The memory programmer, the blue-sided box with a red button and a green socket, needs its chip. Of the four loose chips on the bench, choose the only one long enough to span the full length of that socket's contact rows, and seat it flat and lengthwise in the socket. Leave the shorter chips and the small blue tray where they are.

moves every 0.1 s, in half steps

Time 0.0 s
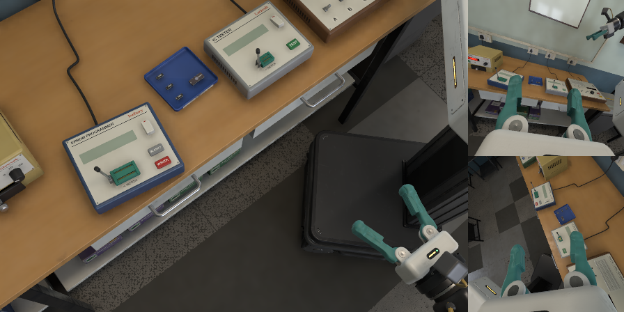C568 R546633408444573461451509587072e622620486 L559654295442507581581498559072e626587283

R502498501 L502498501
R502502501 L502502501
R502512501e500514500 L502512501e500514500
R502526501e500530500 L502526501e500528500
R501540503e500542500 L502540501e500542500
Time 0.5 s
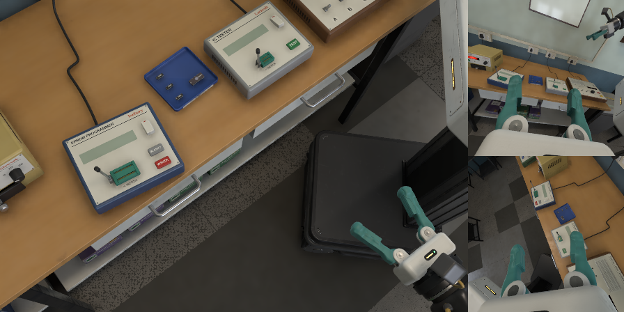C568 R546635408444573461451509587072e622623486 L559657295442507581581498558072e626590283

R501550503e502546501 L501550503e499548496
R502554501e504548501 L501554503e498552493
R502548501e502546501 L502548501e499548497
R502544501e500546500 L502542501e499544502
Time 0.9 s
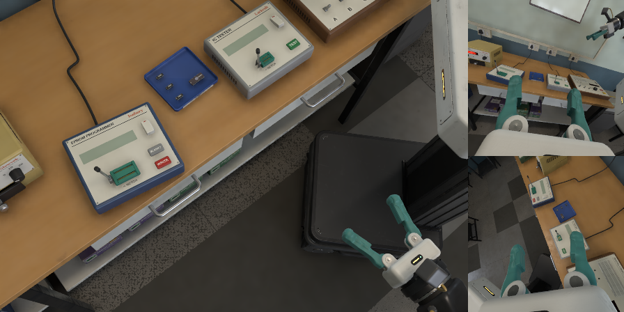C568 R546646408444573461451509587072e622632486 L559667295442507581581498558072e626600282

R502546501e500546500 L502544501e500546500
R502544501e500546500 L502542501e500544500
R502542501e500544500 L502542501e500544500
R502540501e500544500 L502540501e499542502
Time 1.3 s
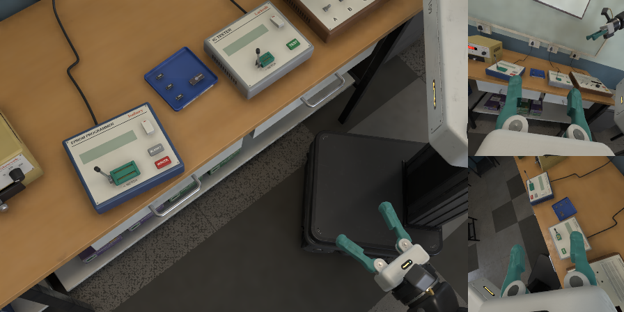C568 R546654409444573461451509587072e622641486 L559675295442507581581498558072e626609282

R502544501e500544500 L502544501e500546500
R502544501e500546500 L502544501e500546500
R502542501e500544500 L502544501e500546500
R502544501e500546500 L501544503e500546500
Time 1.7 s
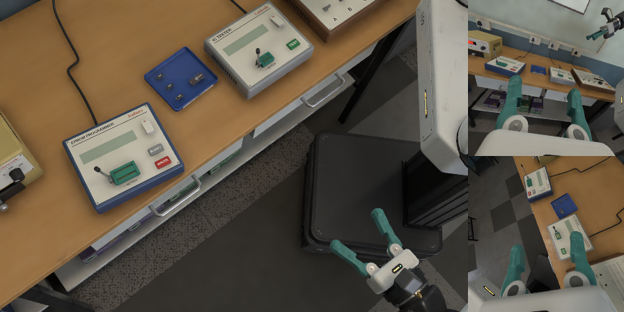C568 R546664408444573461451509587072e622650486 L559685295442507581581498559072e626618282

R501540503e500544500 L501538503e501542503
R501530503e498540499 L502528501e501534509
R502514501 L502514501e502520507
hold
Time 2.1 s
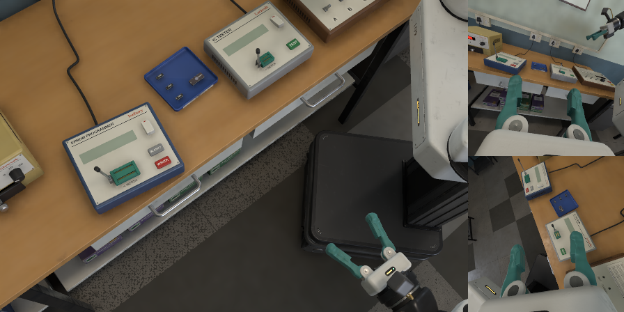C568 R546670409444573461451509587072e622658486 L559692295442507581581498559072e626625283

hold
hold
hold
hold
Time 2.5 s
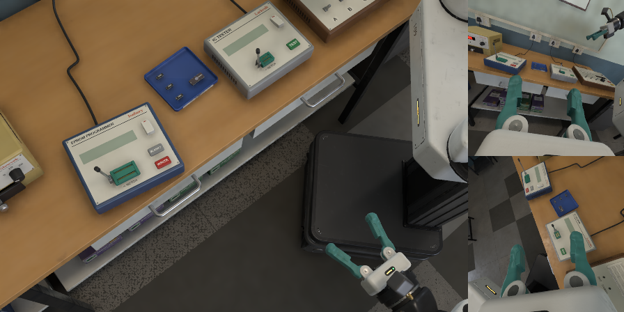C568 R546670408444573461451509587072e622658486 L559692295442507581581498559072e626625283

Le476492508
Le456486516
Le448486520
Le453490519
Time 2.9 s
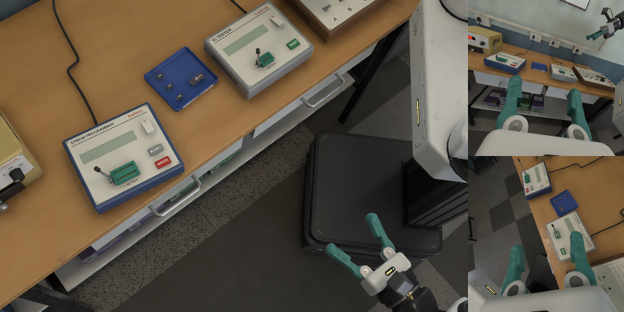C568 R546670408444573461452509587072e622658486 L559692295442507581581498559072e619623286

L496498501503498499460e458494517
L478492503515490493460e476500506
L456486503533482486460
L432476505554474479500
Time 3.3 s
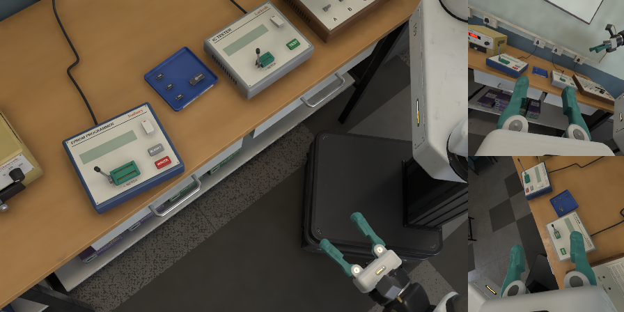C568 R546670408444573461452509587072e622658486 L553690295436500577576484563040e614622287

L416470508571468474473
L411466511582470472500
L415466512588474474500
L422468510590480479500e481526481
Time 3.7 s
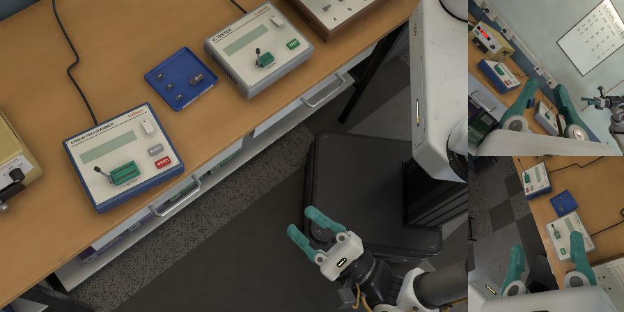C568 R546670408444573461452509587072e622658486 L535684297421475556557437553026e609626286

L426470512595484485500e483532477
L432472512596490488500e481538476
L438474514599496491500
L441478515599500495500
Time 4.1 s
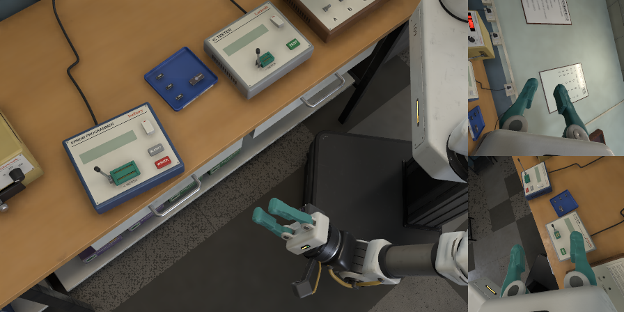C568 R546670408444573461451509587072e622658486 L523679299416456532549414512026e605633281

L445482518600504500500
L448486520599508504500e472568473
L452490521600510506500e472576473
L456494522600512511500e468584478
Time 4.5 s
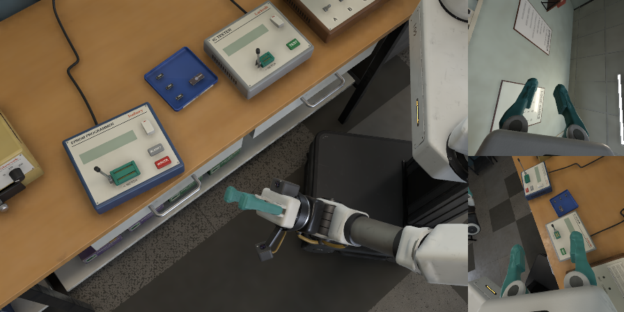C568 R546670409444573461451509587072e622658486 L512677303417444501549427452026e599645276

L459498526600514512500e462590488
L463504527600514517500e459598496
L464508530599516521500e455600507
L466514535598516522500e450604520
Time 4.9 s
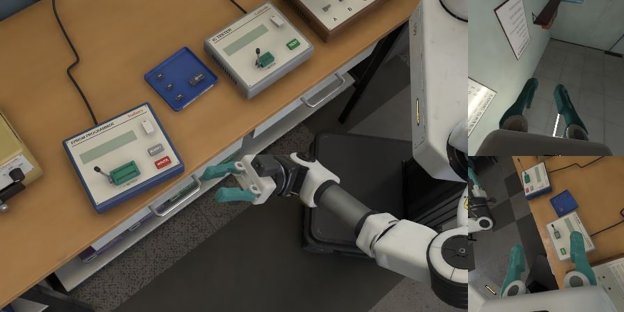C568 R546670408444573461451509587072e622658486 L502678310422446467546488412026e590664276

L468518537599514525500e452606532
L471522540599512527500e451606546
R502498501 L471528545597512531500
L474534550597510533500
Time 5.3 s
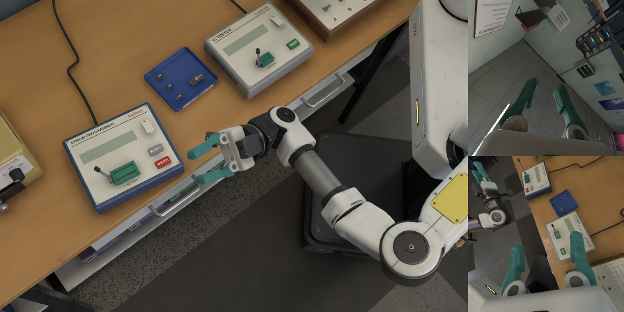C568 R546670409444573461452509587072e622658486 L496683318427463443534553422026e581684284

L477538553597506533500
L479542558596502534500
L481546563596500534500
L485548567596496534500e475560599
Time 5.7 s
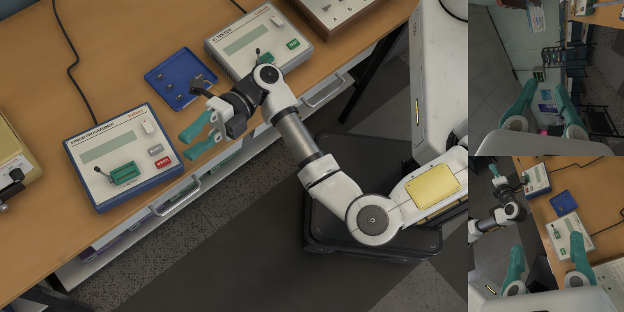C568 R546670409444573461452509587072e622658486 L492691329431487429518592465026e573698301

L488550570594492534500e474538595
L489554577593488531500e469506587
L492554582591484531500e469488580
L496554588590478528500e475486580
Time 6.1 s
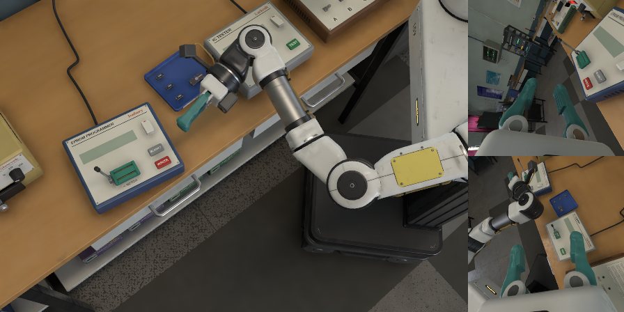C568 R546670409444573461452509587072e622658486 L489703347437524426493593536026e567702318

L499556593590474526500e485494584
L503556597588472521500e492498582
L508558601587468518500e498500582
L511558606584462513500
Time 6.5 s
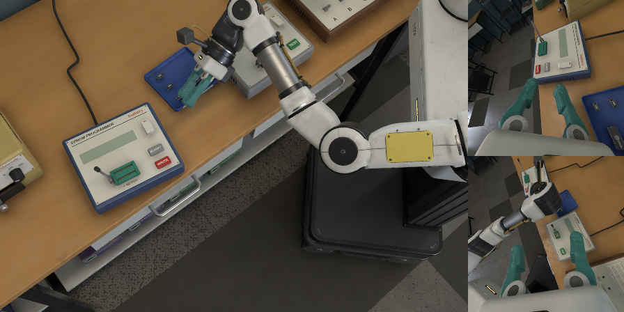C568 R546670409444573461452509587072e622658486 L490715367446557438469555578026e565701335

L514560609581458510500e505490580
L520564611579454505500e502476566
L522566606574454501500e498468552
L518560585560458498500e501472539
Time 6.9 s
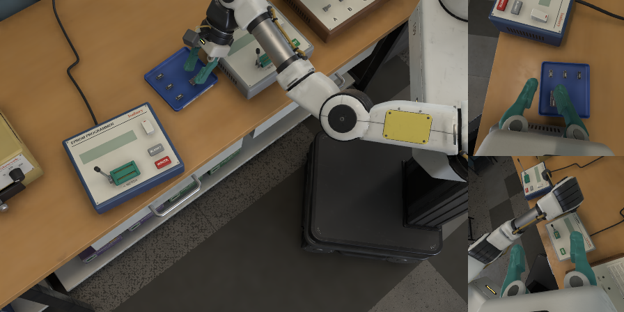C568 R546670409444573461452509587072e622658486 L493728389461582460442512581026e566697350

L514554560544468497500e501480528
L507540532527482497500e500490513
L501526509513492498500e499496502
L499512497
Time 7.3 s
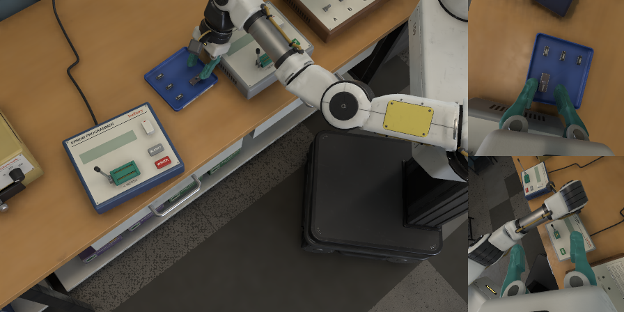C568 R546670409444573461452509587072e622658486 L494736395467589469432501574026e566694354

hold
hold
L501498498
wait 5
L504496495
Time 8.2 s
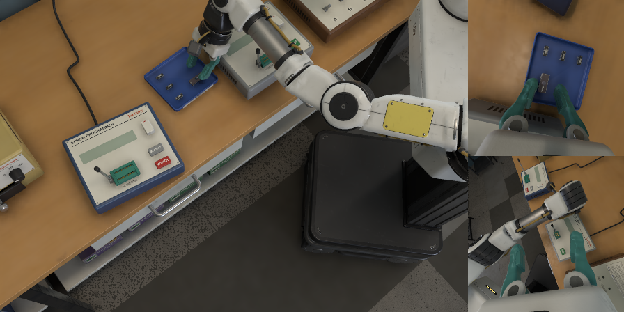C568 R546670409444573461451509587072e622658486 L494737395467589469433500574026e566694354

hold
hold
hold
L497514490
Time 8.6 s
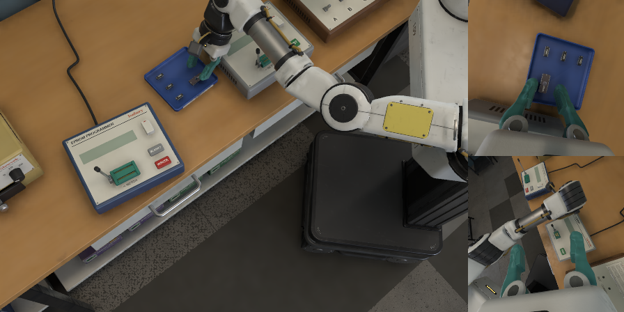C568 R546670409444573461451509587072e622658486 L494736395466589469433500574026e566695353

L493528485
L493534485
L498526493
L501516498502500501500
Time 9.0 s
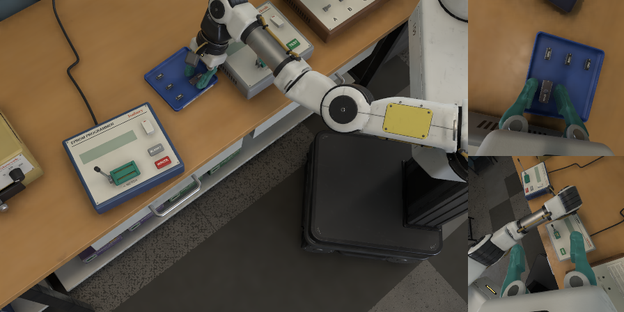C568 R546670409444573461451509587072e622658486 L493743393467589469433501574026e566696353

L503508499
L501504496
hold
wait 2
L500500500
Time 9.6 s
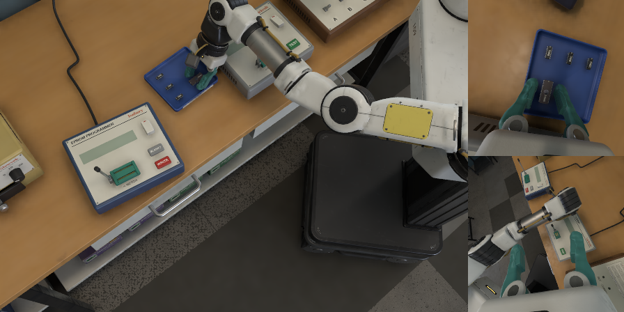C568 R546670409444573461451509587072e622658486 L493744393467589469433500574026e567696353

L500500500500500500490
L500500500500500500490
L500500500500500500490
L501500498500500500490
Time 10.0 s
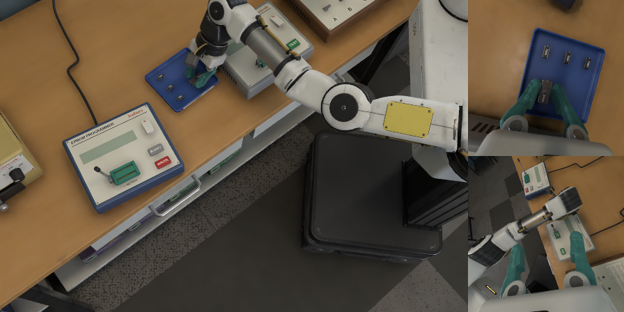C568 R546670409444573461451509587072e622658486 L493744393467589469433500574016e567696354

L503498499500500500495
hold
L503498499500500500495
L501498496500500500504
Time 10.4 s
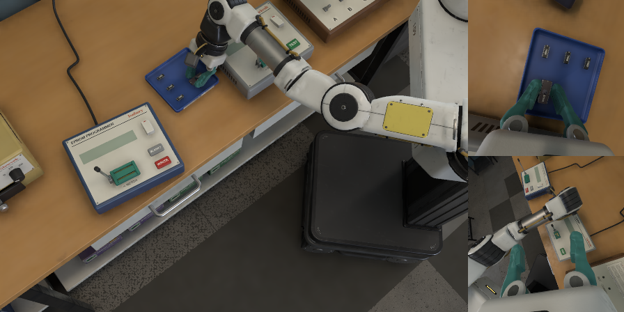C568 R546670409444573461451509587072e622658486 L493744393467589469433500574015e567696354

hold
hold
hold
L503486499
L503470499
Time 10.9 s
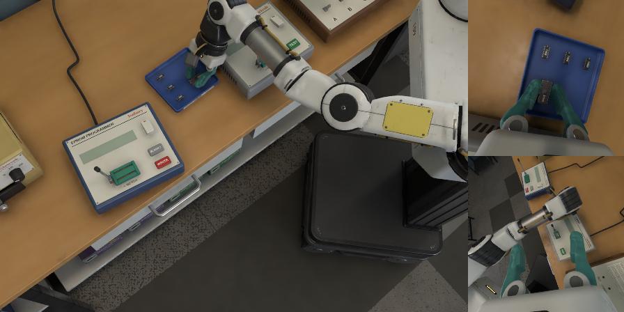C568 R546670409444573461451509587072e622658486 L493743393467589469433500574015e567696354

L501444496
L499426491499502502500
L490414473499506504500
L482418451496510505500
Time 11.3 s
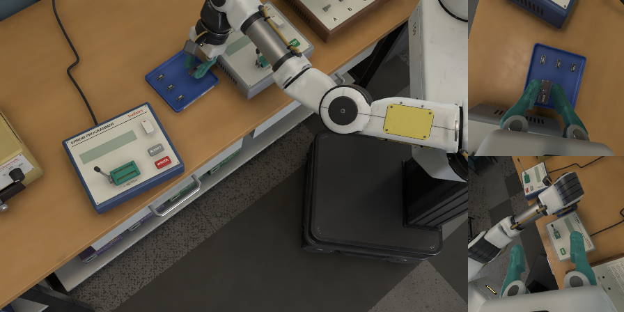C568 R546670409444573461451509587072e622658486 L492730391465588470434499575016e564693350

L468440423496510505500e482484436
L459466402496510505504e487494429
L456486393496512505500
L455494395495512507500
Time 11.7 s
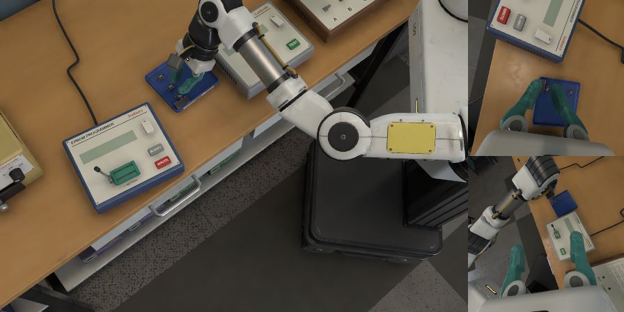C568 R546670409444573461451509587072e622658486 L484722374460586470440499580009e562692336

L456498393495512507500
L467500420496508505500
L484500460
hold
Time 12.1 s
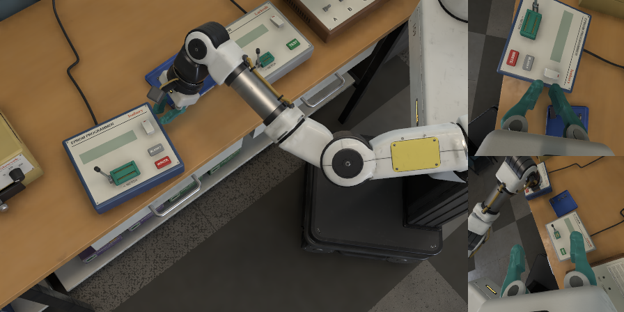C568 R546670409444573461451509587072e622658486 L477722359455584471445500583010e562692327

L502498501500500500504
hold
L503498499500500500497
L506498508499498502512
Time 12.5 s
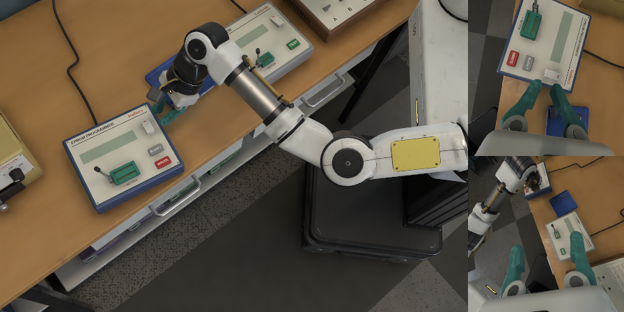C568 R546670409444573461451509587072e622658486 L477722359455584470445500583014e562692327

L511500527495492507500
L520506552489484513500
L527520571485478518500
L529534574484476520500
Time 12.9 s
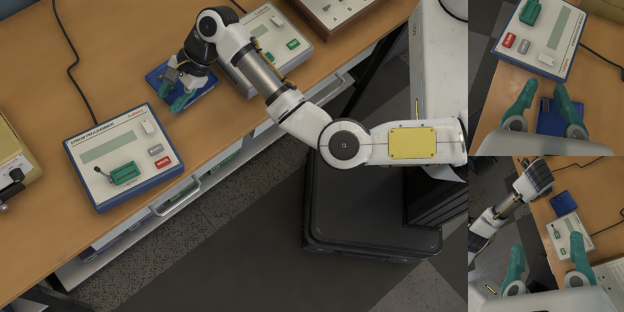C568 R546670409444573461452509587072e622658486 L481725370452577459436500577026e562693334

L524548557485478518500
L514548533489484513500
L507538511
L504522501499498502500
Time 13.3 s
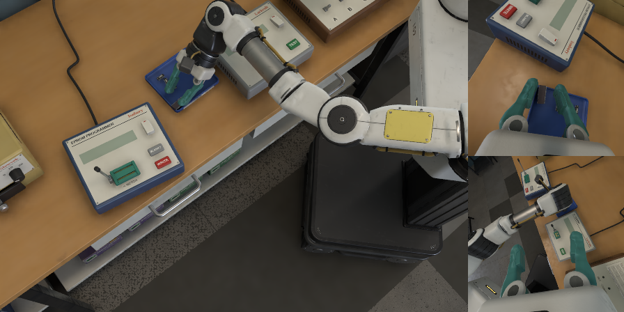C568 R546670409444573461452509587072e622658486 L483734376451571450429500570026e564694345

L503508499
hold
hold
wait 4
L498512493500498500497
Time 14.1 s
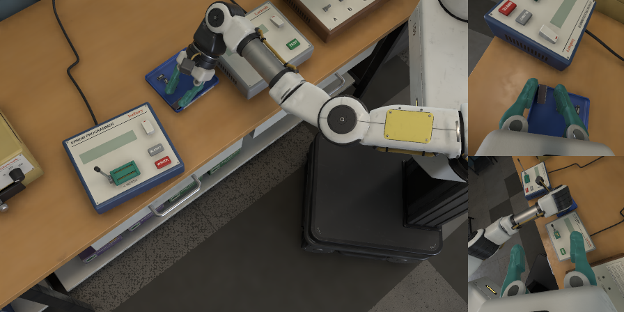C568 R546670409444573461452509587072e622658486 L483734376450571450429500570026e564695345

L494526487
L494530487500498500500
L496522492
L501514496
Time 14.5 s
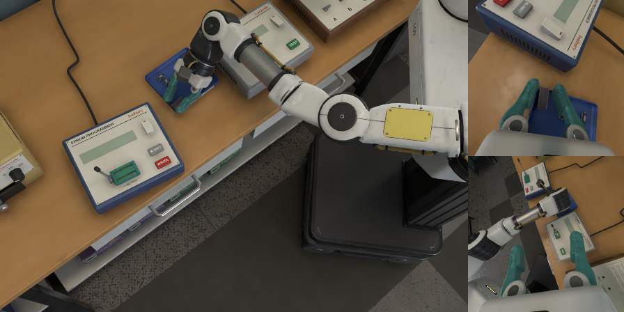C568 R546670409444573461451509587072e622658486 L482739375451571449428500569023e564695347

L503508499
hold
hold
hold
L501498498500500500488
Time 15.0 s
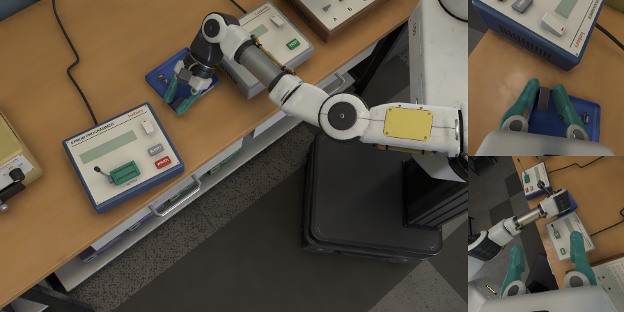C568 R546670409444573461451509587072e622658486 L482741375451571449428500569023e565696347

hold
hold
hold
L503498497
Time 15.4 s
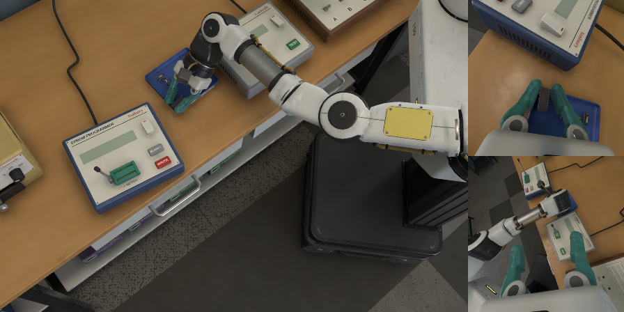C568 R546670409444573461451509587072e622658486 L482741375451571449428500569015e565695347

hold
hold
L503498499500500500495
L503498499500500500504
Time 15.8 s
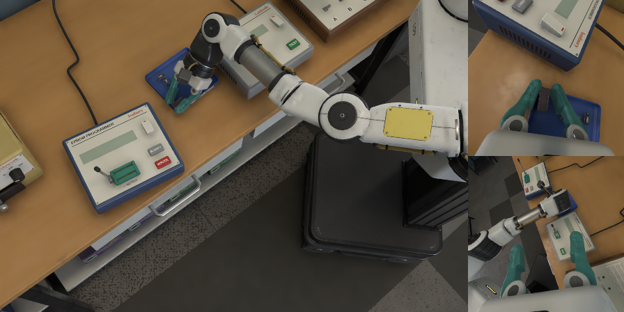C568 R546670409444573461451509587072e622658486 L482741374451571449428500569015e565696347

hold
hold
L502488501
L501480503500502500500
L502478505501514498500
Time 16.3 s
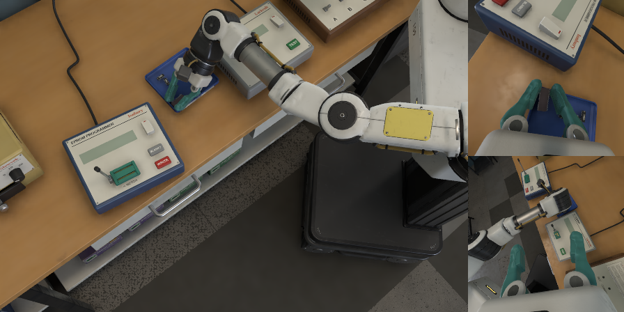C568 R546670409444573461451509587072e622658486 L482739375451571450429500570015e564695347

L502484505499526497500
L503488510499540496500
L503488516500550494500e503522446
L503490520501554492500
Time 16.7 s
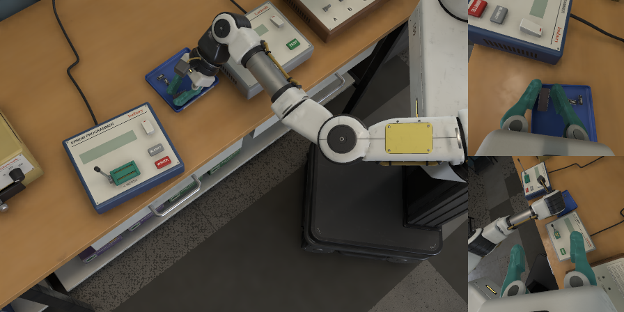C568 R546670409444573461451509587072e622658486 L482737378442572462448503585015e564698337

L503492520501556492500
L505494521500556494500
L505496523500556494500
L505498523501556492500
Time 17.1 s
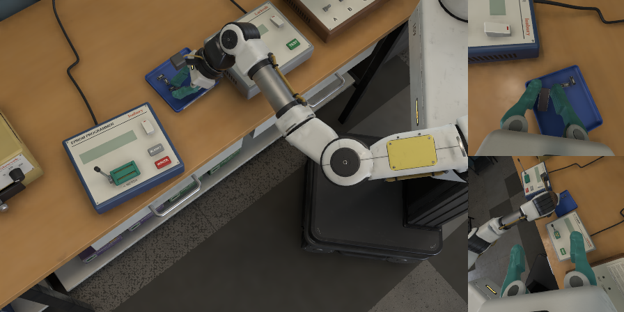C568 R546670409444573461451509587072e622658486 L483736383436576489488505599015e565700328

L505498523501556492500
L507498522500556494500
L507500522500556494500e506506479
L506500524501556492500
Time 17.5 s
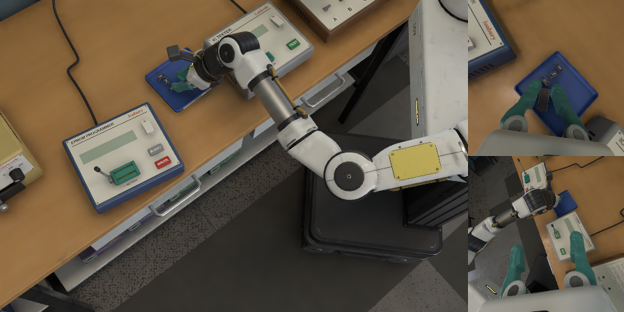C568 R546670409444573461451509587072e622658486 L484736388440579512527505596015e566701322

L506502524501556492500
L509504522501556492500
L510506520501556492500
L510506520501556492500
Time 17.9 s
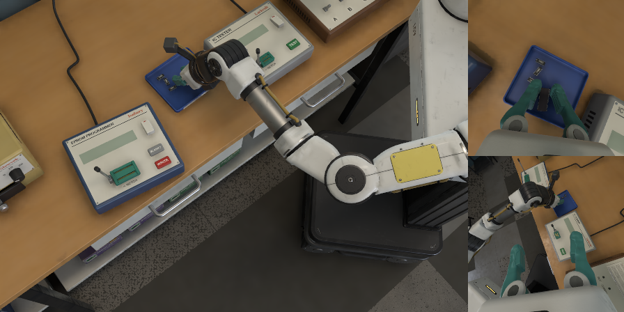C568 R546670409444573461451509587072e622658486 L485737392453582533561503579015e566699320

L508508518500554494500
L507508515500550494500
L506508513500542494500
L507514511501526496500
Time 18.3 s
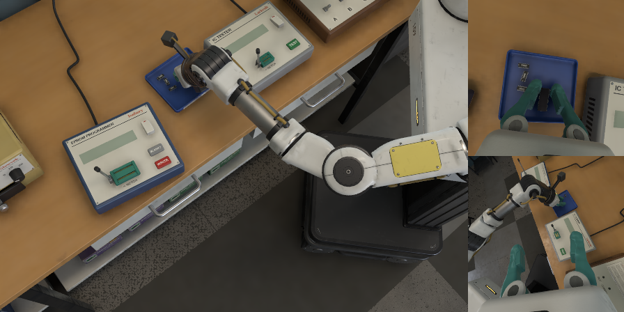C568 R546670409444573461452509587072e622658486 L486739396470584545583500556015e564697323

L506522508
L504520506
L504510501500500500511
hold
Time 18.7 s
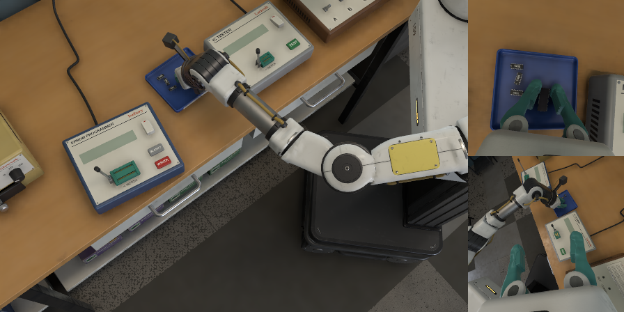C568 R546670409444573461451509587072e622658486 L487743397471584546584500554015e564698325

hold
L501498498
hold
hold
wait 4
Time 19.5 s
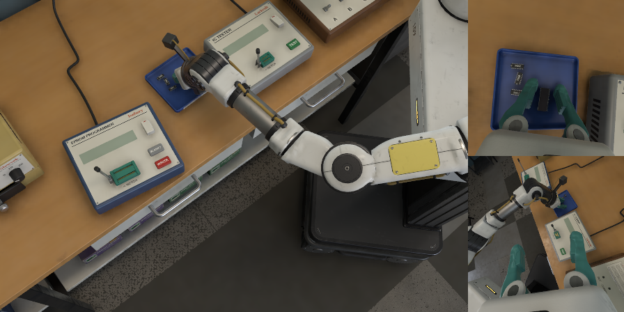C568 R546670409444573461451509587072e622658486 L487743397471584546584500554026e564698325

Le493484495
L503498499503498503500
L503496497508498507500
L506494496516496510500
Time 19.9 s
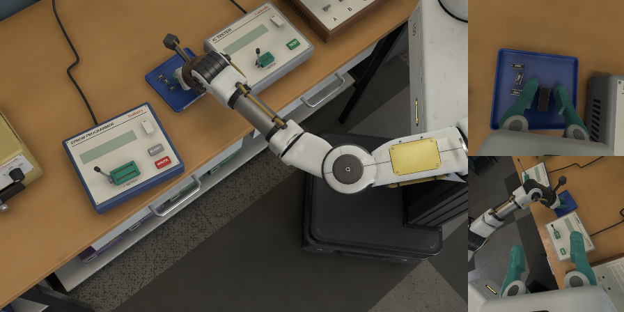C568 R546670409444573461451509587072e622658486 L487743397469582548584500554026e564697322

L505494491522494514500
L508496490527492518500
L508496490529492521500e533536455
L507496492525494520500e529524460
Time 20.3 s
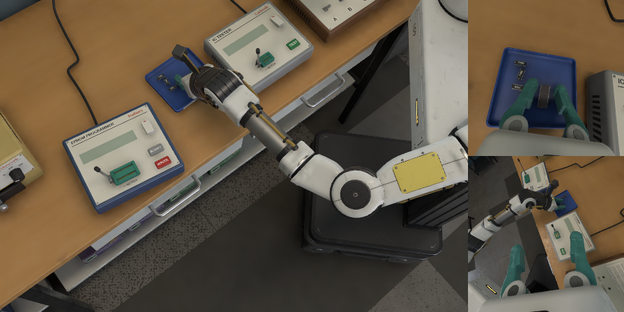C568 R546670409444573461451509587072e622658486 L488742395457569559581500559026e570704314

L507498492522494516500e523518470
L506500494516496510500e518516481
L506502496511498506500
hold
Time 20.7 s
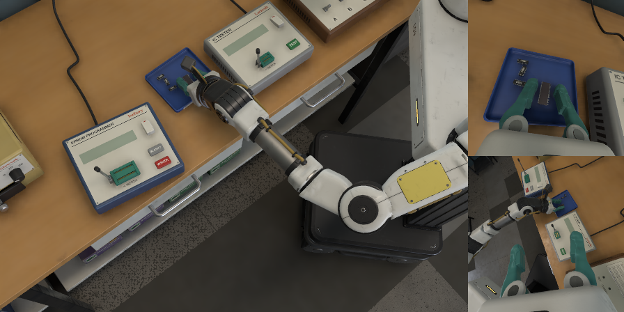C568 R546670409444573461451509587072e622658486 L489742394450558565579500561026e574707309

L503500499
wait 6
L502498501
hold
hold
hold
L502500501
L502500501500500500485
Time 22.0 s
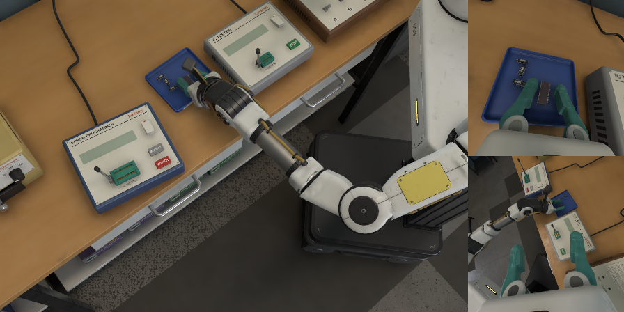C568 R546670409444573461451509587072e622658486 L489743394450557565579500561026e574708309

hold
hold
hold
hold
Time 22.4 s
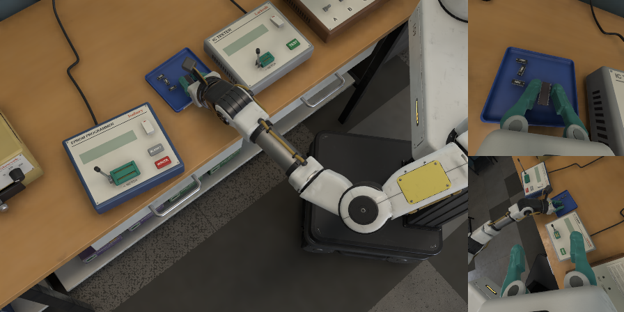C568 R546670409444573461451509587072e622658486 L489743395450557565579500561015e574708309

hold
hold
L501498498500500500495
L501498498500500500504
hold
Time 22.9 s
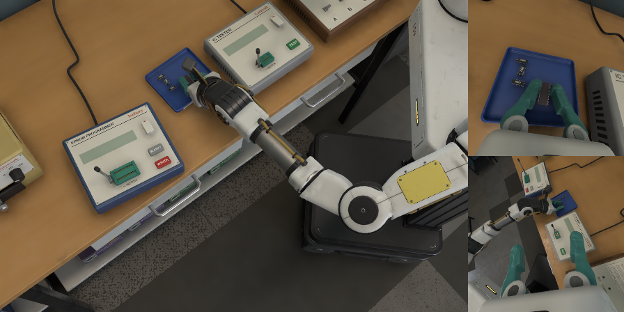C568 R546670409444573461451509587072e622658486 L489743394450558565579500561015e574708309

hold
L502498501e491482495
Le479454486
Le467428484
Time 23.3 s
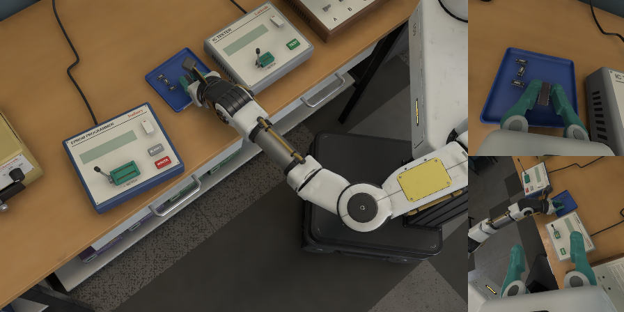C568 R546670409444573461451509587072e622658486 L489743395450557565579500561015e572704308

L503500499e466416488
Le467410499
Le469410510
Le471412521
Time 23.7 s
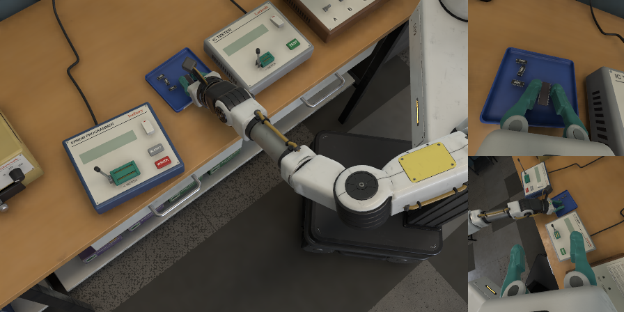C568 R546670409444573461451509587072e622658486 L489743395450557565579500561015e565687307

Le475414529
Re501498498 L503500499e479420539
Re501498498 Le483426547
Le485434554
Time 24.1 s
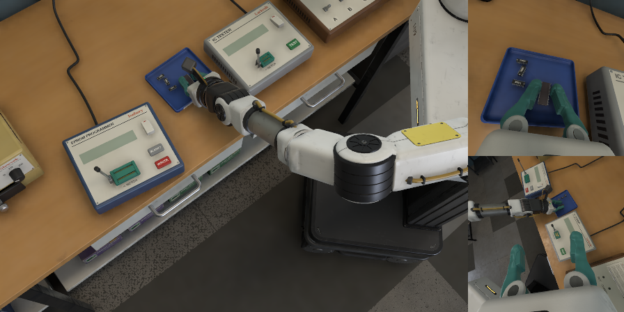C568 R546670409444573461452509587072e622658486 L489743395450557565579500561015e561670314

Re498502499 L503492499e493444544
L504478499e499456527
L506458502495500496500e506440532
L503436503488502492500
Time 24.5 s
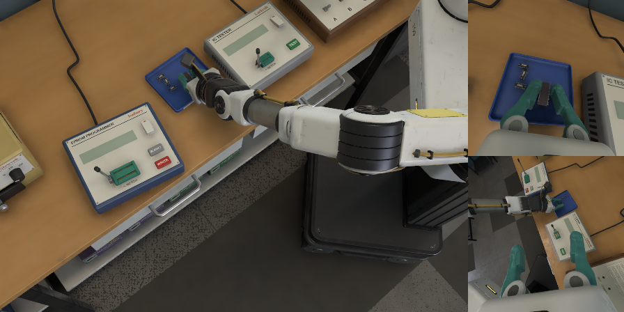C568 R545670409444573461451509587072e622658486 L489739394450558564579500561015e561659321

L502436505484502490500
L499444508486500491500
L499466508476520513500
L499484504462548542500
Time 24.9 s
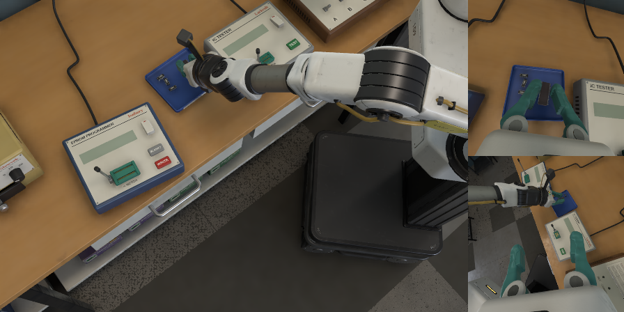C568 R546670409444573461451509587072e622658486 L488728396455567559584511552015e565644336

L501498498451568559500
L501500496449574565500
L503498499449576565500
L503498499449576565500
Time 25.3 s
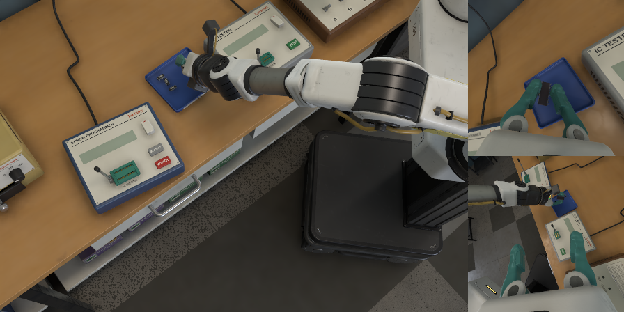C568 R546670409444573461451509587072e622658486 L488728396455567559584554503015e564645333

L502498501451574565500
L503498499450574567500
L503498499451574565500
L503498499449576565500
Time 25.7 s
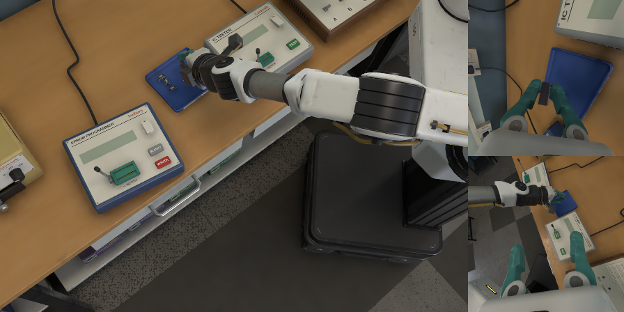C568 R546670409444573461451509587072e622658486 L488728396455567559531574440015e563647328

L503498499449576565500
L503498499448576567500
L503498499448574567500
L503498499449574565500
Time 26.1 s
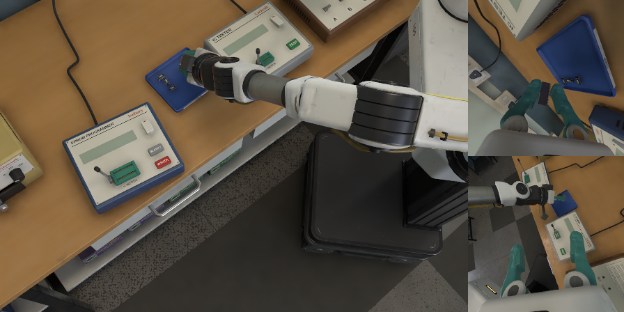C568 R546670409444573461451509587072e622658486 L488728396455567559462545419015e563649326

L501498498449574565500
L501498498451574565500
L503510499463554549500
L503528499483526524500
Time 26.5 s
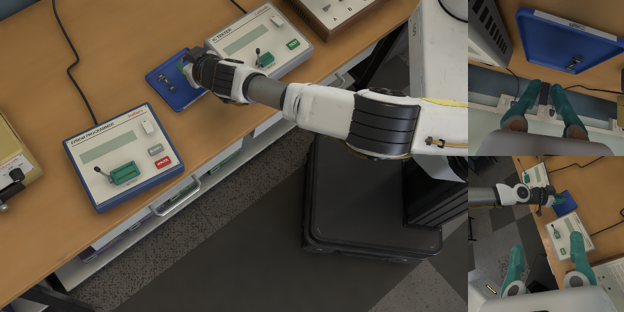C568 R546670409444573461451509587072e622658486 L488730396455567559421501438015e563651324

L503546499
L501554498
L503548499
L503534499
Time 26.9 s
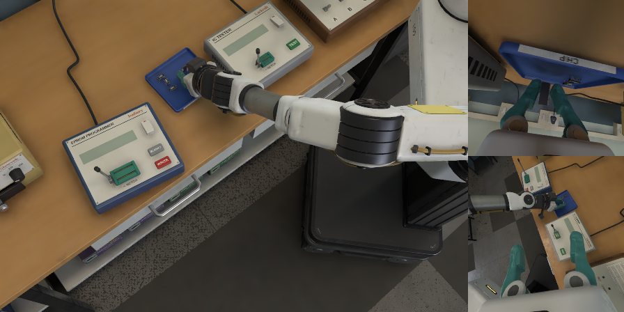C568 R546670409444573461452509587072e622658486 L488739396455567559421500439015e560659323

L503520499
L503508499500500500511
L503502499
hold
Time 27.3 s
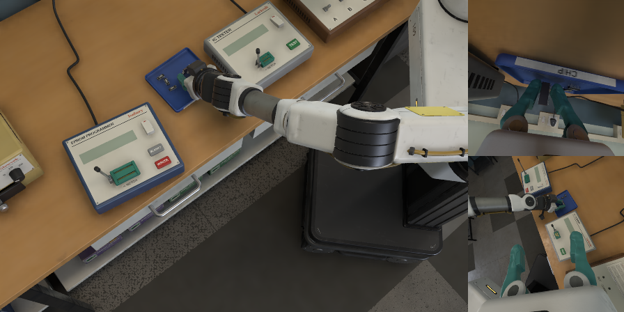C568 R546670409444573461451509587072e622658486 L488742396455567559421500439015e560661323

hold
hold
hold
hold
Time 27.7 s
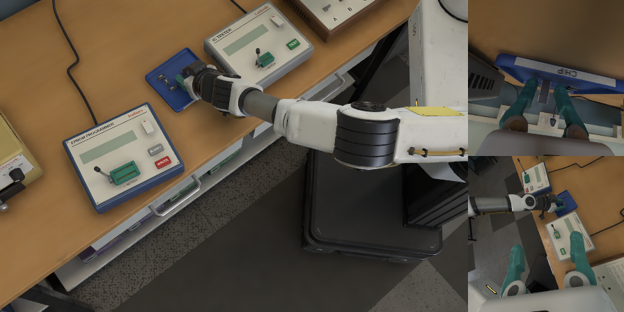C568 R546670409444573461451509587072e622658486 L488742396455567559421500439026e560661324

hold
hold
hold
hold
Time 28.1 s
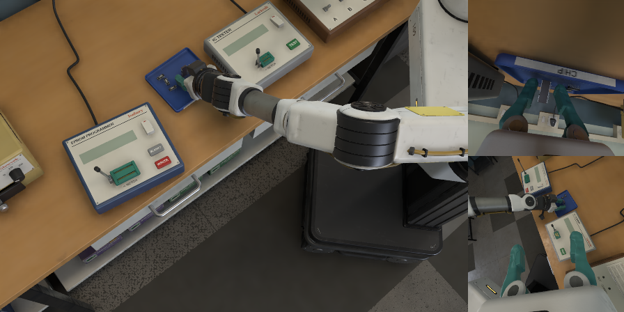C568 R546670409444573461451509587072e622658486 L488742396455567559421500439026e560661324

hold
hold
hold
hold
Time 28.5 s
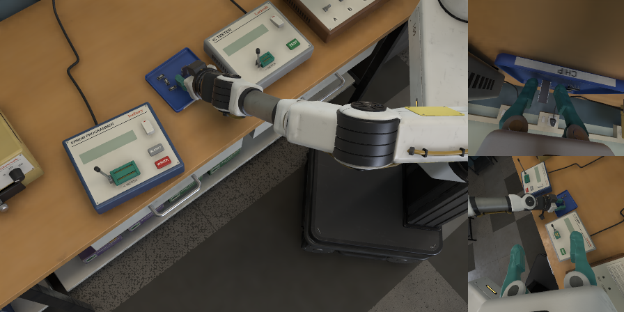C568 R546670409444573461451509587072e622658486 L488742396455567559421500439026e560661324

hold
L499500502486500491500
L499502504475500480500
L498496506468500476500
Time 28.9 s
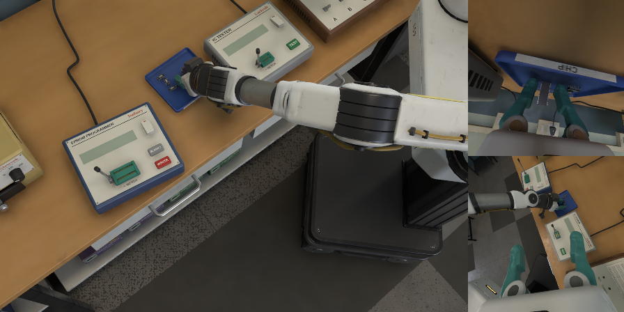C568 R546670409444573461452509587072e622658486 L488743396461576552420500439026e560658331

L501496503466500475500
L503494499465500475500
L503494497466500475500
L503494497471500479500
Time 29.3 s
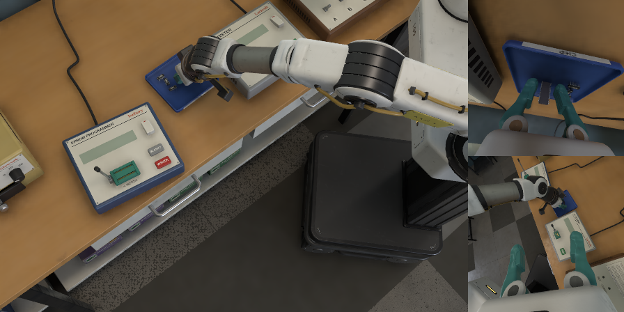C568 R546670409444573461452509587072e622658486 L488742396475591533420500440026e562656346

L503496497478500486500
L503498499486500491500
hold
hold
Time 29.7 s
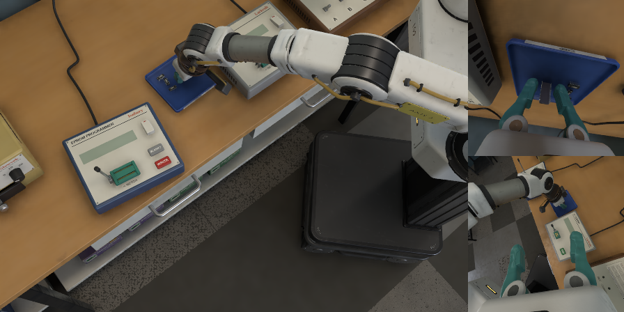C568 R546670409444573461452509587072e622658486 L488742396480595526420500439026e563659352

hold
L503496497500500500485
hold
L501498498
hold
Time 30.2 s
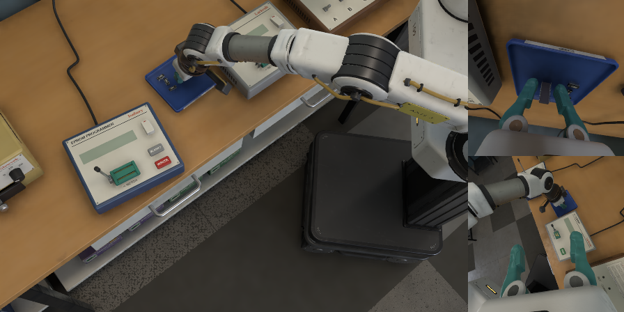C568 R546670409444573461451509587072e622658486 L488742396481595526420500439024e563659352

hold
hold
hold
L503498499499500502494
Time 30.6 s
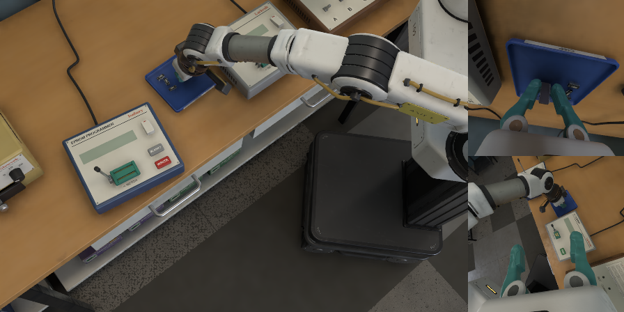C568 R546670409444573461451509587072e622658486 L488742396480595526420500439015e563660352

hold
hold
hold
L504498495514500509500
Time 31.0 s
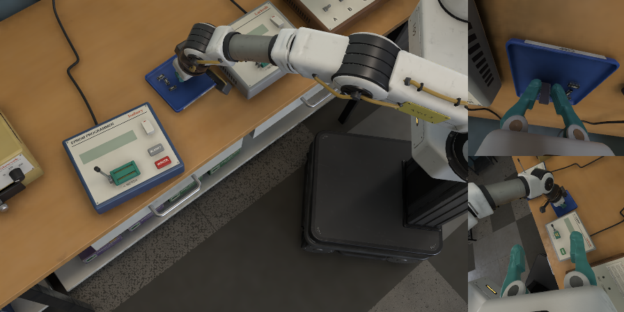C568 R546670409444573461451509587072e622658486 L488742396479594526420499440015e563659352

L505498493527500518500
L505498491534500523500
L505500493534500525500
L504500495534500525500
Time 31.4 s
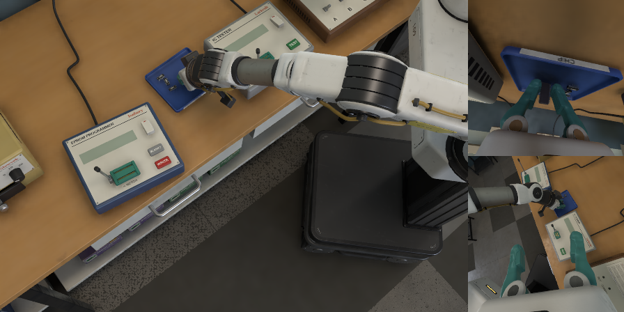C568 R546670409444573461451509587072e622658486 L488742395467584543420500439015e562654341

L506502496532500524500
L503502497527500520500
L501500496520500516511
L501498498512500508500
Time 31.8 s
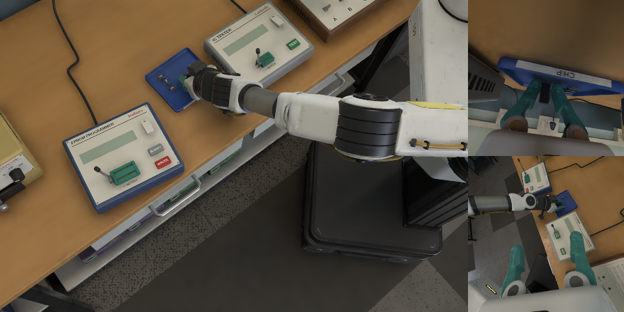C568 R546670409444573461451509587072e622658486 L489743395456569557421500439015e560659326

hold
hold
L503498499
hold
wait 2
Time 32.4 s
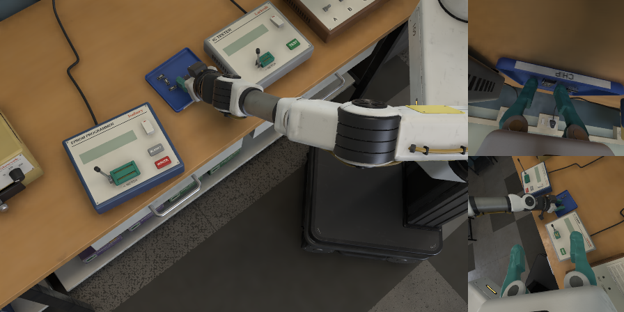C568 R546670409444573461451509587072e622658486 L489743395456568558421500439026e560660324

L502474501
L499448502502500501500
L497426501
L499428502505496498500
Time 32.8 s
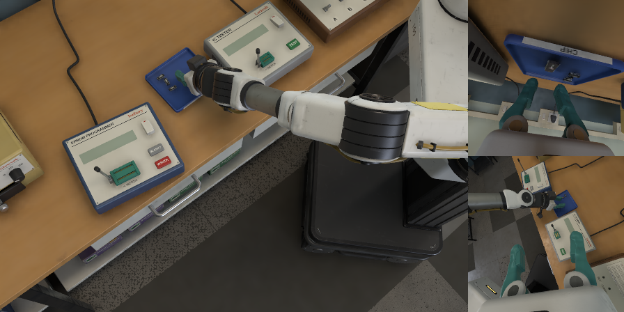C568 R546670409444573461451509587072e622658486 L488736395455568558421500439026e561654324

L499450502521472476500
L500478500538444452500
L500494500550428437500
L501498498552424433500
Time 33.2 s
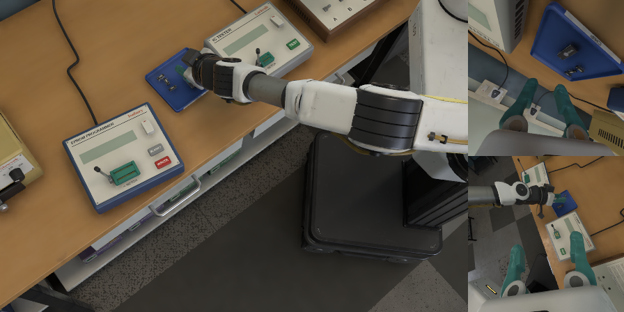C568 R546670409444573461451509587072e622658486 L488728396455567559441527424026e563649325

L503500499552426433500
L501498498551426435500
L501498498551424435500
L503498499549424435500
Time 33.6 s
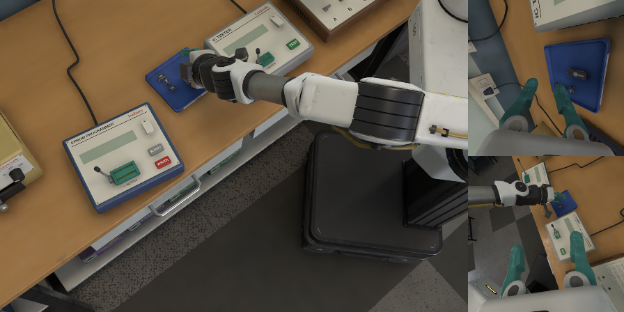C568 R546670409444573461451509587072e622658486 L488728396455567559506569427026e563648327

L503498499551426435500
L503498499552426433500
L501498498552426433500
L502496501551426435500
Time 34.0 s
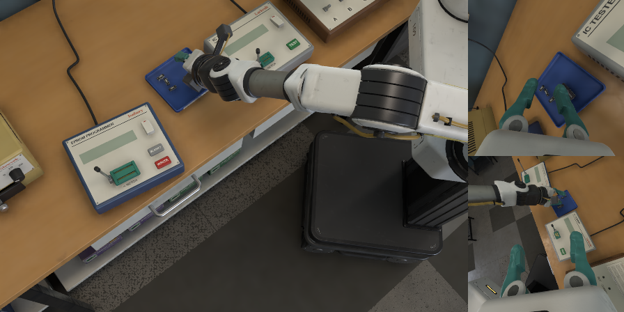C568 R546670409444573461451509587072e622658486 L488728396456567559573566480026e564645331

L503498499551424435500
L503500499549424435500
L501498498550424433500
L503500499548428438500
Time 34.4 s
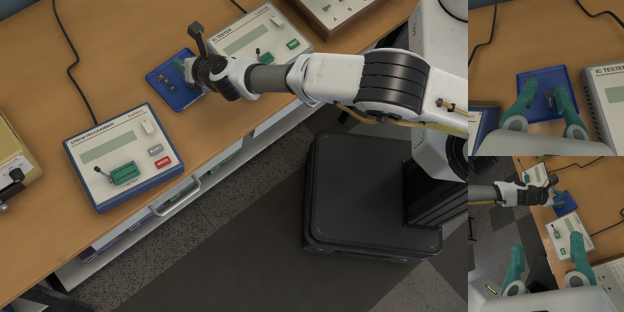C568 R546670409444573461452509587072e622658486 L488728396455567559589530534026e565643336

L510520491528452457500
L514538484507482479500
L512538483496498492500
L509526486494500498500
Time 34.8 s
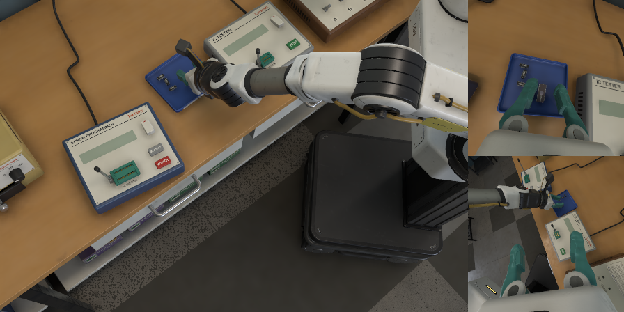C568 R546670409444573461451509587072e622658486 L490734393457570557579499561026e564645338

L506512494
hold
hold
hold
hold
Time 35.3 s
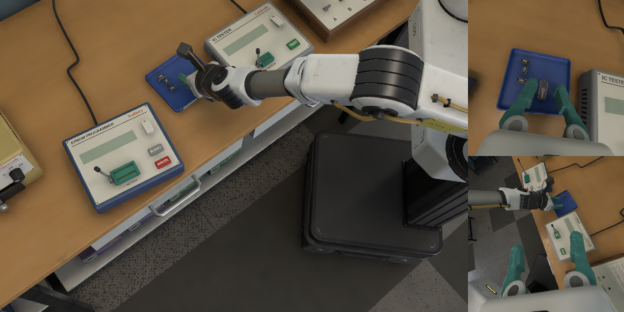C568 R546670409444573461451509587072e622658486 L490736393457571556579500561026e564646337

L499516502500498500500
L498530506
L498534506500498500500
L499526502
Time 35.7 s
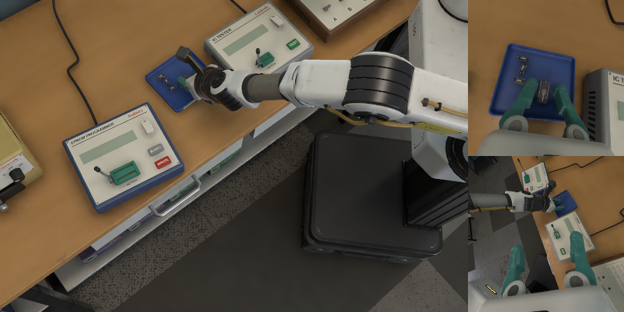C568 R546670409444573461452509587072e622658486 L490741394457571556579500562026e562650338

L502516501
L503508499
hold
hold
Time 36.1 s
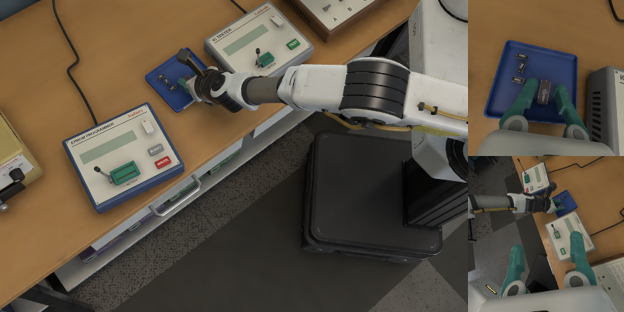C568 R546670409444573461451509587072e622658486 L490743394456571556579500562026e562652337

L501502498
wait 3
L501502498500500500490
L501502498500500500490
L501502498500500500490
hold
hold
L503500499500500500493
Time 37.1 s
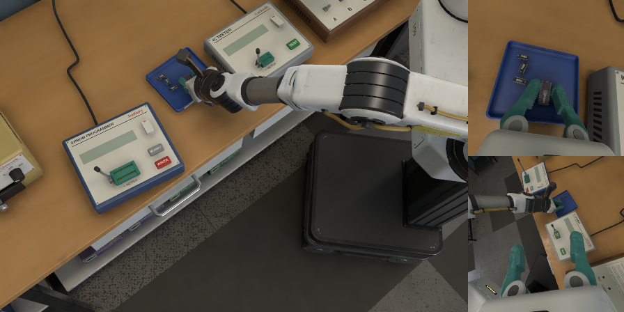C568 R546670409444573461451509587072e622658486 L489743394456571556578500562017e562652337

hold
hold
hold
L503500499500500500495
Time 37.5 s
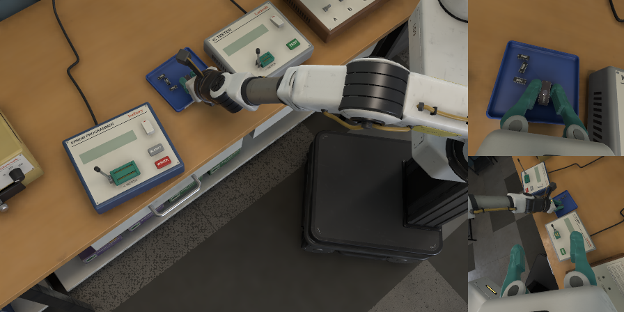C568 R546670409444573461451509587072e622658486 L489743394456571555578500562015e562652337

hold
hold
L503488499
L503472499
L503448499500496500500
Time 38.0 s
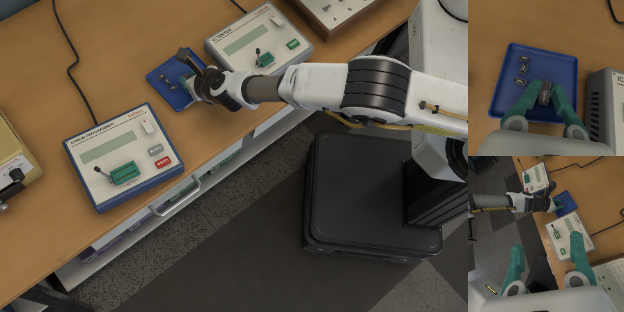C568 R546670409444573461451509587072e622658486 L489742394456571555578500562015e562650337

L501434496500490500500
L499430491500478500500
L495434485500466500500
L489448471500460500500e512470466
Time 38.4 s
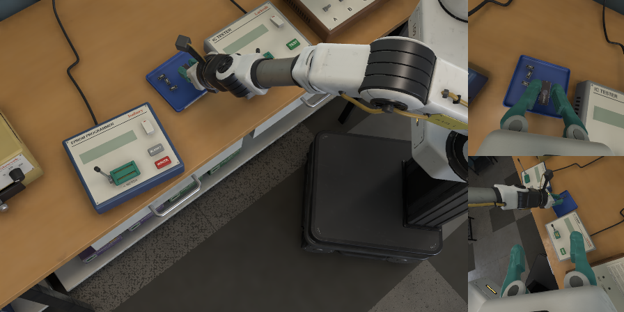C568 R546670409444573461451509587072e622658486 L489728393449571549569500572015e567640337

L484460456500458500500e503492439
L480470444500458500500e499504438
L477480439500460500500
L475488438500460500500
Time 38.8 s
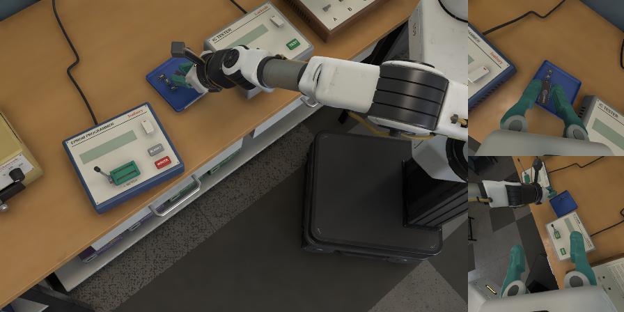C568 R546670409444573461451509587072e622658486 L485722383437571532545500589015e567639327

L475494438499458502500
L476498436499458502500
L478498437500458500500
L479498435500458500500
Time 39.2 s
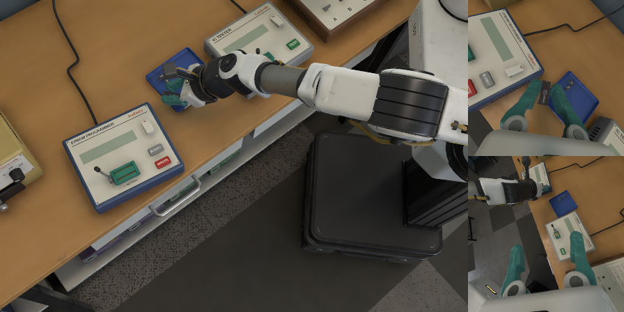C568 R546670409444573461451509587072e622658486 L479721370431571513518500598015e567639325

L479498435500458500500
L479500435499460502500
L479502435498458499500
L480502438498458499500
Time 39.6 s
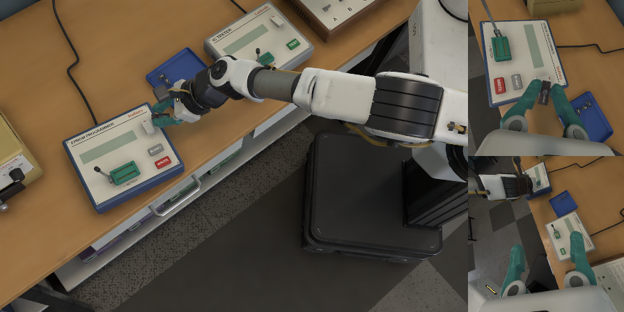C568 R546670409444573461451509587072e622658486 L474722357430571493490500599015e566641325

L480502438500458500500
L481504436499458502500
L481504436499460502500
L482504443500466500500
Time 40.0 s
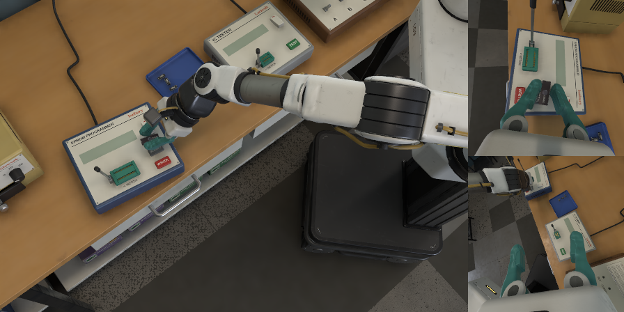C568 R546670409444573461452509587072e622658486 L470723344435571473462500592015e564646326

L485504452500476500500
L488506464500486500500
L492504474
L497500484
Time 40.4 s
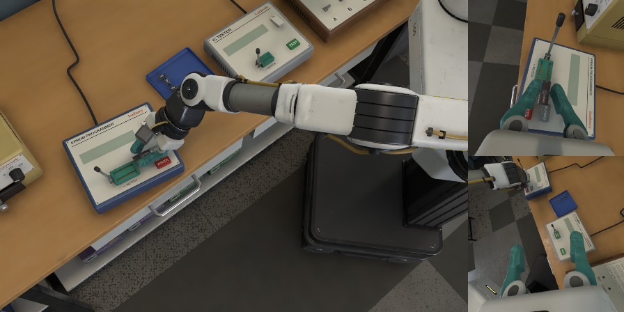C568 R546670409444573461452509587072e622658486 L467724337439571466451500587015e562650326

L500498494
hold
hold
hold
L485498488
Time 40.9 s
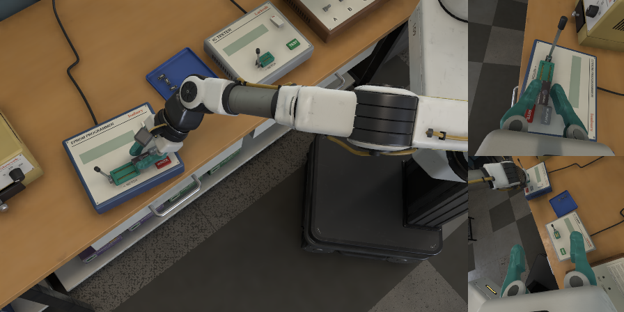C568 R546670409444573461451509587072e622658486 L467724336438571466451500587015e562650326

L468500478
L459506472
L464512476499502502500
L478516484
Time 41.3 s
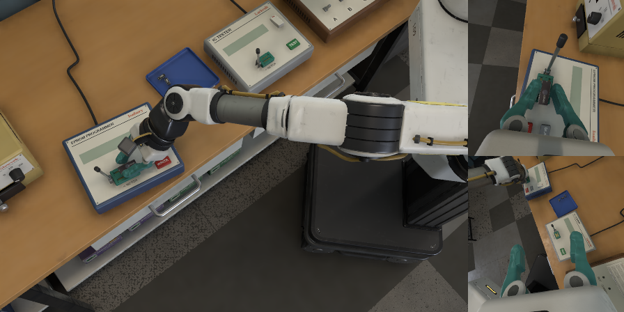C568 R546670409444573461452509587072e622658486 L460725332439571466451500587015e560658326

L492518493
L501514498
L502508501
hold
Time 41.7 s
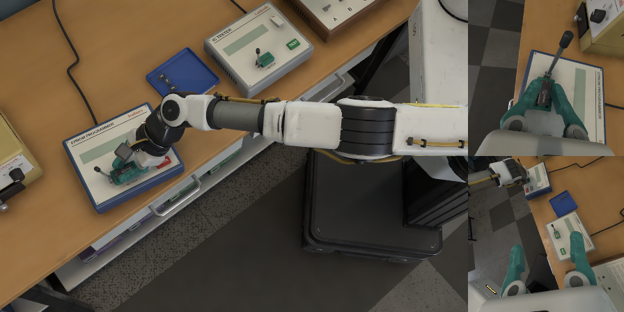C568 R546670409444573461451509587072e622658486 L458729331438571466452500588015e560661327

hold
hold
L504500499
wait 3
L503500499500500500510
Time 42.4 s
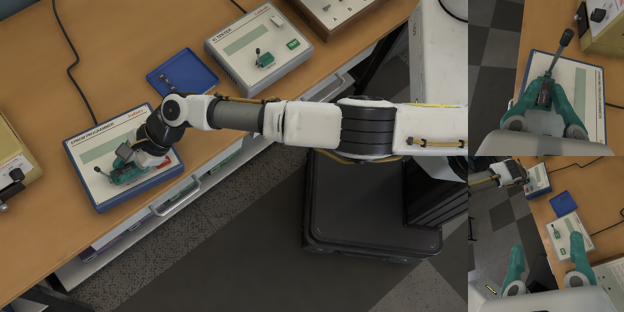C568 R546670409444573461451509587072e622658486 L458729331438570466452500588015e560661327

L504500499500500500507
hold
hold
L501500498
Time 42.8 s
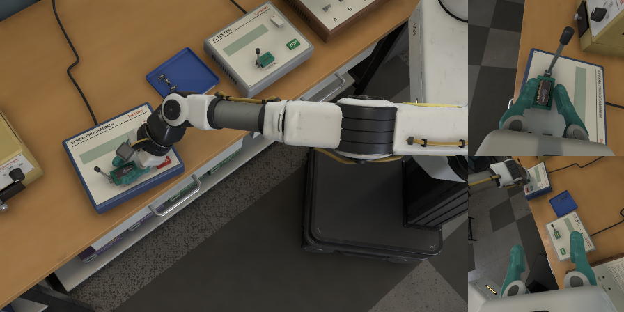C568 R546670409444573461451509587072e622658486 L459729331438570466452500588024e560661327

L501500498
hold
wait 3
L503490499
L504476501
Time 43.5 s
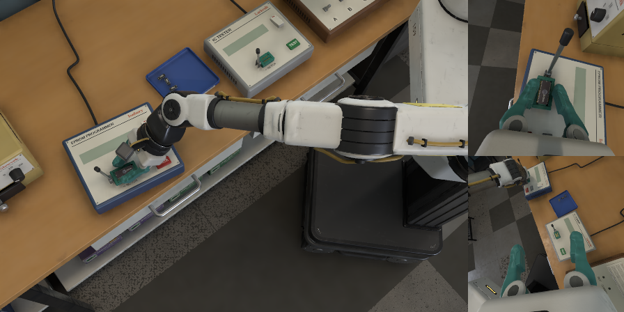C568 R546670409444573461451509587072e622658486 L459729331438571466452500588022e560661327

L510456512500504500500
L520444526500510500500
L526450546500526500500
L528464557500542500500
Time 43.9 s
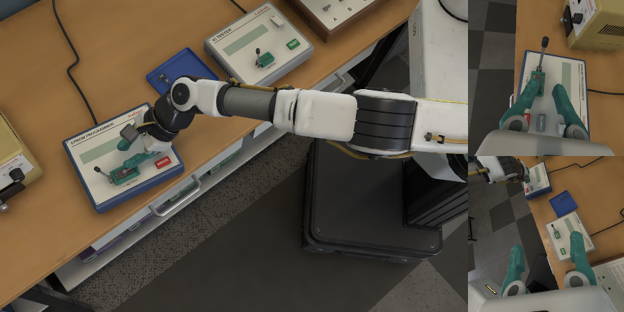C568 R546670409444573461451509587072e622658486 L461720336435570471459500591022e562651325

L526478564501550498500
L526486571501554498496
L525494573500554500500
L524498575502554501500
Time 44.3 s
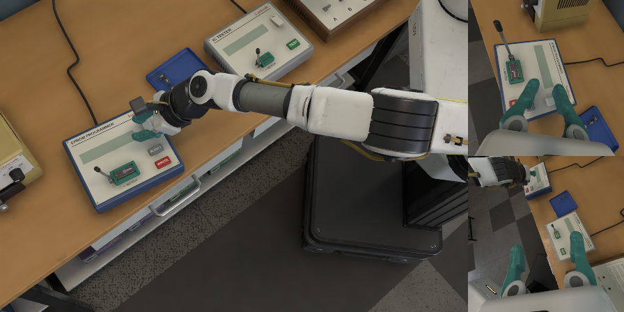C568 R546670409444573461451509587072e622658486 L467717351429571498498501600022e566644321

L522502574503554499500
L520504573503554499500
L520510573500554500500
L520514573500554500500
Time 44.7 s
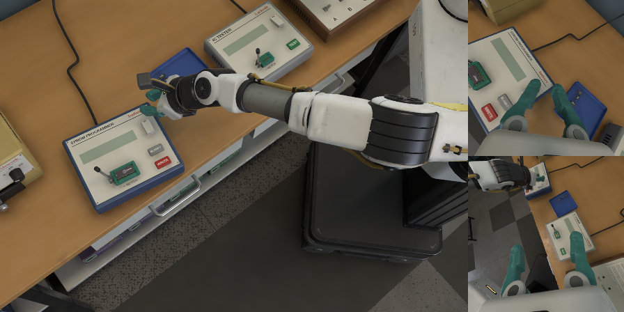C568 R546670409444573461451509587072e622658486 L471719366434571523533501594018e566645318

L520516573502554501500
L519518571502554501500
L519522571502554501500
L516526567502554501500
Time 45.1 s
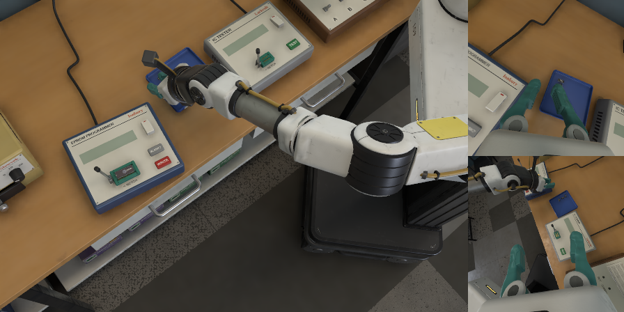C568 R546670409444573461451509587072e622658486 L474723380447571545565500576018e563658313

L516534563502554501500
L516542555502552501500
L514548543502540501500
L511548529502526501500
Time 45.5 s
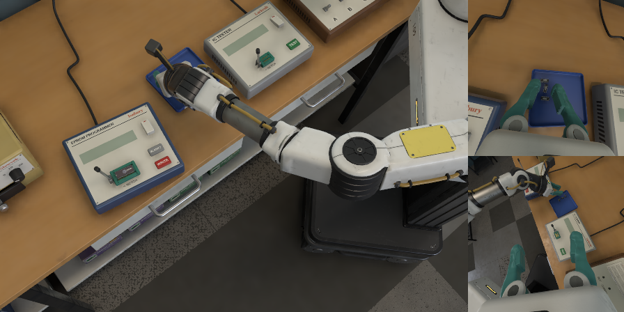C568 R546670409444573461452509587072e622658486 L477732391463571560585500552018e561677317

L507540517502512501500
L504528506
L504512501
hold
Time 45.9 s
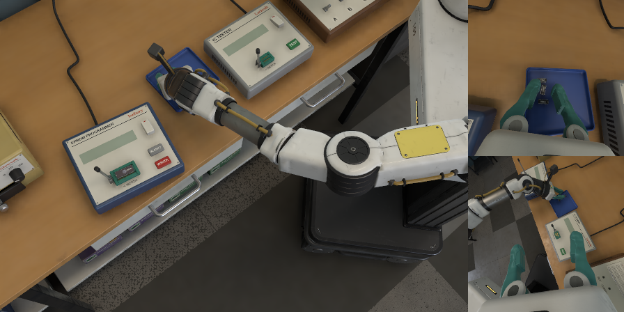C568 R546670409444573461451509587072e622658486 L477737392465571562587500549018e561682320

L503498499
hold
hold
L499512502
L497524508500502500500
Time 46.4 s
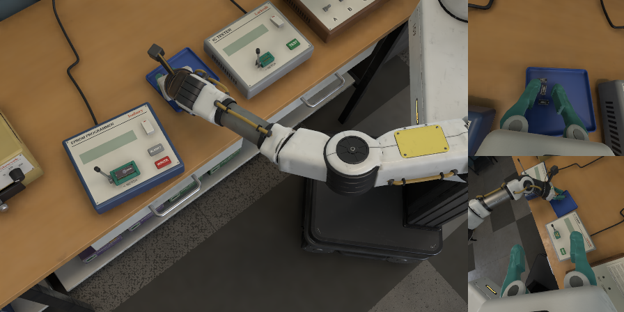C568 R546670409444573461451509587072e622658486 L477739393465571562587500549018e561682320

L497528508
L501522504
L502514501
L503506499
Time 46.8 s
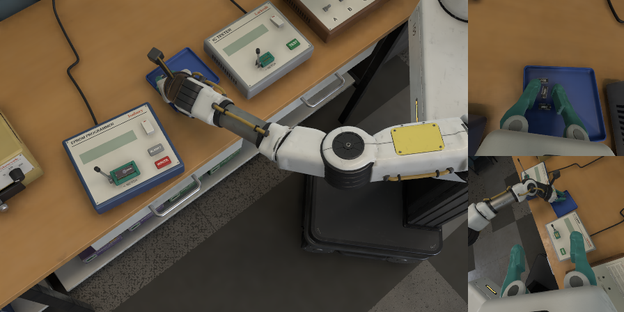C568 R546670409444573461451509587072e622658486 L477743394466571562587500549018e561686324

hold
hold
hold
L503500499500500500490
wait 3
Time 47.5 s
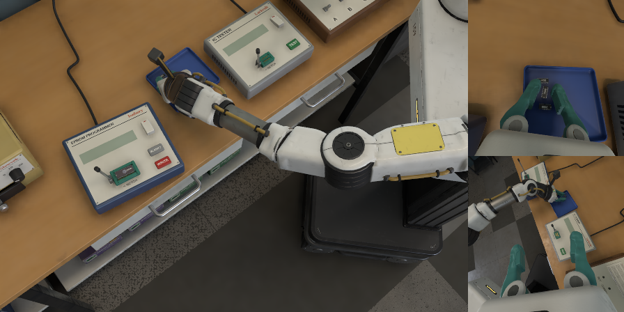C568 R546670409444573461451509587072e622658486 L477743394466571562587500549010e561686324

hold
L503498499500500500497
hold
hold
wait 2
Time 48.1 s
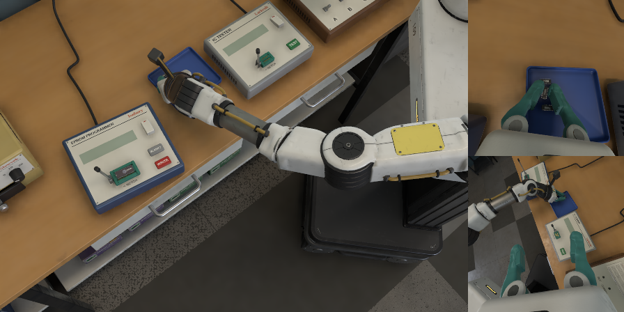C568 R546670409444573461451509587072e622658486 L477743394466571562587500549007e561686324

L504490501
L509482503500502500500
L516478508500508500500
L523484513500514500500
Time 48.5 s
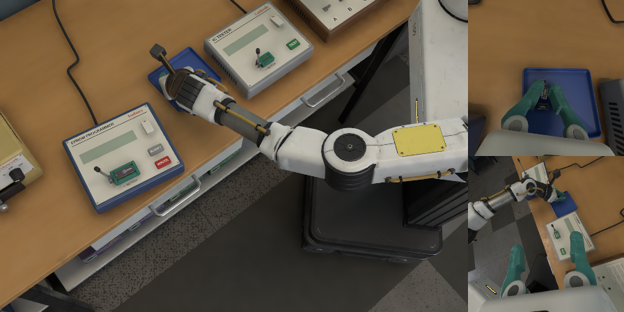C568 R546670409444573461451509587072e622658486 L478741394467571562588500547007e561685323

L526492516500516500500
L525502513502516501500
L521510512500512500500
L514514507500506500500
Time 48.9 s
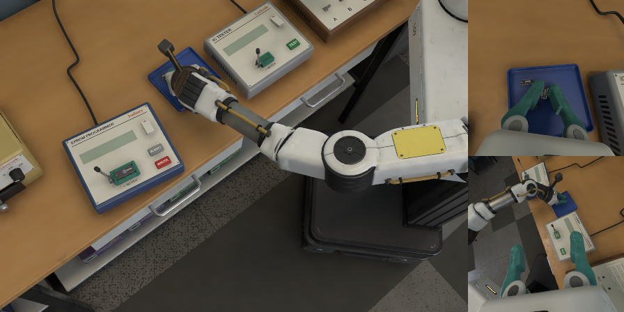C568 R546670409444573461451509587072e622658486 L482741397473571565593500538007e561686322

L509510503
L504508499500500500509
hold
hold
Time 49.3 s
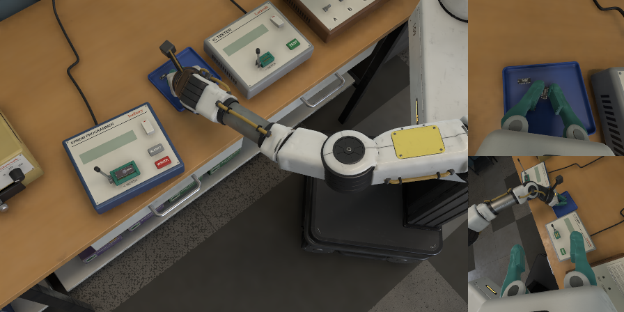C568 R546670409444573461451509587072e622658486 L483743398474571565593500537011e561687323

hold
hold
hold
L503484499
L501474498500500500510
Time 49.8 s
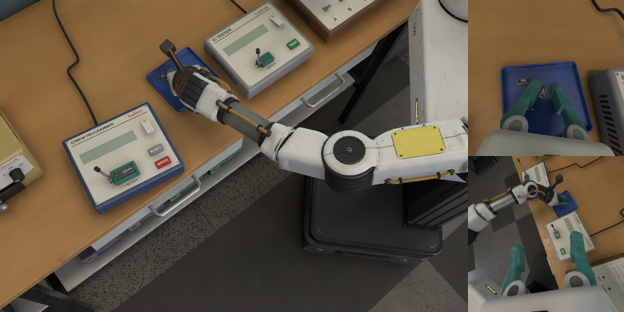C568 R546670409444573461451509587072e622658486 L483742398474571565593500537021e561686322

L499474491500494500500
L497486480500484500500
L494492468502474501500
L492494463502470501500
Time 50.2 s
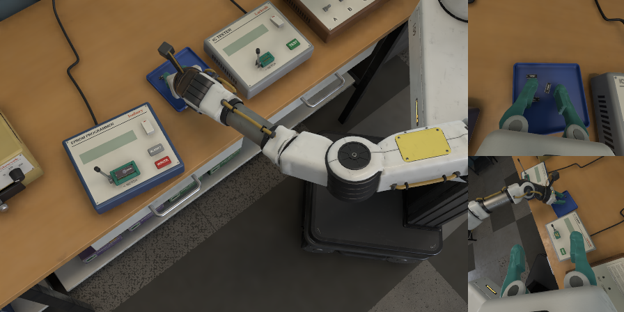C568 R546670409444573461451509587072e622658486 L482739395468571563589500546026e561682318

L494498468500474500500
L497500478500480500500
L500500487
hold
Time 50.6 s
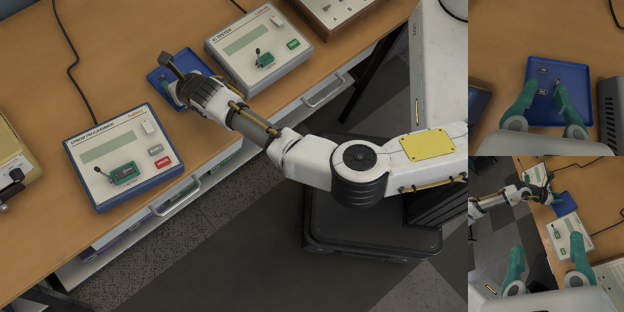C568 R546670409444573461451509587072e622658486 L481739390459571558581500558026e561678314

hold
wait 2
L502508501500498500500
L502518501
L502520501
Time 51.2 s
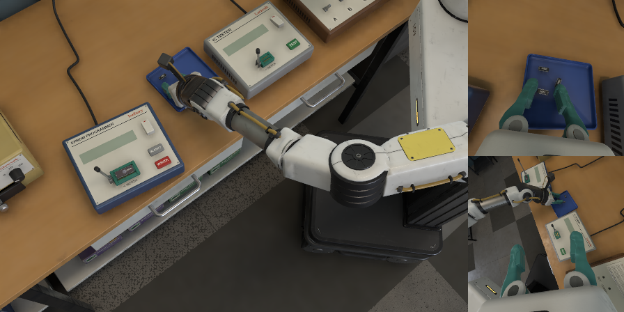C568 R546670409444573461451509587072e622658486 L481742390458571557581500559026e561679315

L503512499
hold
hold
hold
L501498498500498500489
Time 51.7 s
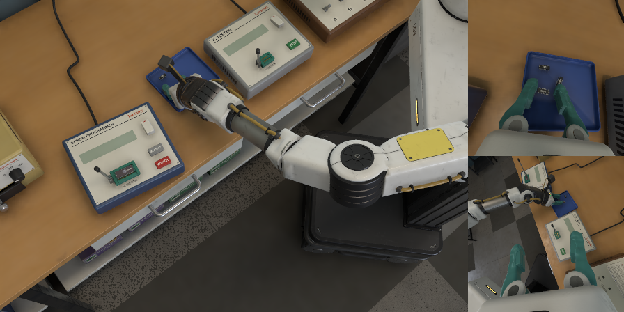C568 R546670409444573461451509587072e622658486 L481743390458571557581500559026e561680315

hold
hold
hold
hold
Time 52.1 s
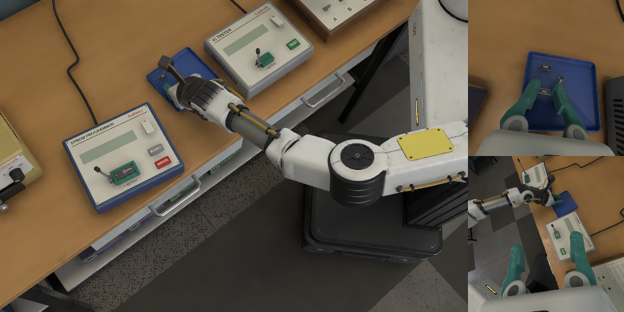C568 R546670409444573461451509587072e622658486 L481743390458571557580500560018e561679315

hold
hold
L503498499499500502496
hold
hold
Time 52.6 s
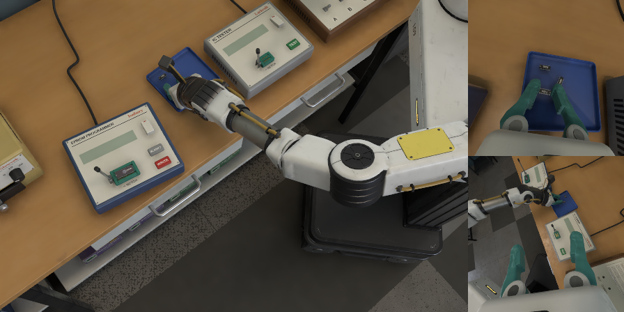C568 R546670409444573461451509587072e622658486 L481743390458571557580500560018e561679315

L503488499
L503480499500498500500
L503482499500488500500
L503490499500476500500
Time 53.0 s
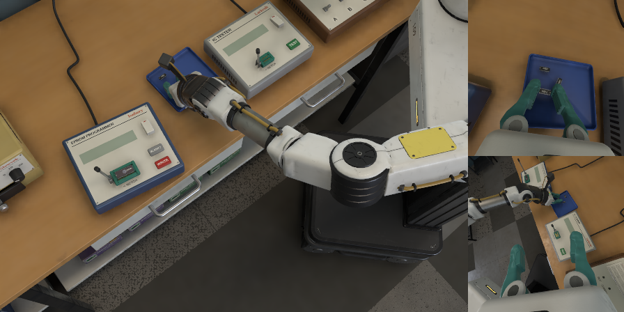C568 R546670409444573461451509587072e622658486 L481741389456571555578500562018e561676315

L501492498500472500500e494430530
L503494499498474499500e493424549
L501496496498476499500
L499496496500476500500
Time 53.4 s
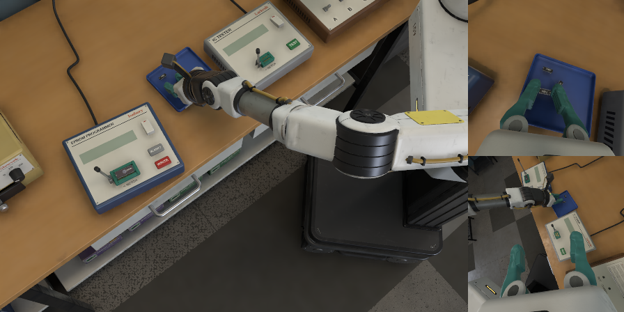C568 R546670409444573461452509587072e622658486 L481740389447571546566501575018e560662323

L502494494501470498500
L504490495501462498500
L503490492500454500500
L501488490501450503500
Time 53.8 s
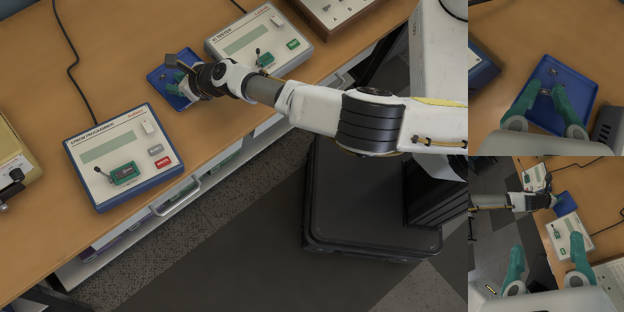C568 R546670409444573461451509587072e622658486 L481739388438571532546500589018e560657327

L503490491501448503500
L507494492500446500500
L508498490500446500500
L508502490498446499500
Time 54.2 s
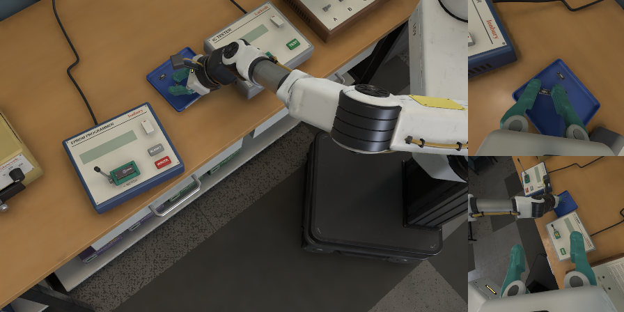C568 R546670409444573461452509587072e622658486 L482738386430571508512500599018e560659330

L508504490498446499500
L507506492500446500500
L507506492500446500500
L507508492500448500500
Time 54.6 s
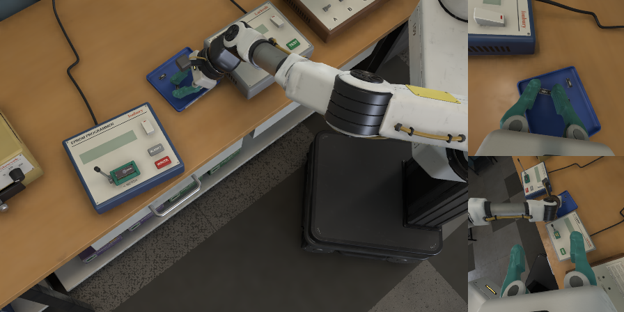C568 R546670409444573461452509587072e622658486 L482739385431570483475500597018e559663339

L509508493498450499500
L506506494498456499500
L506508496501468498500
L506512496500482500500
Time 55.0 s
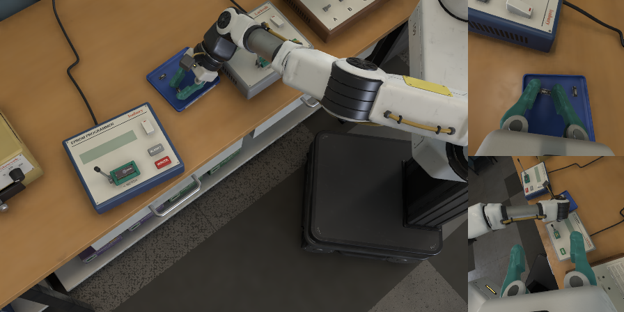C568 R546670409444573461452509587072e622658486 L483740384439570464450500586018e560670348

L505514498500492500500
L503510497
L501504496500500500510
L501502498500500500507
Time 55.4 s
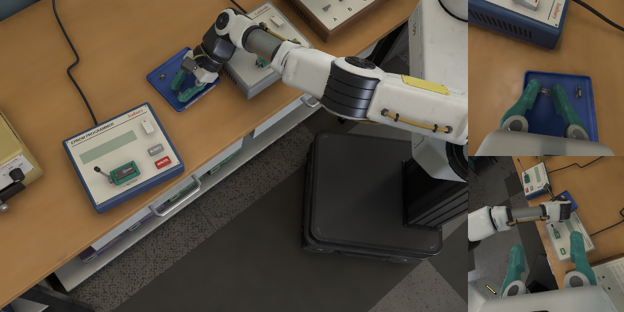C568 R546670409444573461451509587072e622658486 L483743384441571461445500583018e561672350

L503500499
hold
hold
hold
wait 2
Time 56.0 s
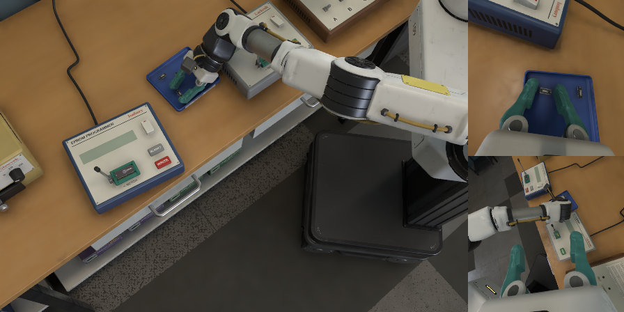C568 R546670409444573461451509587072e622658486 L484743384441571461445500583025e561672350

L501484498
L501470498502502501503
L501472504503506497500
L500482513505510491500
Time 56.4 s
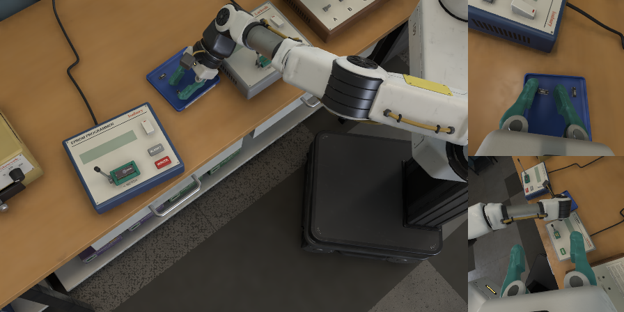C568 R546670409444573461451509587072e622658486 L483739384441572463447500585025e560669348

L498492525507514486500
L495492532508518484500
L497498537511522483500
L497502537511522483500
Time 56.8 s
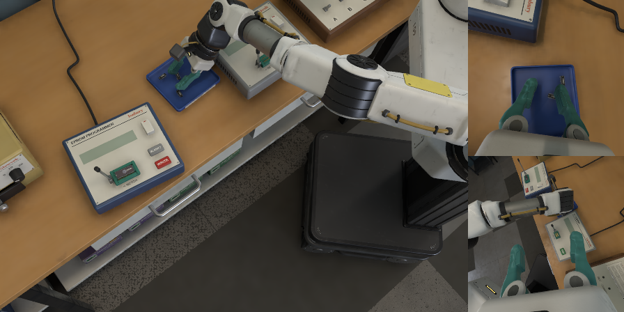C568 R546670409444573461451509587072e622658486 L482738391446580475458501591028e561670349

L498504529509516486500
L498504523505510491500
hold
hold
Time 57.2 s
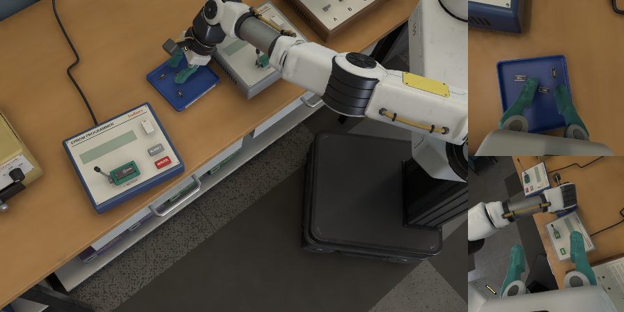C568 R546670409444573461451509587072e622658486 L482739395449584480464500593028e561673352

L501498498
hold
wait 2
L501510496500498500500
L501520496500496500500
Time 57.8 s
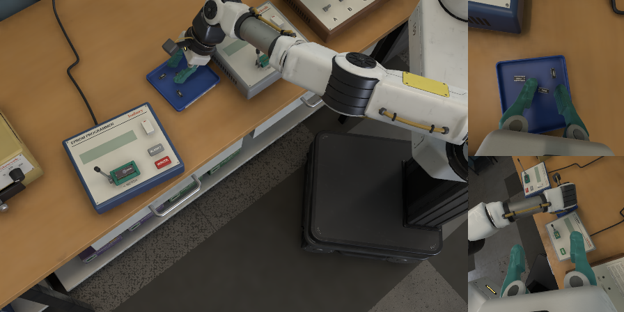C568 R546670409444573461451509587072e622658486 L482740395449584480464500593028e562673353

L501520498
L502510501
L503504499
hold
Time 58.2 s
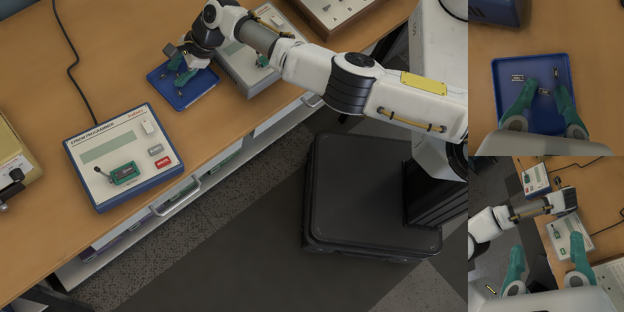C568 R546670409444573461451509587072e622658486 L481743395450584479462500593028e562676354

hold
hold
hold
L501498496
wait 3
L503498497502500501487
hold
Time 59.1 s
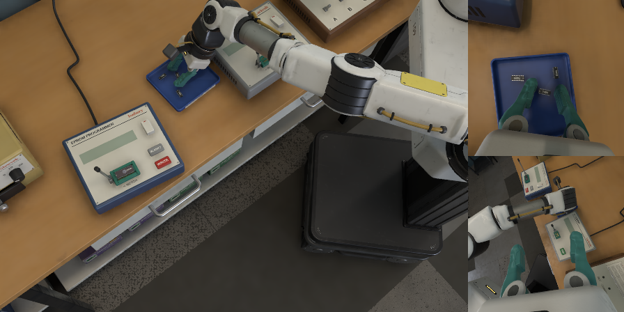C568 R546670409444573461451509587072e622658486 L482743395450584480462500593028e562676354

hold
hold
hold
hold
L501498498500500500496
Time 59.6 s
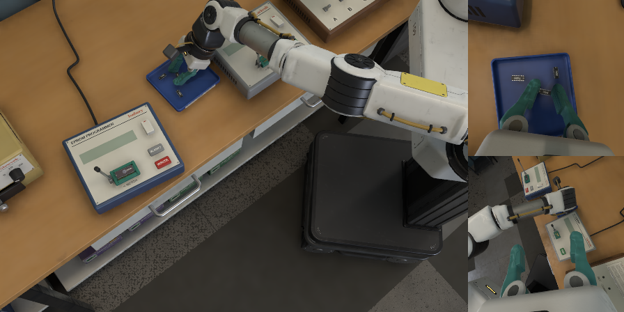C568 R546670409444573461451509587072e622658486 L482743395450584480462500593018e562676353

hold
hold
hold
L503486497
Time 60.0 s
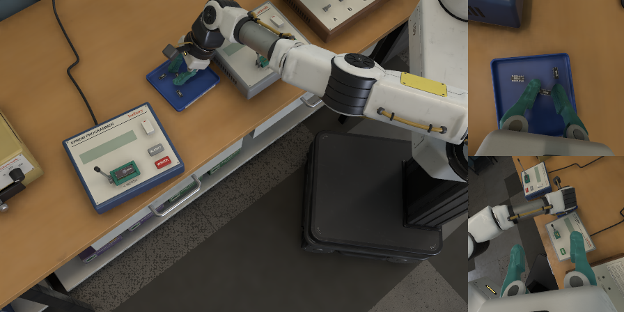C568 R546670409444573461451509587072e622658486 L481743395450584480462500593018e562676354

L502478494500502500500
L500476494500512500500
L499484496500526500500
L499488496500540500500
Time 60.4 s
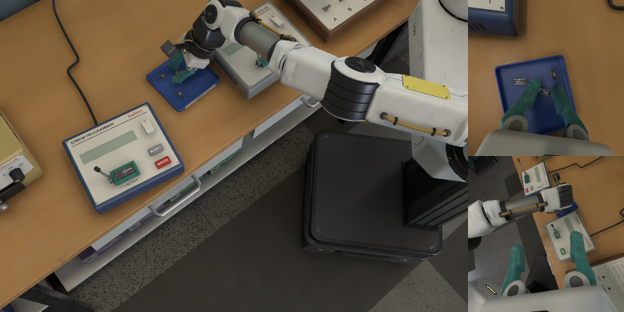C568 R546670409444573461451509587072e622658486 L481740395447584485474500596018e561672349

L498490493500550500500
L499490491500554500500
L497490490502556501500
L497494490502556501500
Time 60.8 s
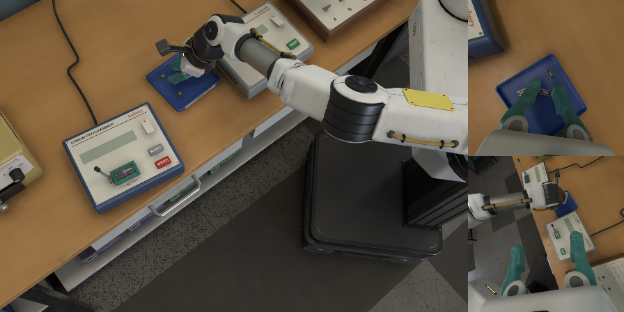C568 R546670409444573461451509587072e622658486 L481738394445584502505501600018e559668338

L497496490502556501500
L497500490500556500500
L500502489500556500500
L500504489502556501500
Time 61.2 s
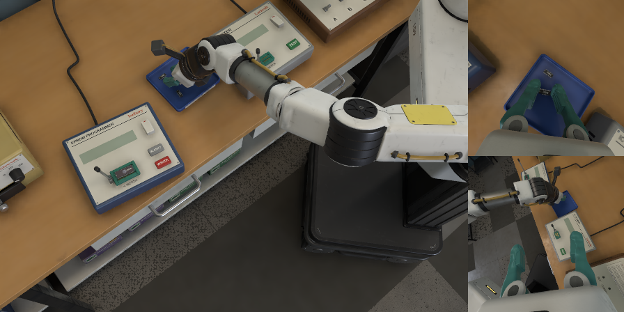C568 R546670409444573461451509587072e622658486 L480739392452584525547501588018e559669328

L501508492503554499500
L500508494501548498500
L502508494500538500500
L501512496502524501500
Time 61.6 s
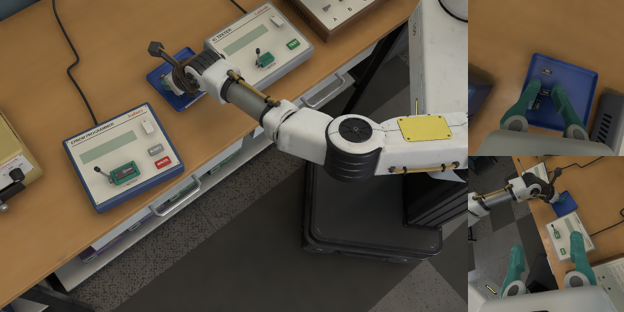C568 R546670409444573461451509587072e622658486 L480740391462584539571500570018e559675324

L501516496
L501514496500502500500
L501508496497500501510
L503502499499500502507
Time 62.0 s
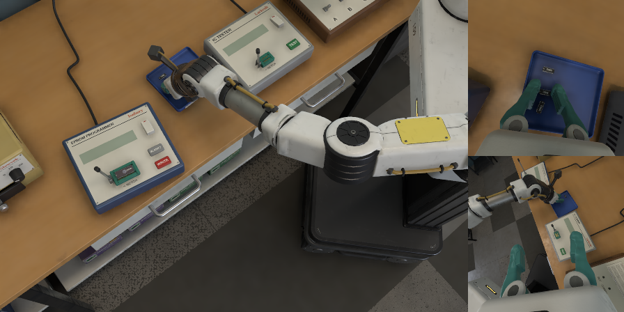C568 R546670409444573461451509587072e622658486 L479743390463584540573500568018e559678324

L503500499500500500500
L503498499
hold
hold
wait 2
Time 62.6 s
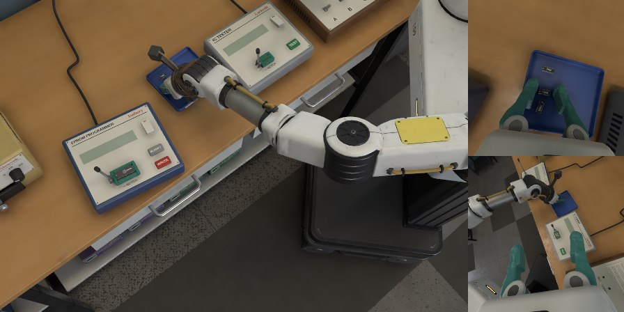C568 R546670409444573461451509587072e622658486 L480743391463584540573500568025e559678324

L503482499
L503468499502502501500
L510470491510518508500
L518482481517532512493
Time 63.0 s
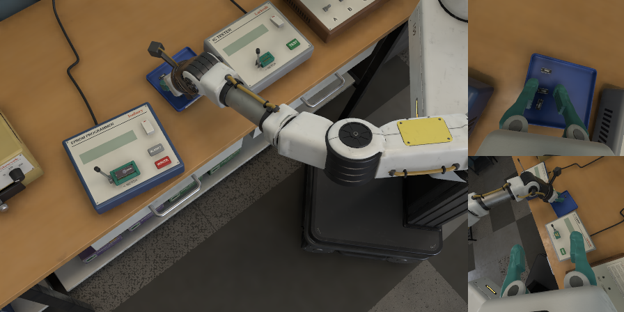C568 R546670409444573461451509587072e622658486 L480739390463582543576500565025e560677321

L522494474513526511500
L522502474
L514504484
hold
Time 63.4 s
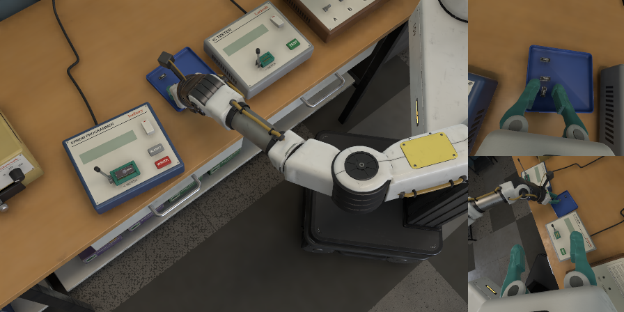C568 R546670409444573461451509587072e622658486 L484739386464578552583500556018e562679312

hold
hold
hold
L503510499502500501500
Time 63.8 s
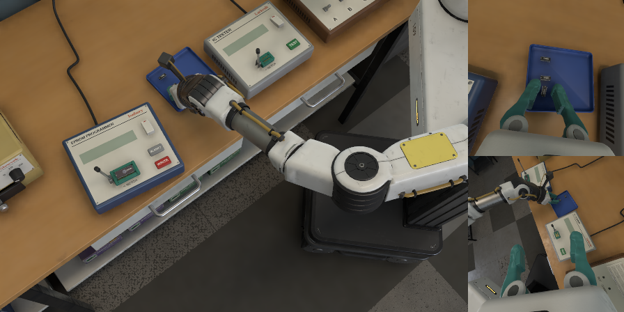C568 R546670409444573461451509587072e622658486 L484739386465578552583500556018e562679312

L503522499
L503522499
L503512499
L503504499
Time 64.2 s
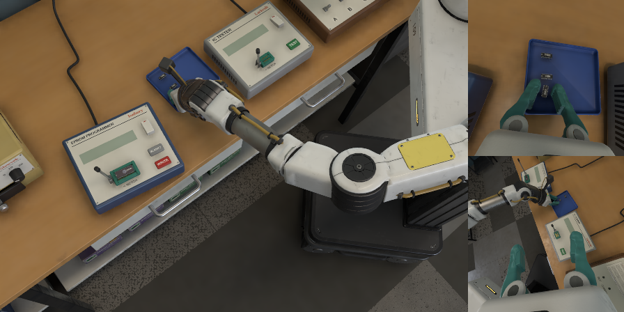C568 R546670409444573461451509587072e622658486 L484743386465577552583500556018e562682312

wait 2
L503500499500500500491
L503500499500500500491
L503500499500500500491
L503500499500500500492
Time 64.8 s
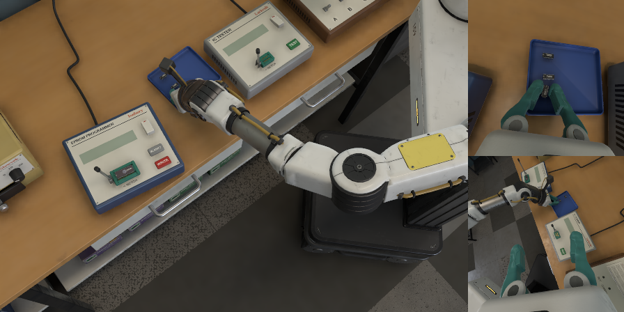C568 R546670409444573461451509587072e622658486 L484743386465577552583500556010e562682312

L502498501500500500497
hold
hold
hold
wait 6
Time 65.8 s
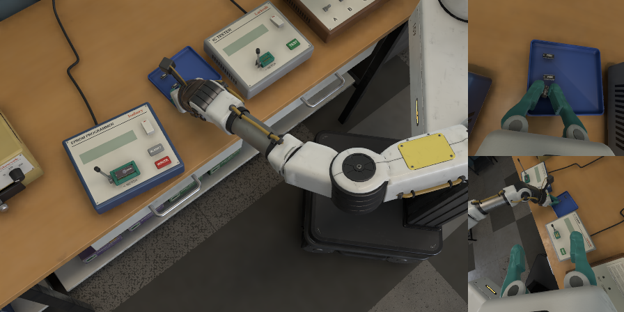C568 R546670409444573461451509587072e622658486 L484744386465578552583500556007e562682313

L502488501
L502480501500498500500
L501480498500488500500
L501488498500474500500
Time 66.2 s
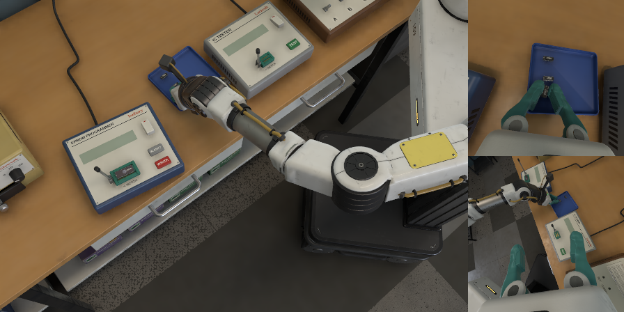C568 R546670409444573461451509587072e622658486 L484741386463578551581500559007e562679312

L499492497500460500500
L501492498500452500500
L501490496500448500500e495450519
L502490494500448500500
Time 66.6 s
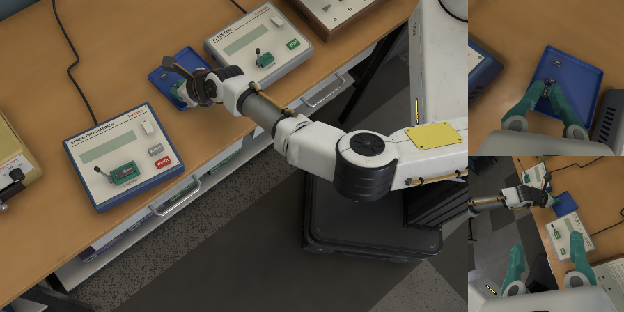C568 R546670409444573461451509587072e622658486 L483740385448578535556500583007e561669314

L500490494500446500500
L499490496500446500500
L503490497500446500500
L505492498500446500500
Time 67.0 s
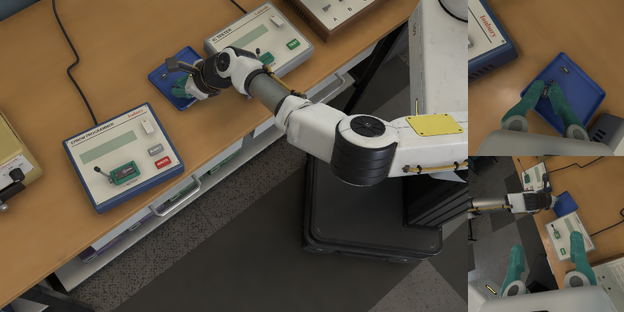C568 R546670409444573461451509587072e622658486 L483738384439578515523500597007e560666320

L506496496500446500500
L506500496500446500500
L508504494498446499500
L508504494498446499500
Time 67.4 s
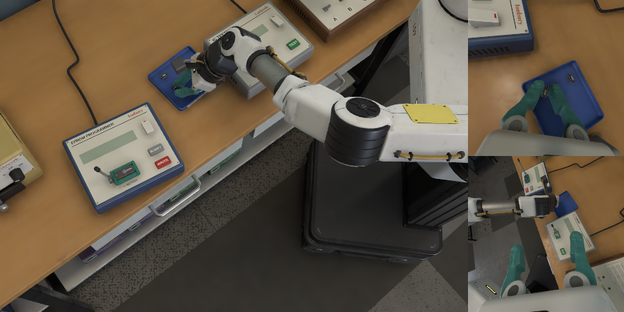C568 R546670409444573461452509587072e622658486 L484738384437577492487500599007e559667328

L506506494500446500500
L506506496500446500500
L506508494501446498500
L508506496501448498500
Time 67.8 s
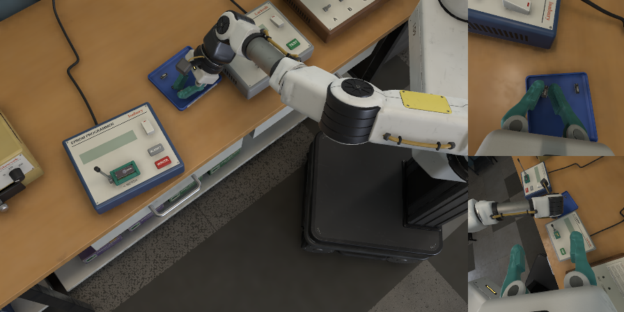C568 R546670409444573461452509587072e622658486 L485740383445578470452499588007e559671339

L508506496500454500500
L506506496498464499500
L504510495498478499500
L505512498500488500500
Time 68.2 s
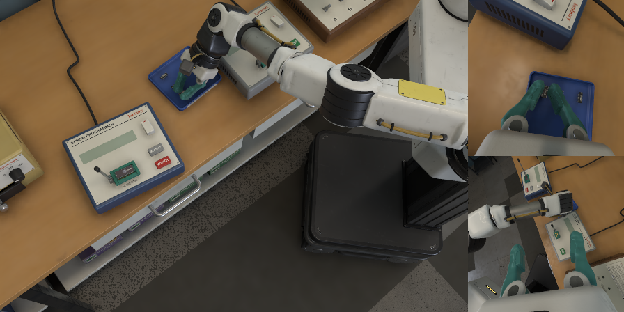C568 R546670409444573461452509587072e622658486 L485742383453578458434500575007e561676348

L503510497
L503508499500500500509
hold
hold
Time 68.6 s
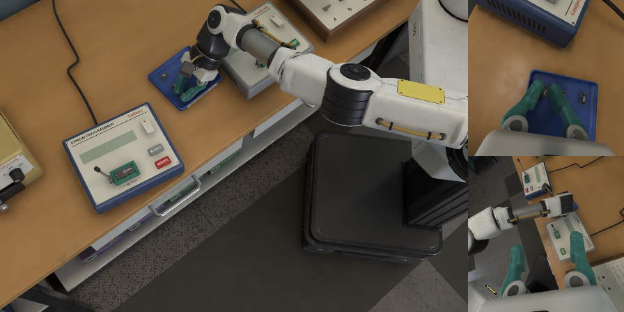C568 R546670409444573461451509587072e622658486 L485743383453577458433500574014e561677350

hold
hold
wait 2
L503488497
L503474497
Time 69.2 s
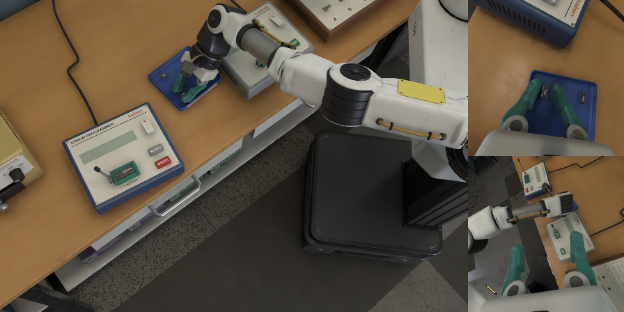C568 R546670409444573461451509587072e622658486 L485743383453577458433500575016e561677349

L506450496
L510430495500500500534
L516412491
L523404489
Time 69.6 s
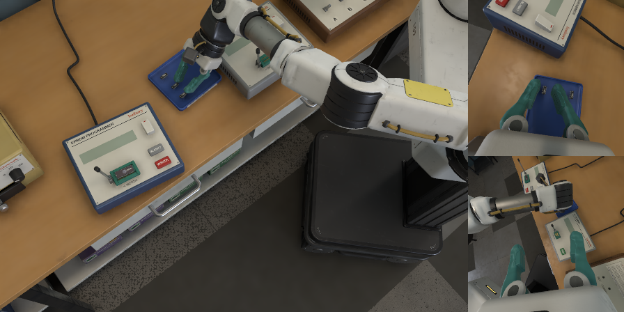C568 R546670409444573461451509587072e622658486 L488728382452577458434500575026e560669344

L529402485
L533408486e503450461
L528426487
L521448488
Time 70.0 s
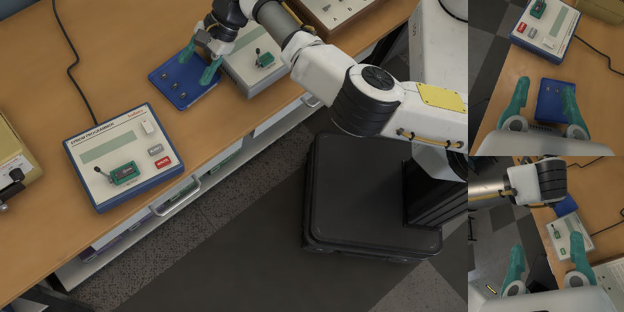C568 R546670409444573461451509587072e622658486 L493712379452577458434500575050e560658336

L513474492
hold
L503496499
hold
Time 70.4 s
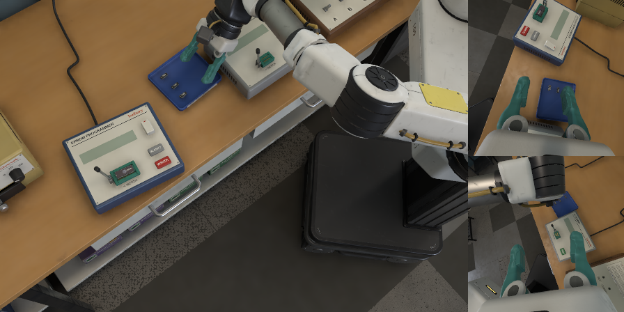C568 R546670409444573461451509587072e622658486 L494710379453577458433500575050e561656335

hold
hold
hold
hold
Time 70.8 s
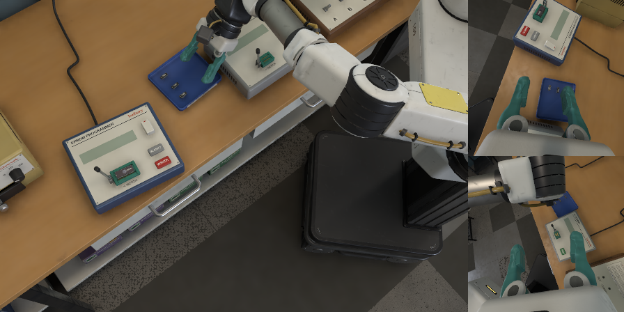C568 R546670409444573461451509587072e622658486 L494709379453577458433500575050e561656335

hold
hold
hold
hold
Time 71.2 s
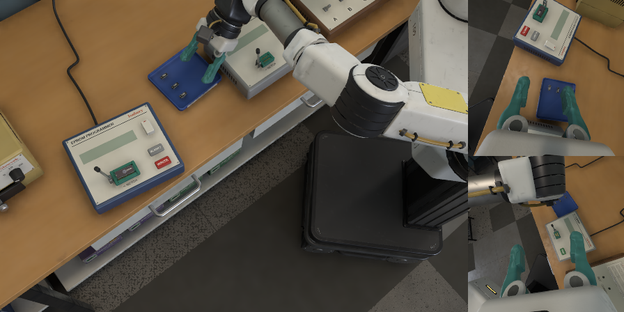C568 R546670409444573461451509587072e622658486 L494709379453577458433500575050e561656335

done
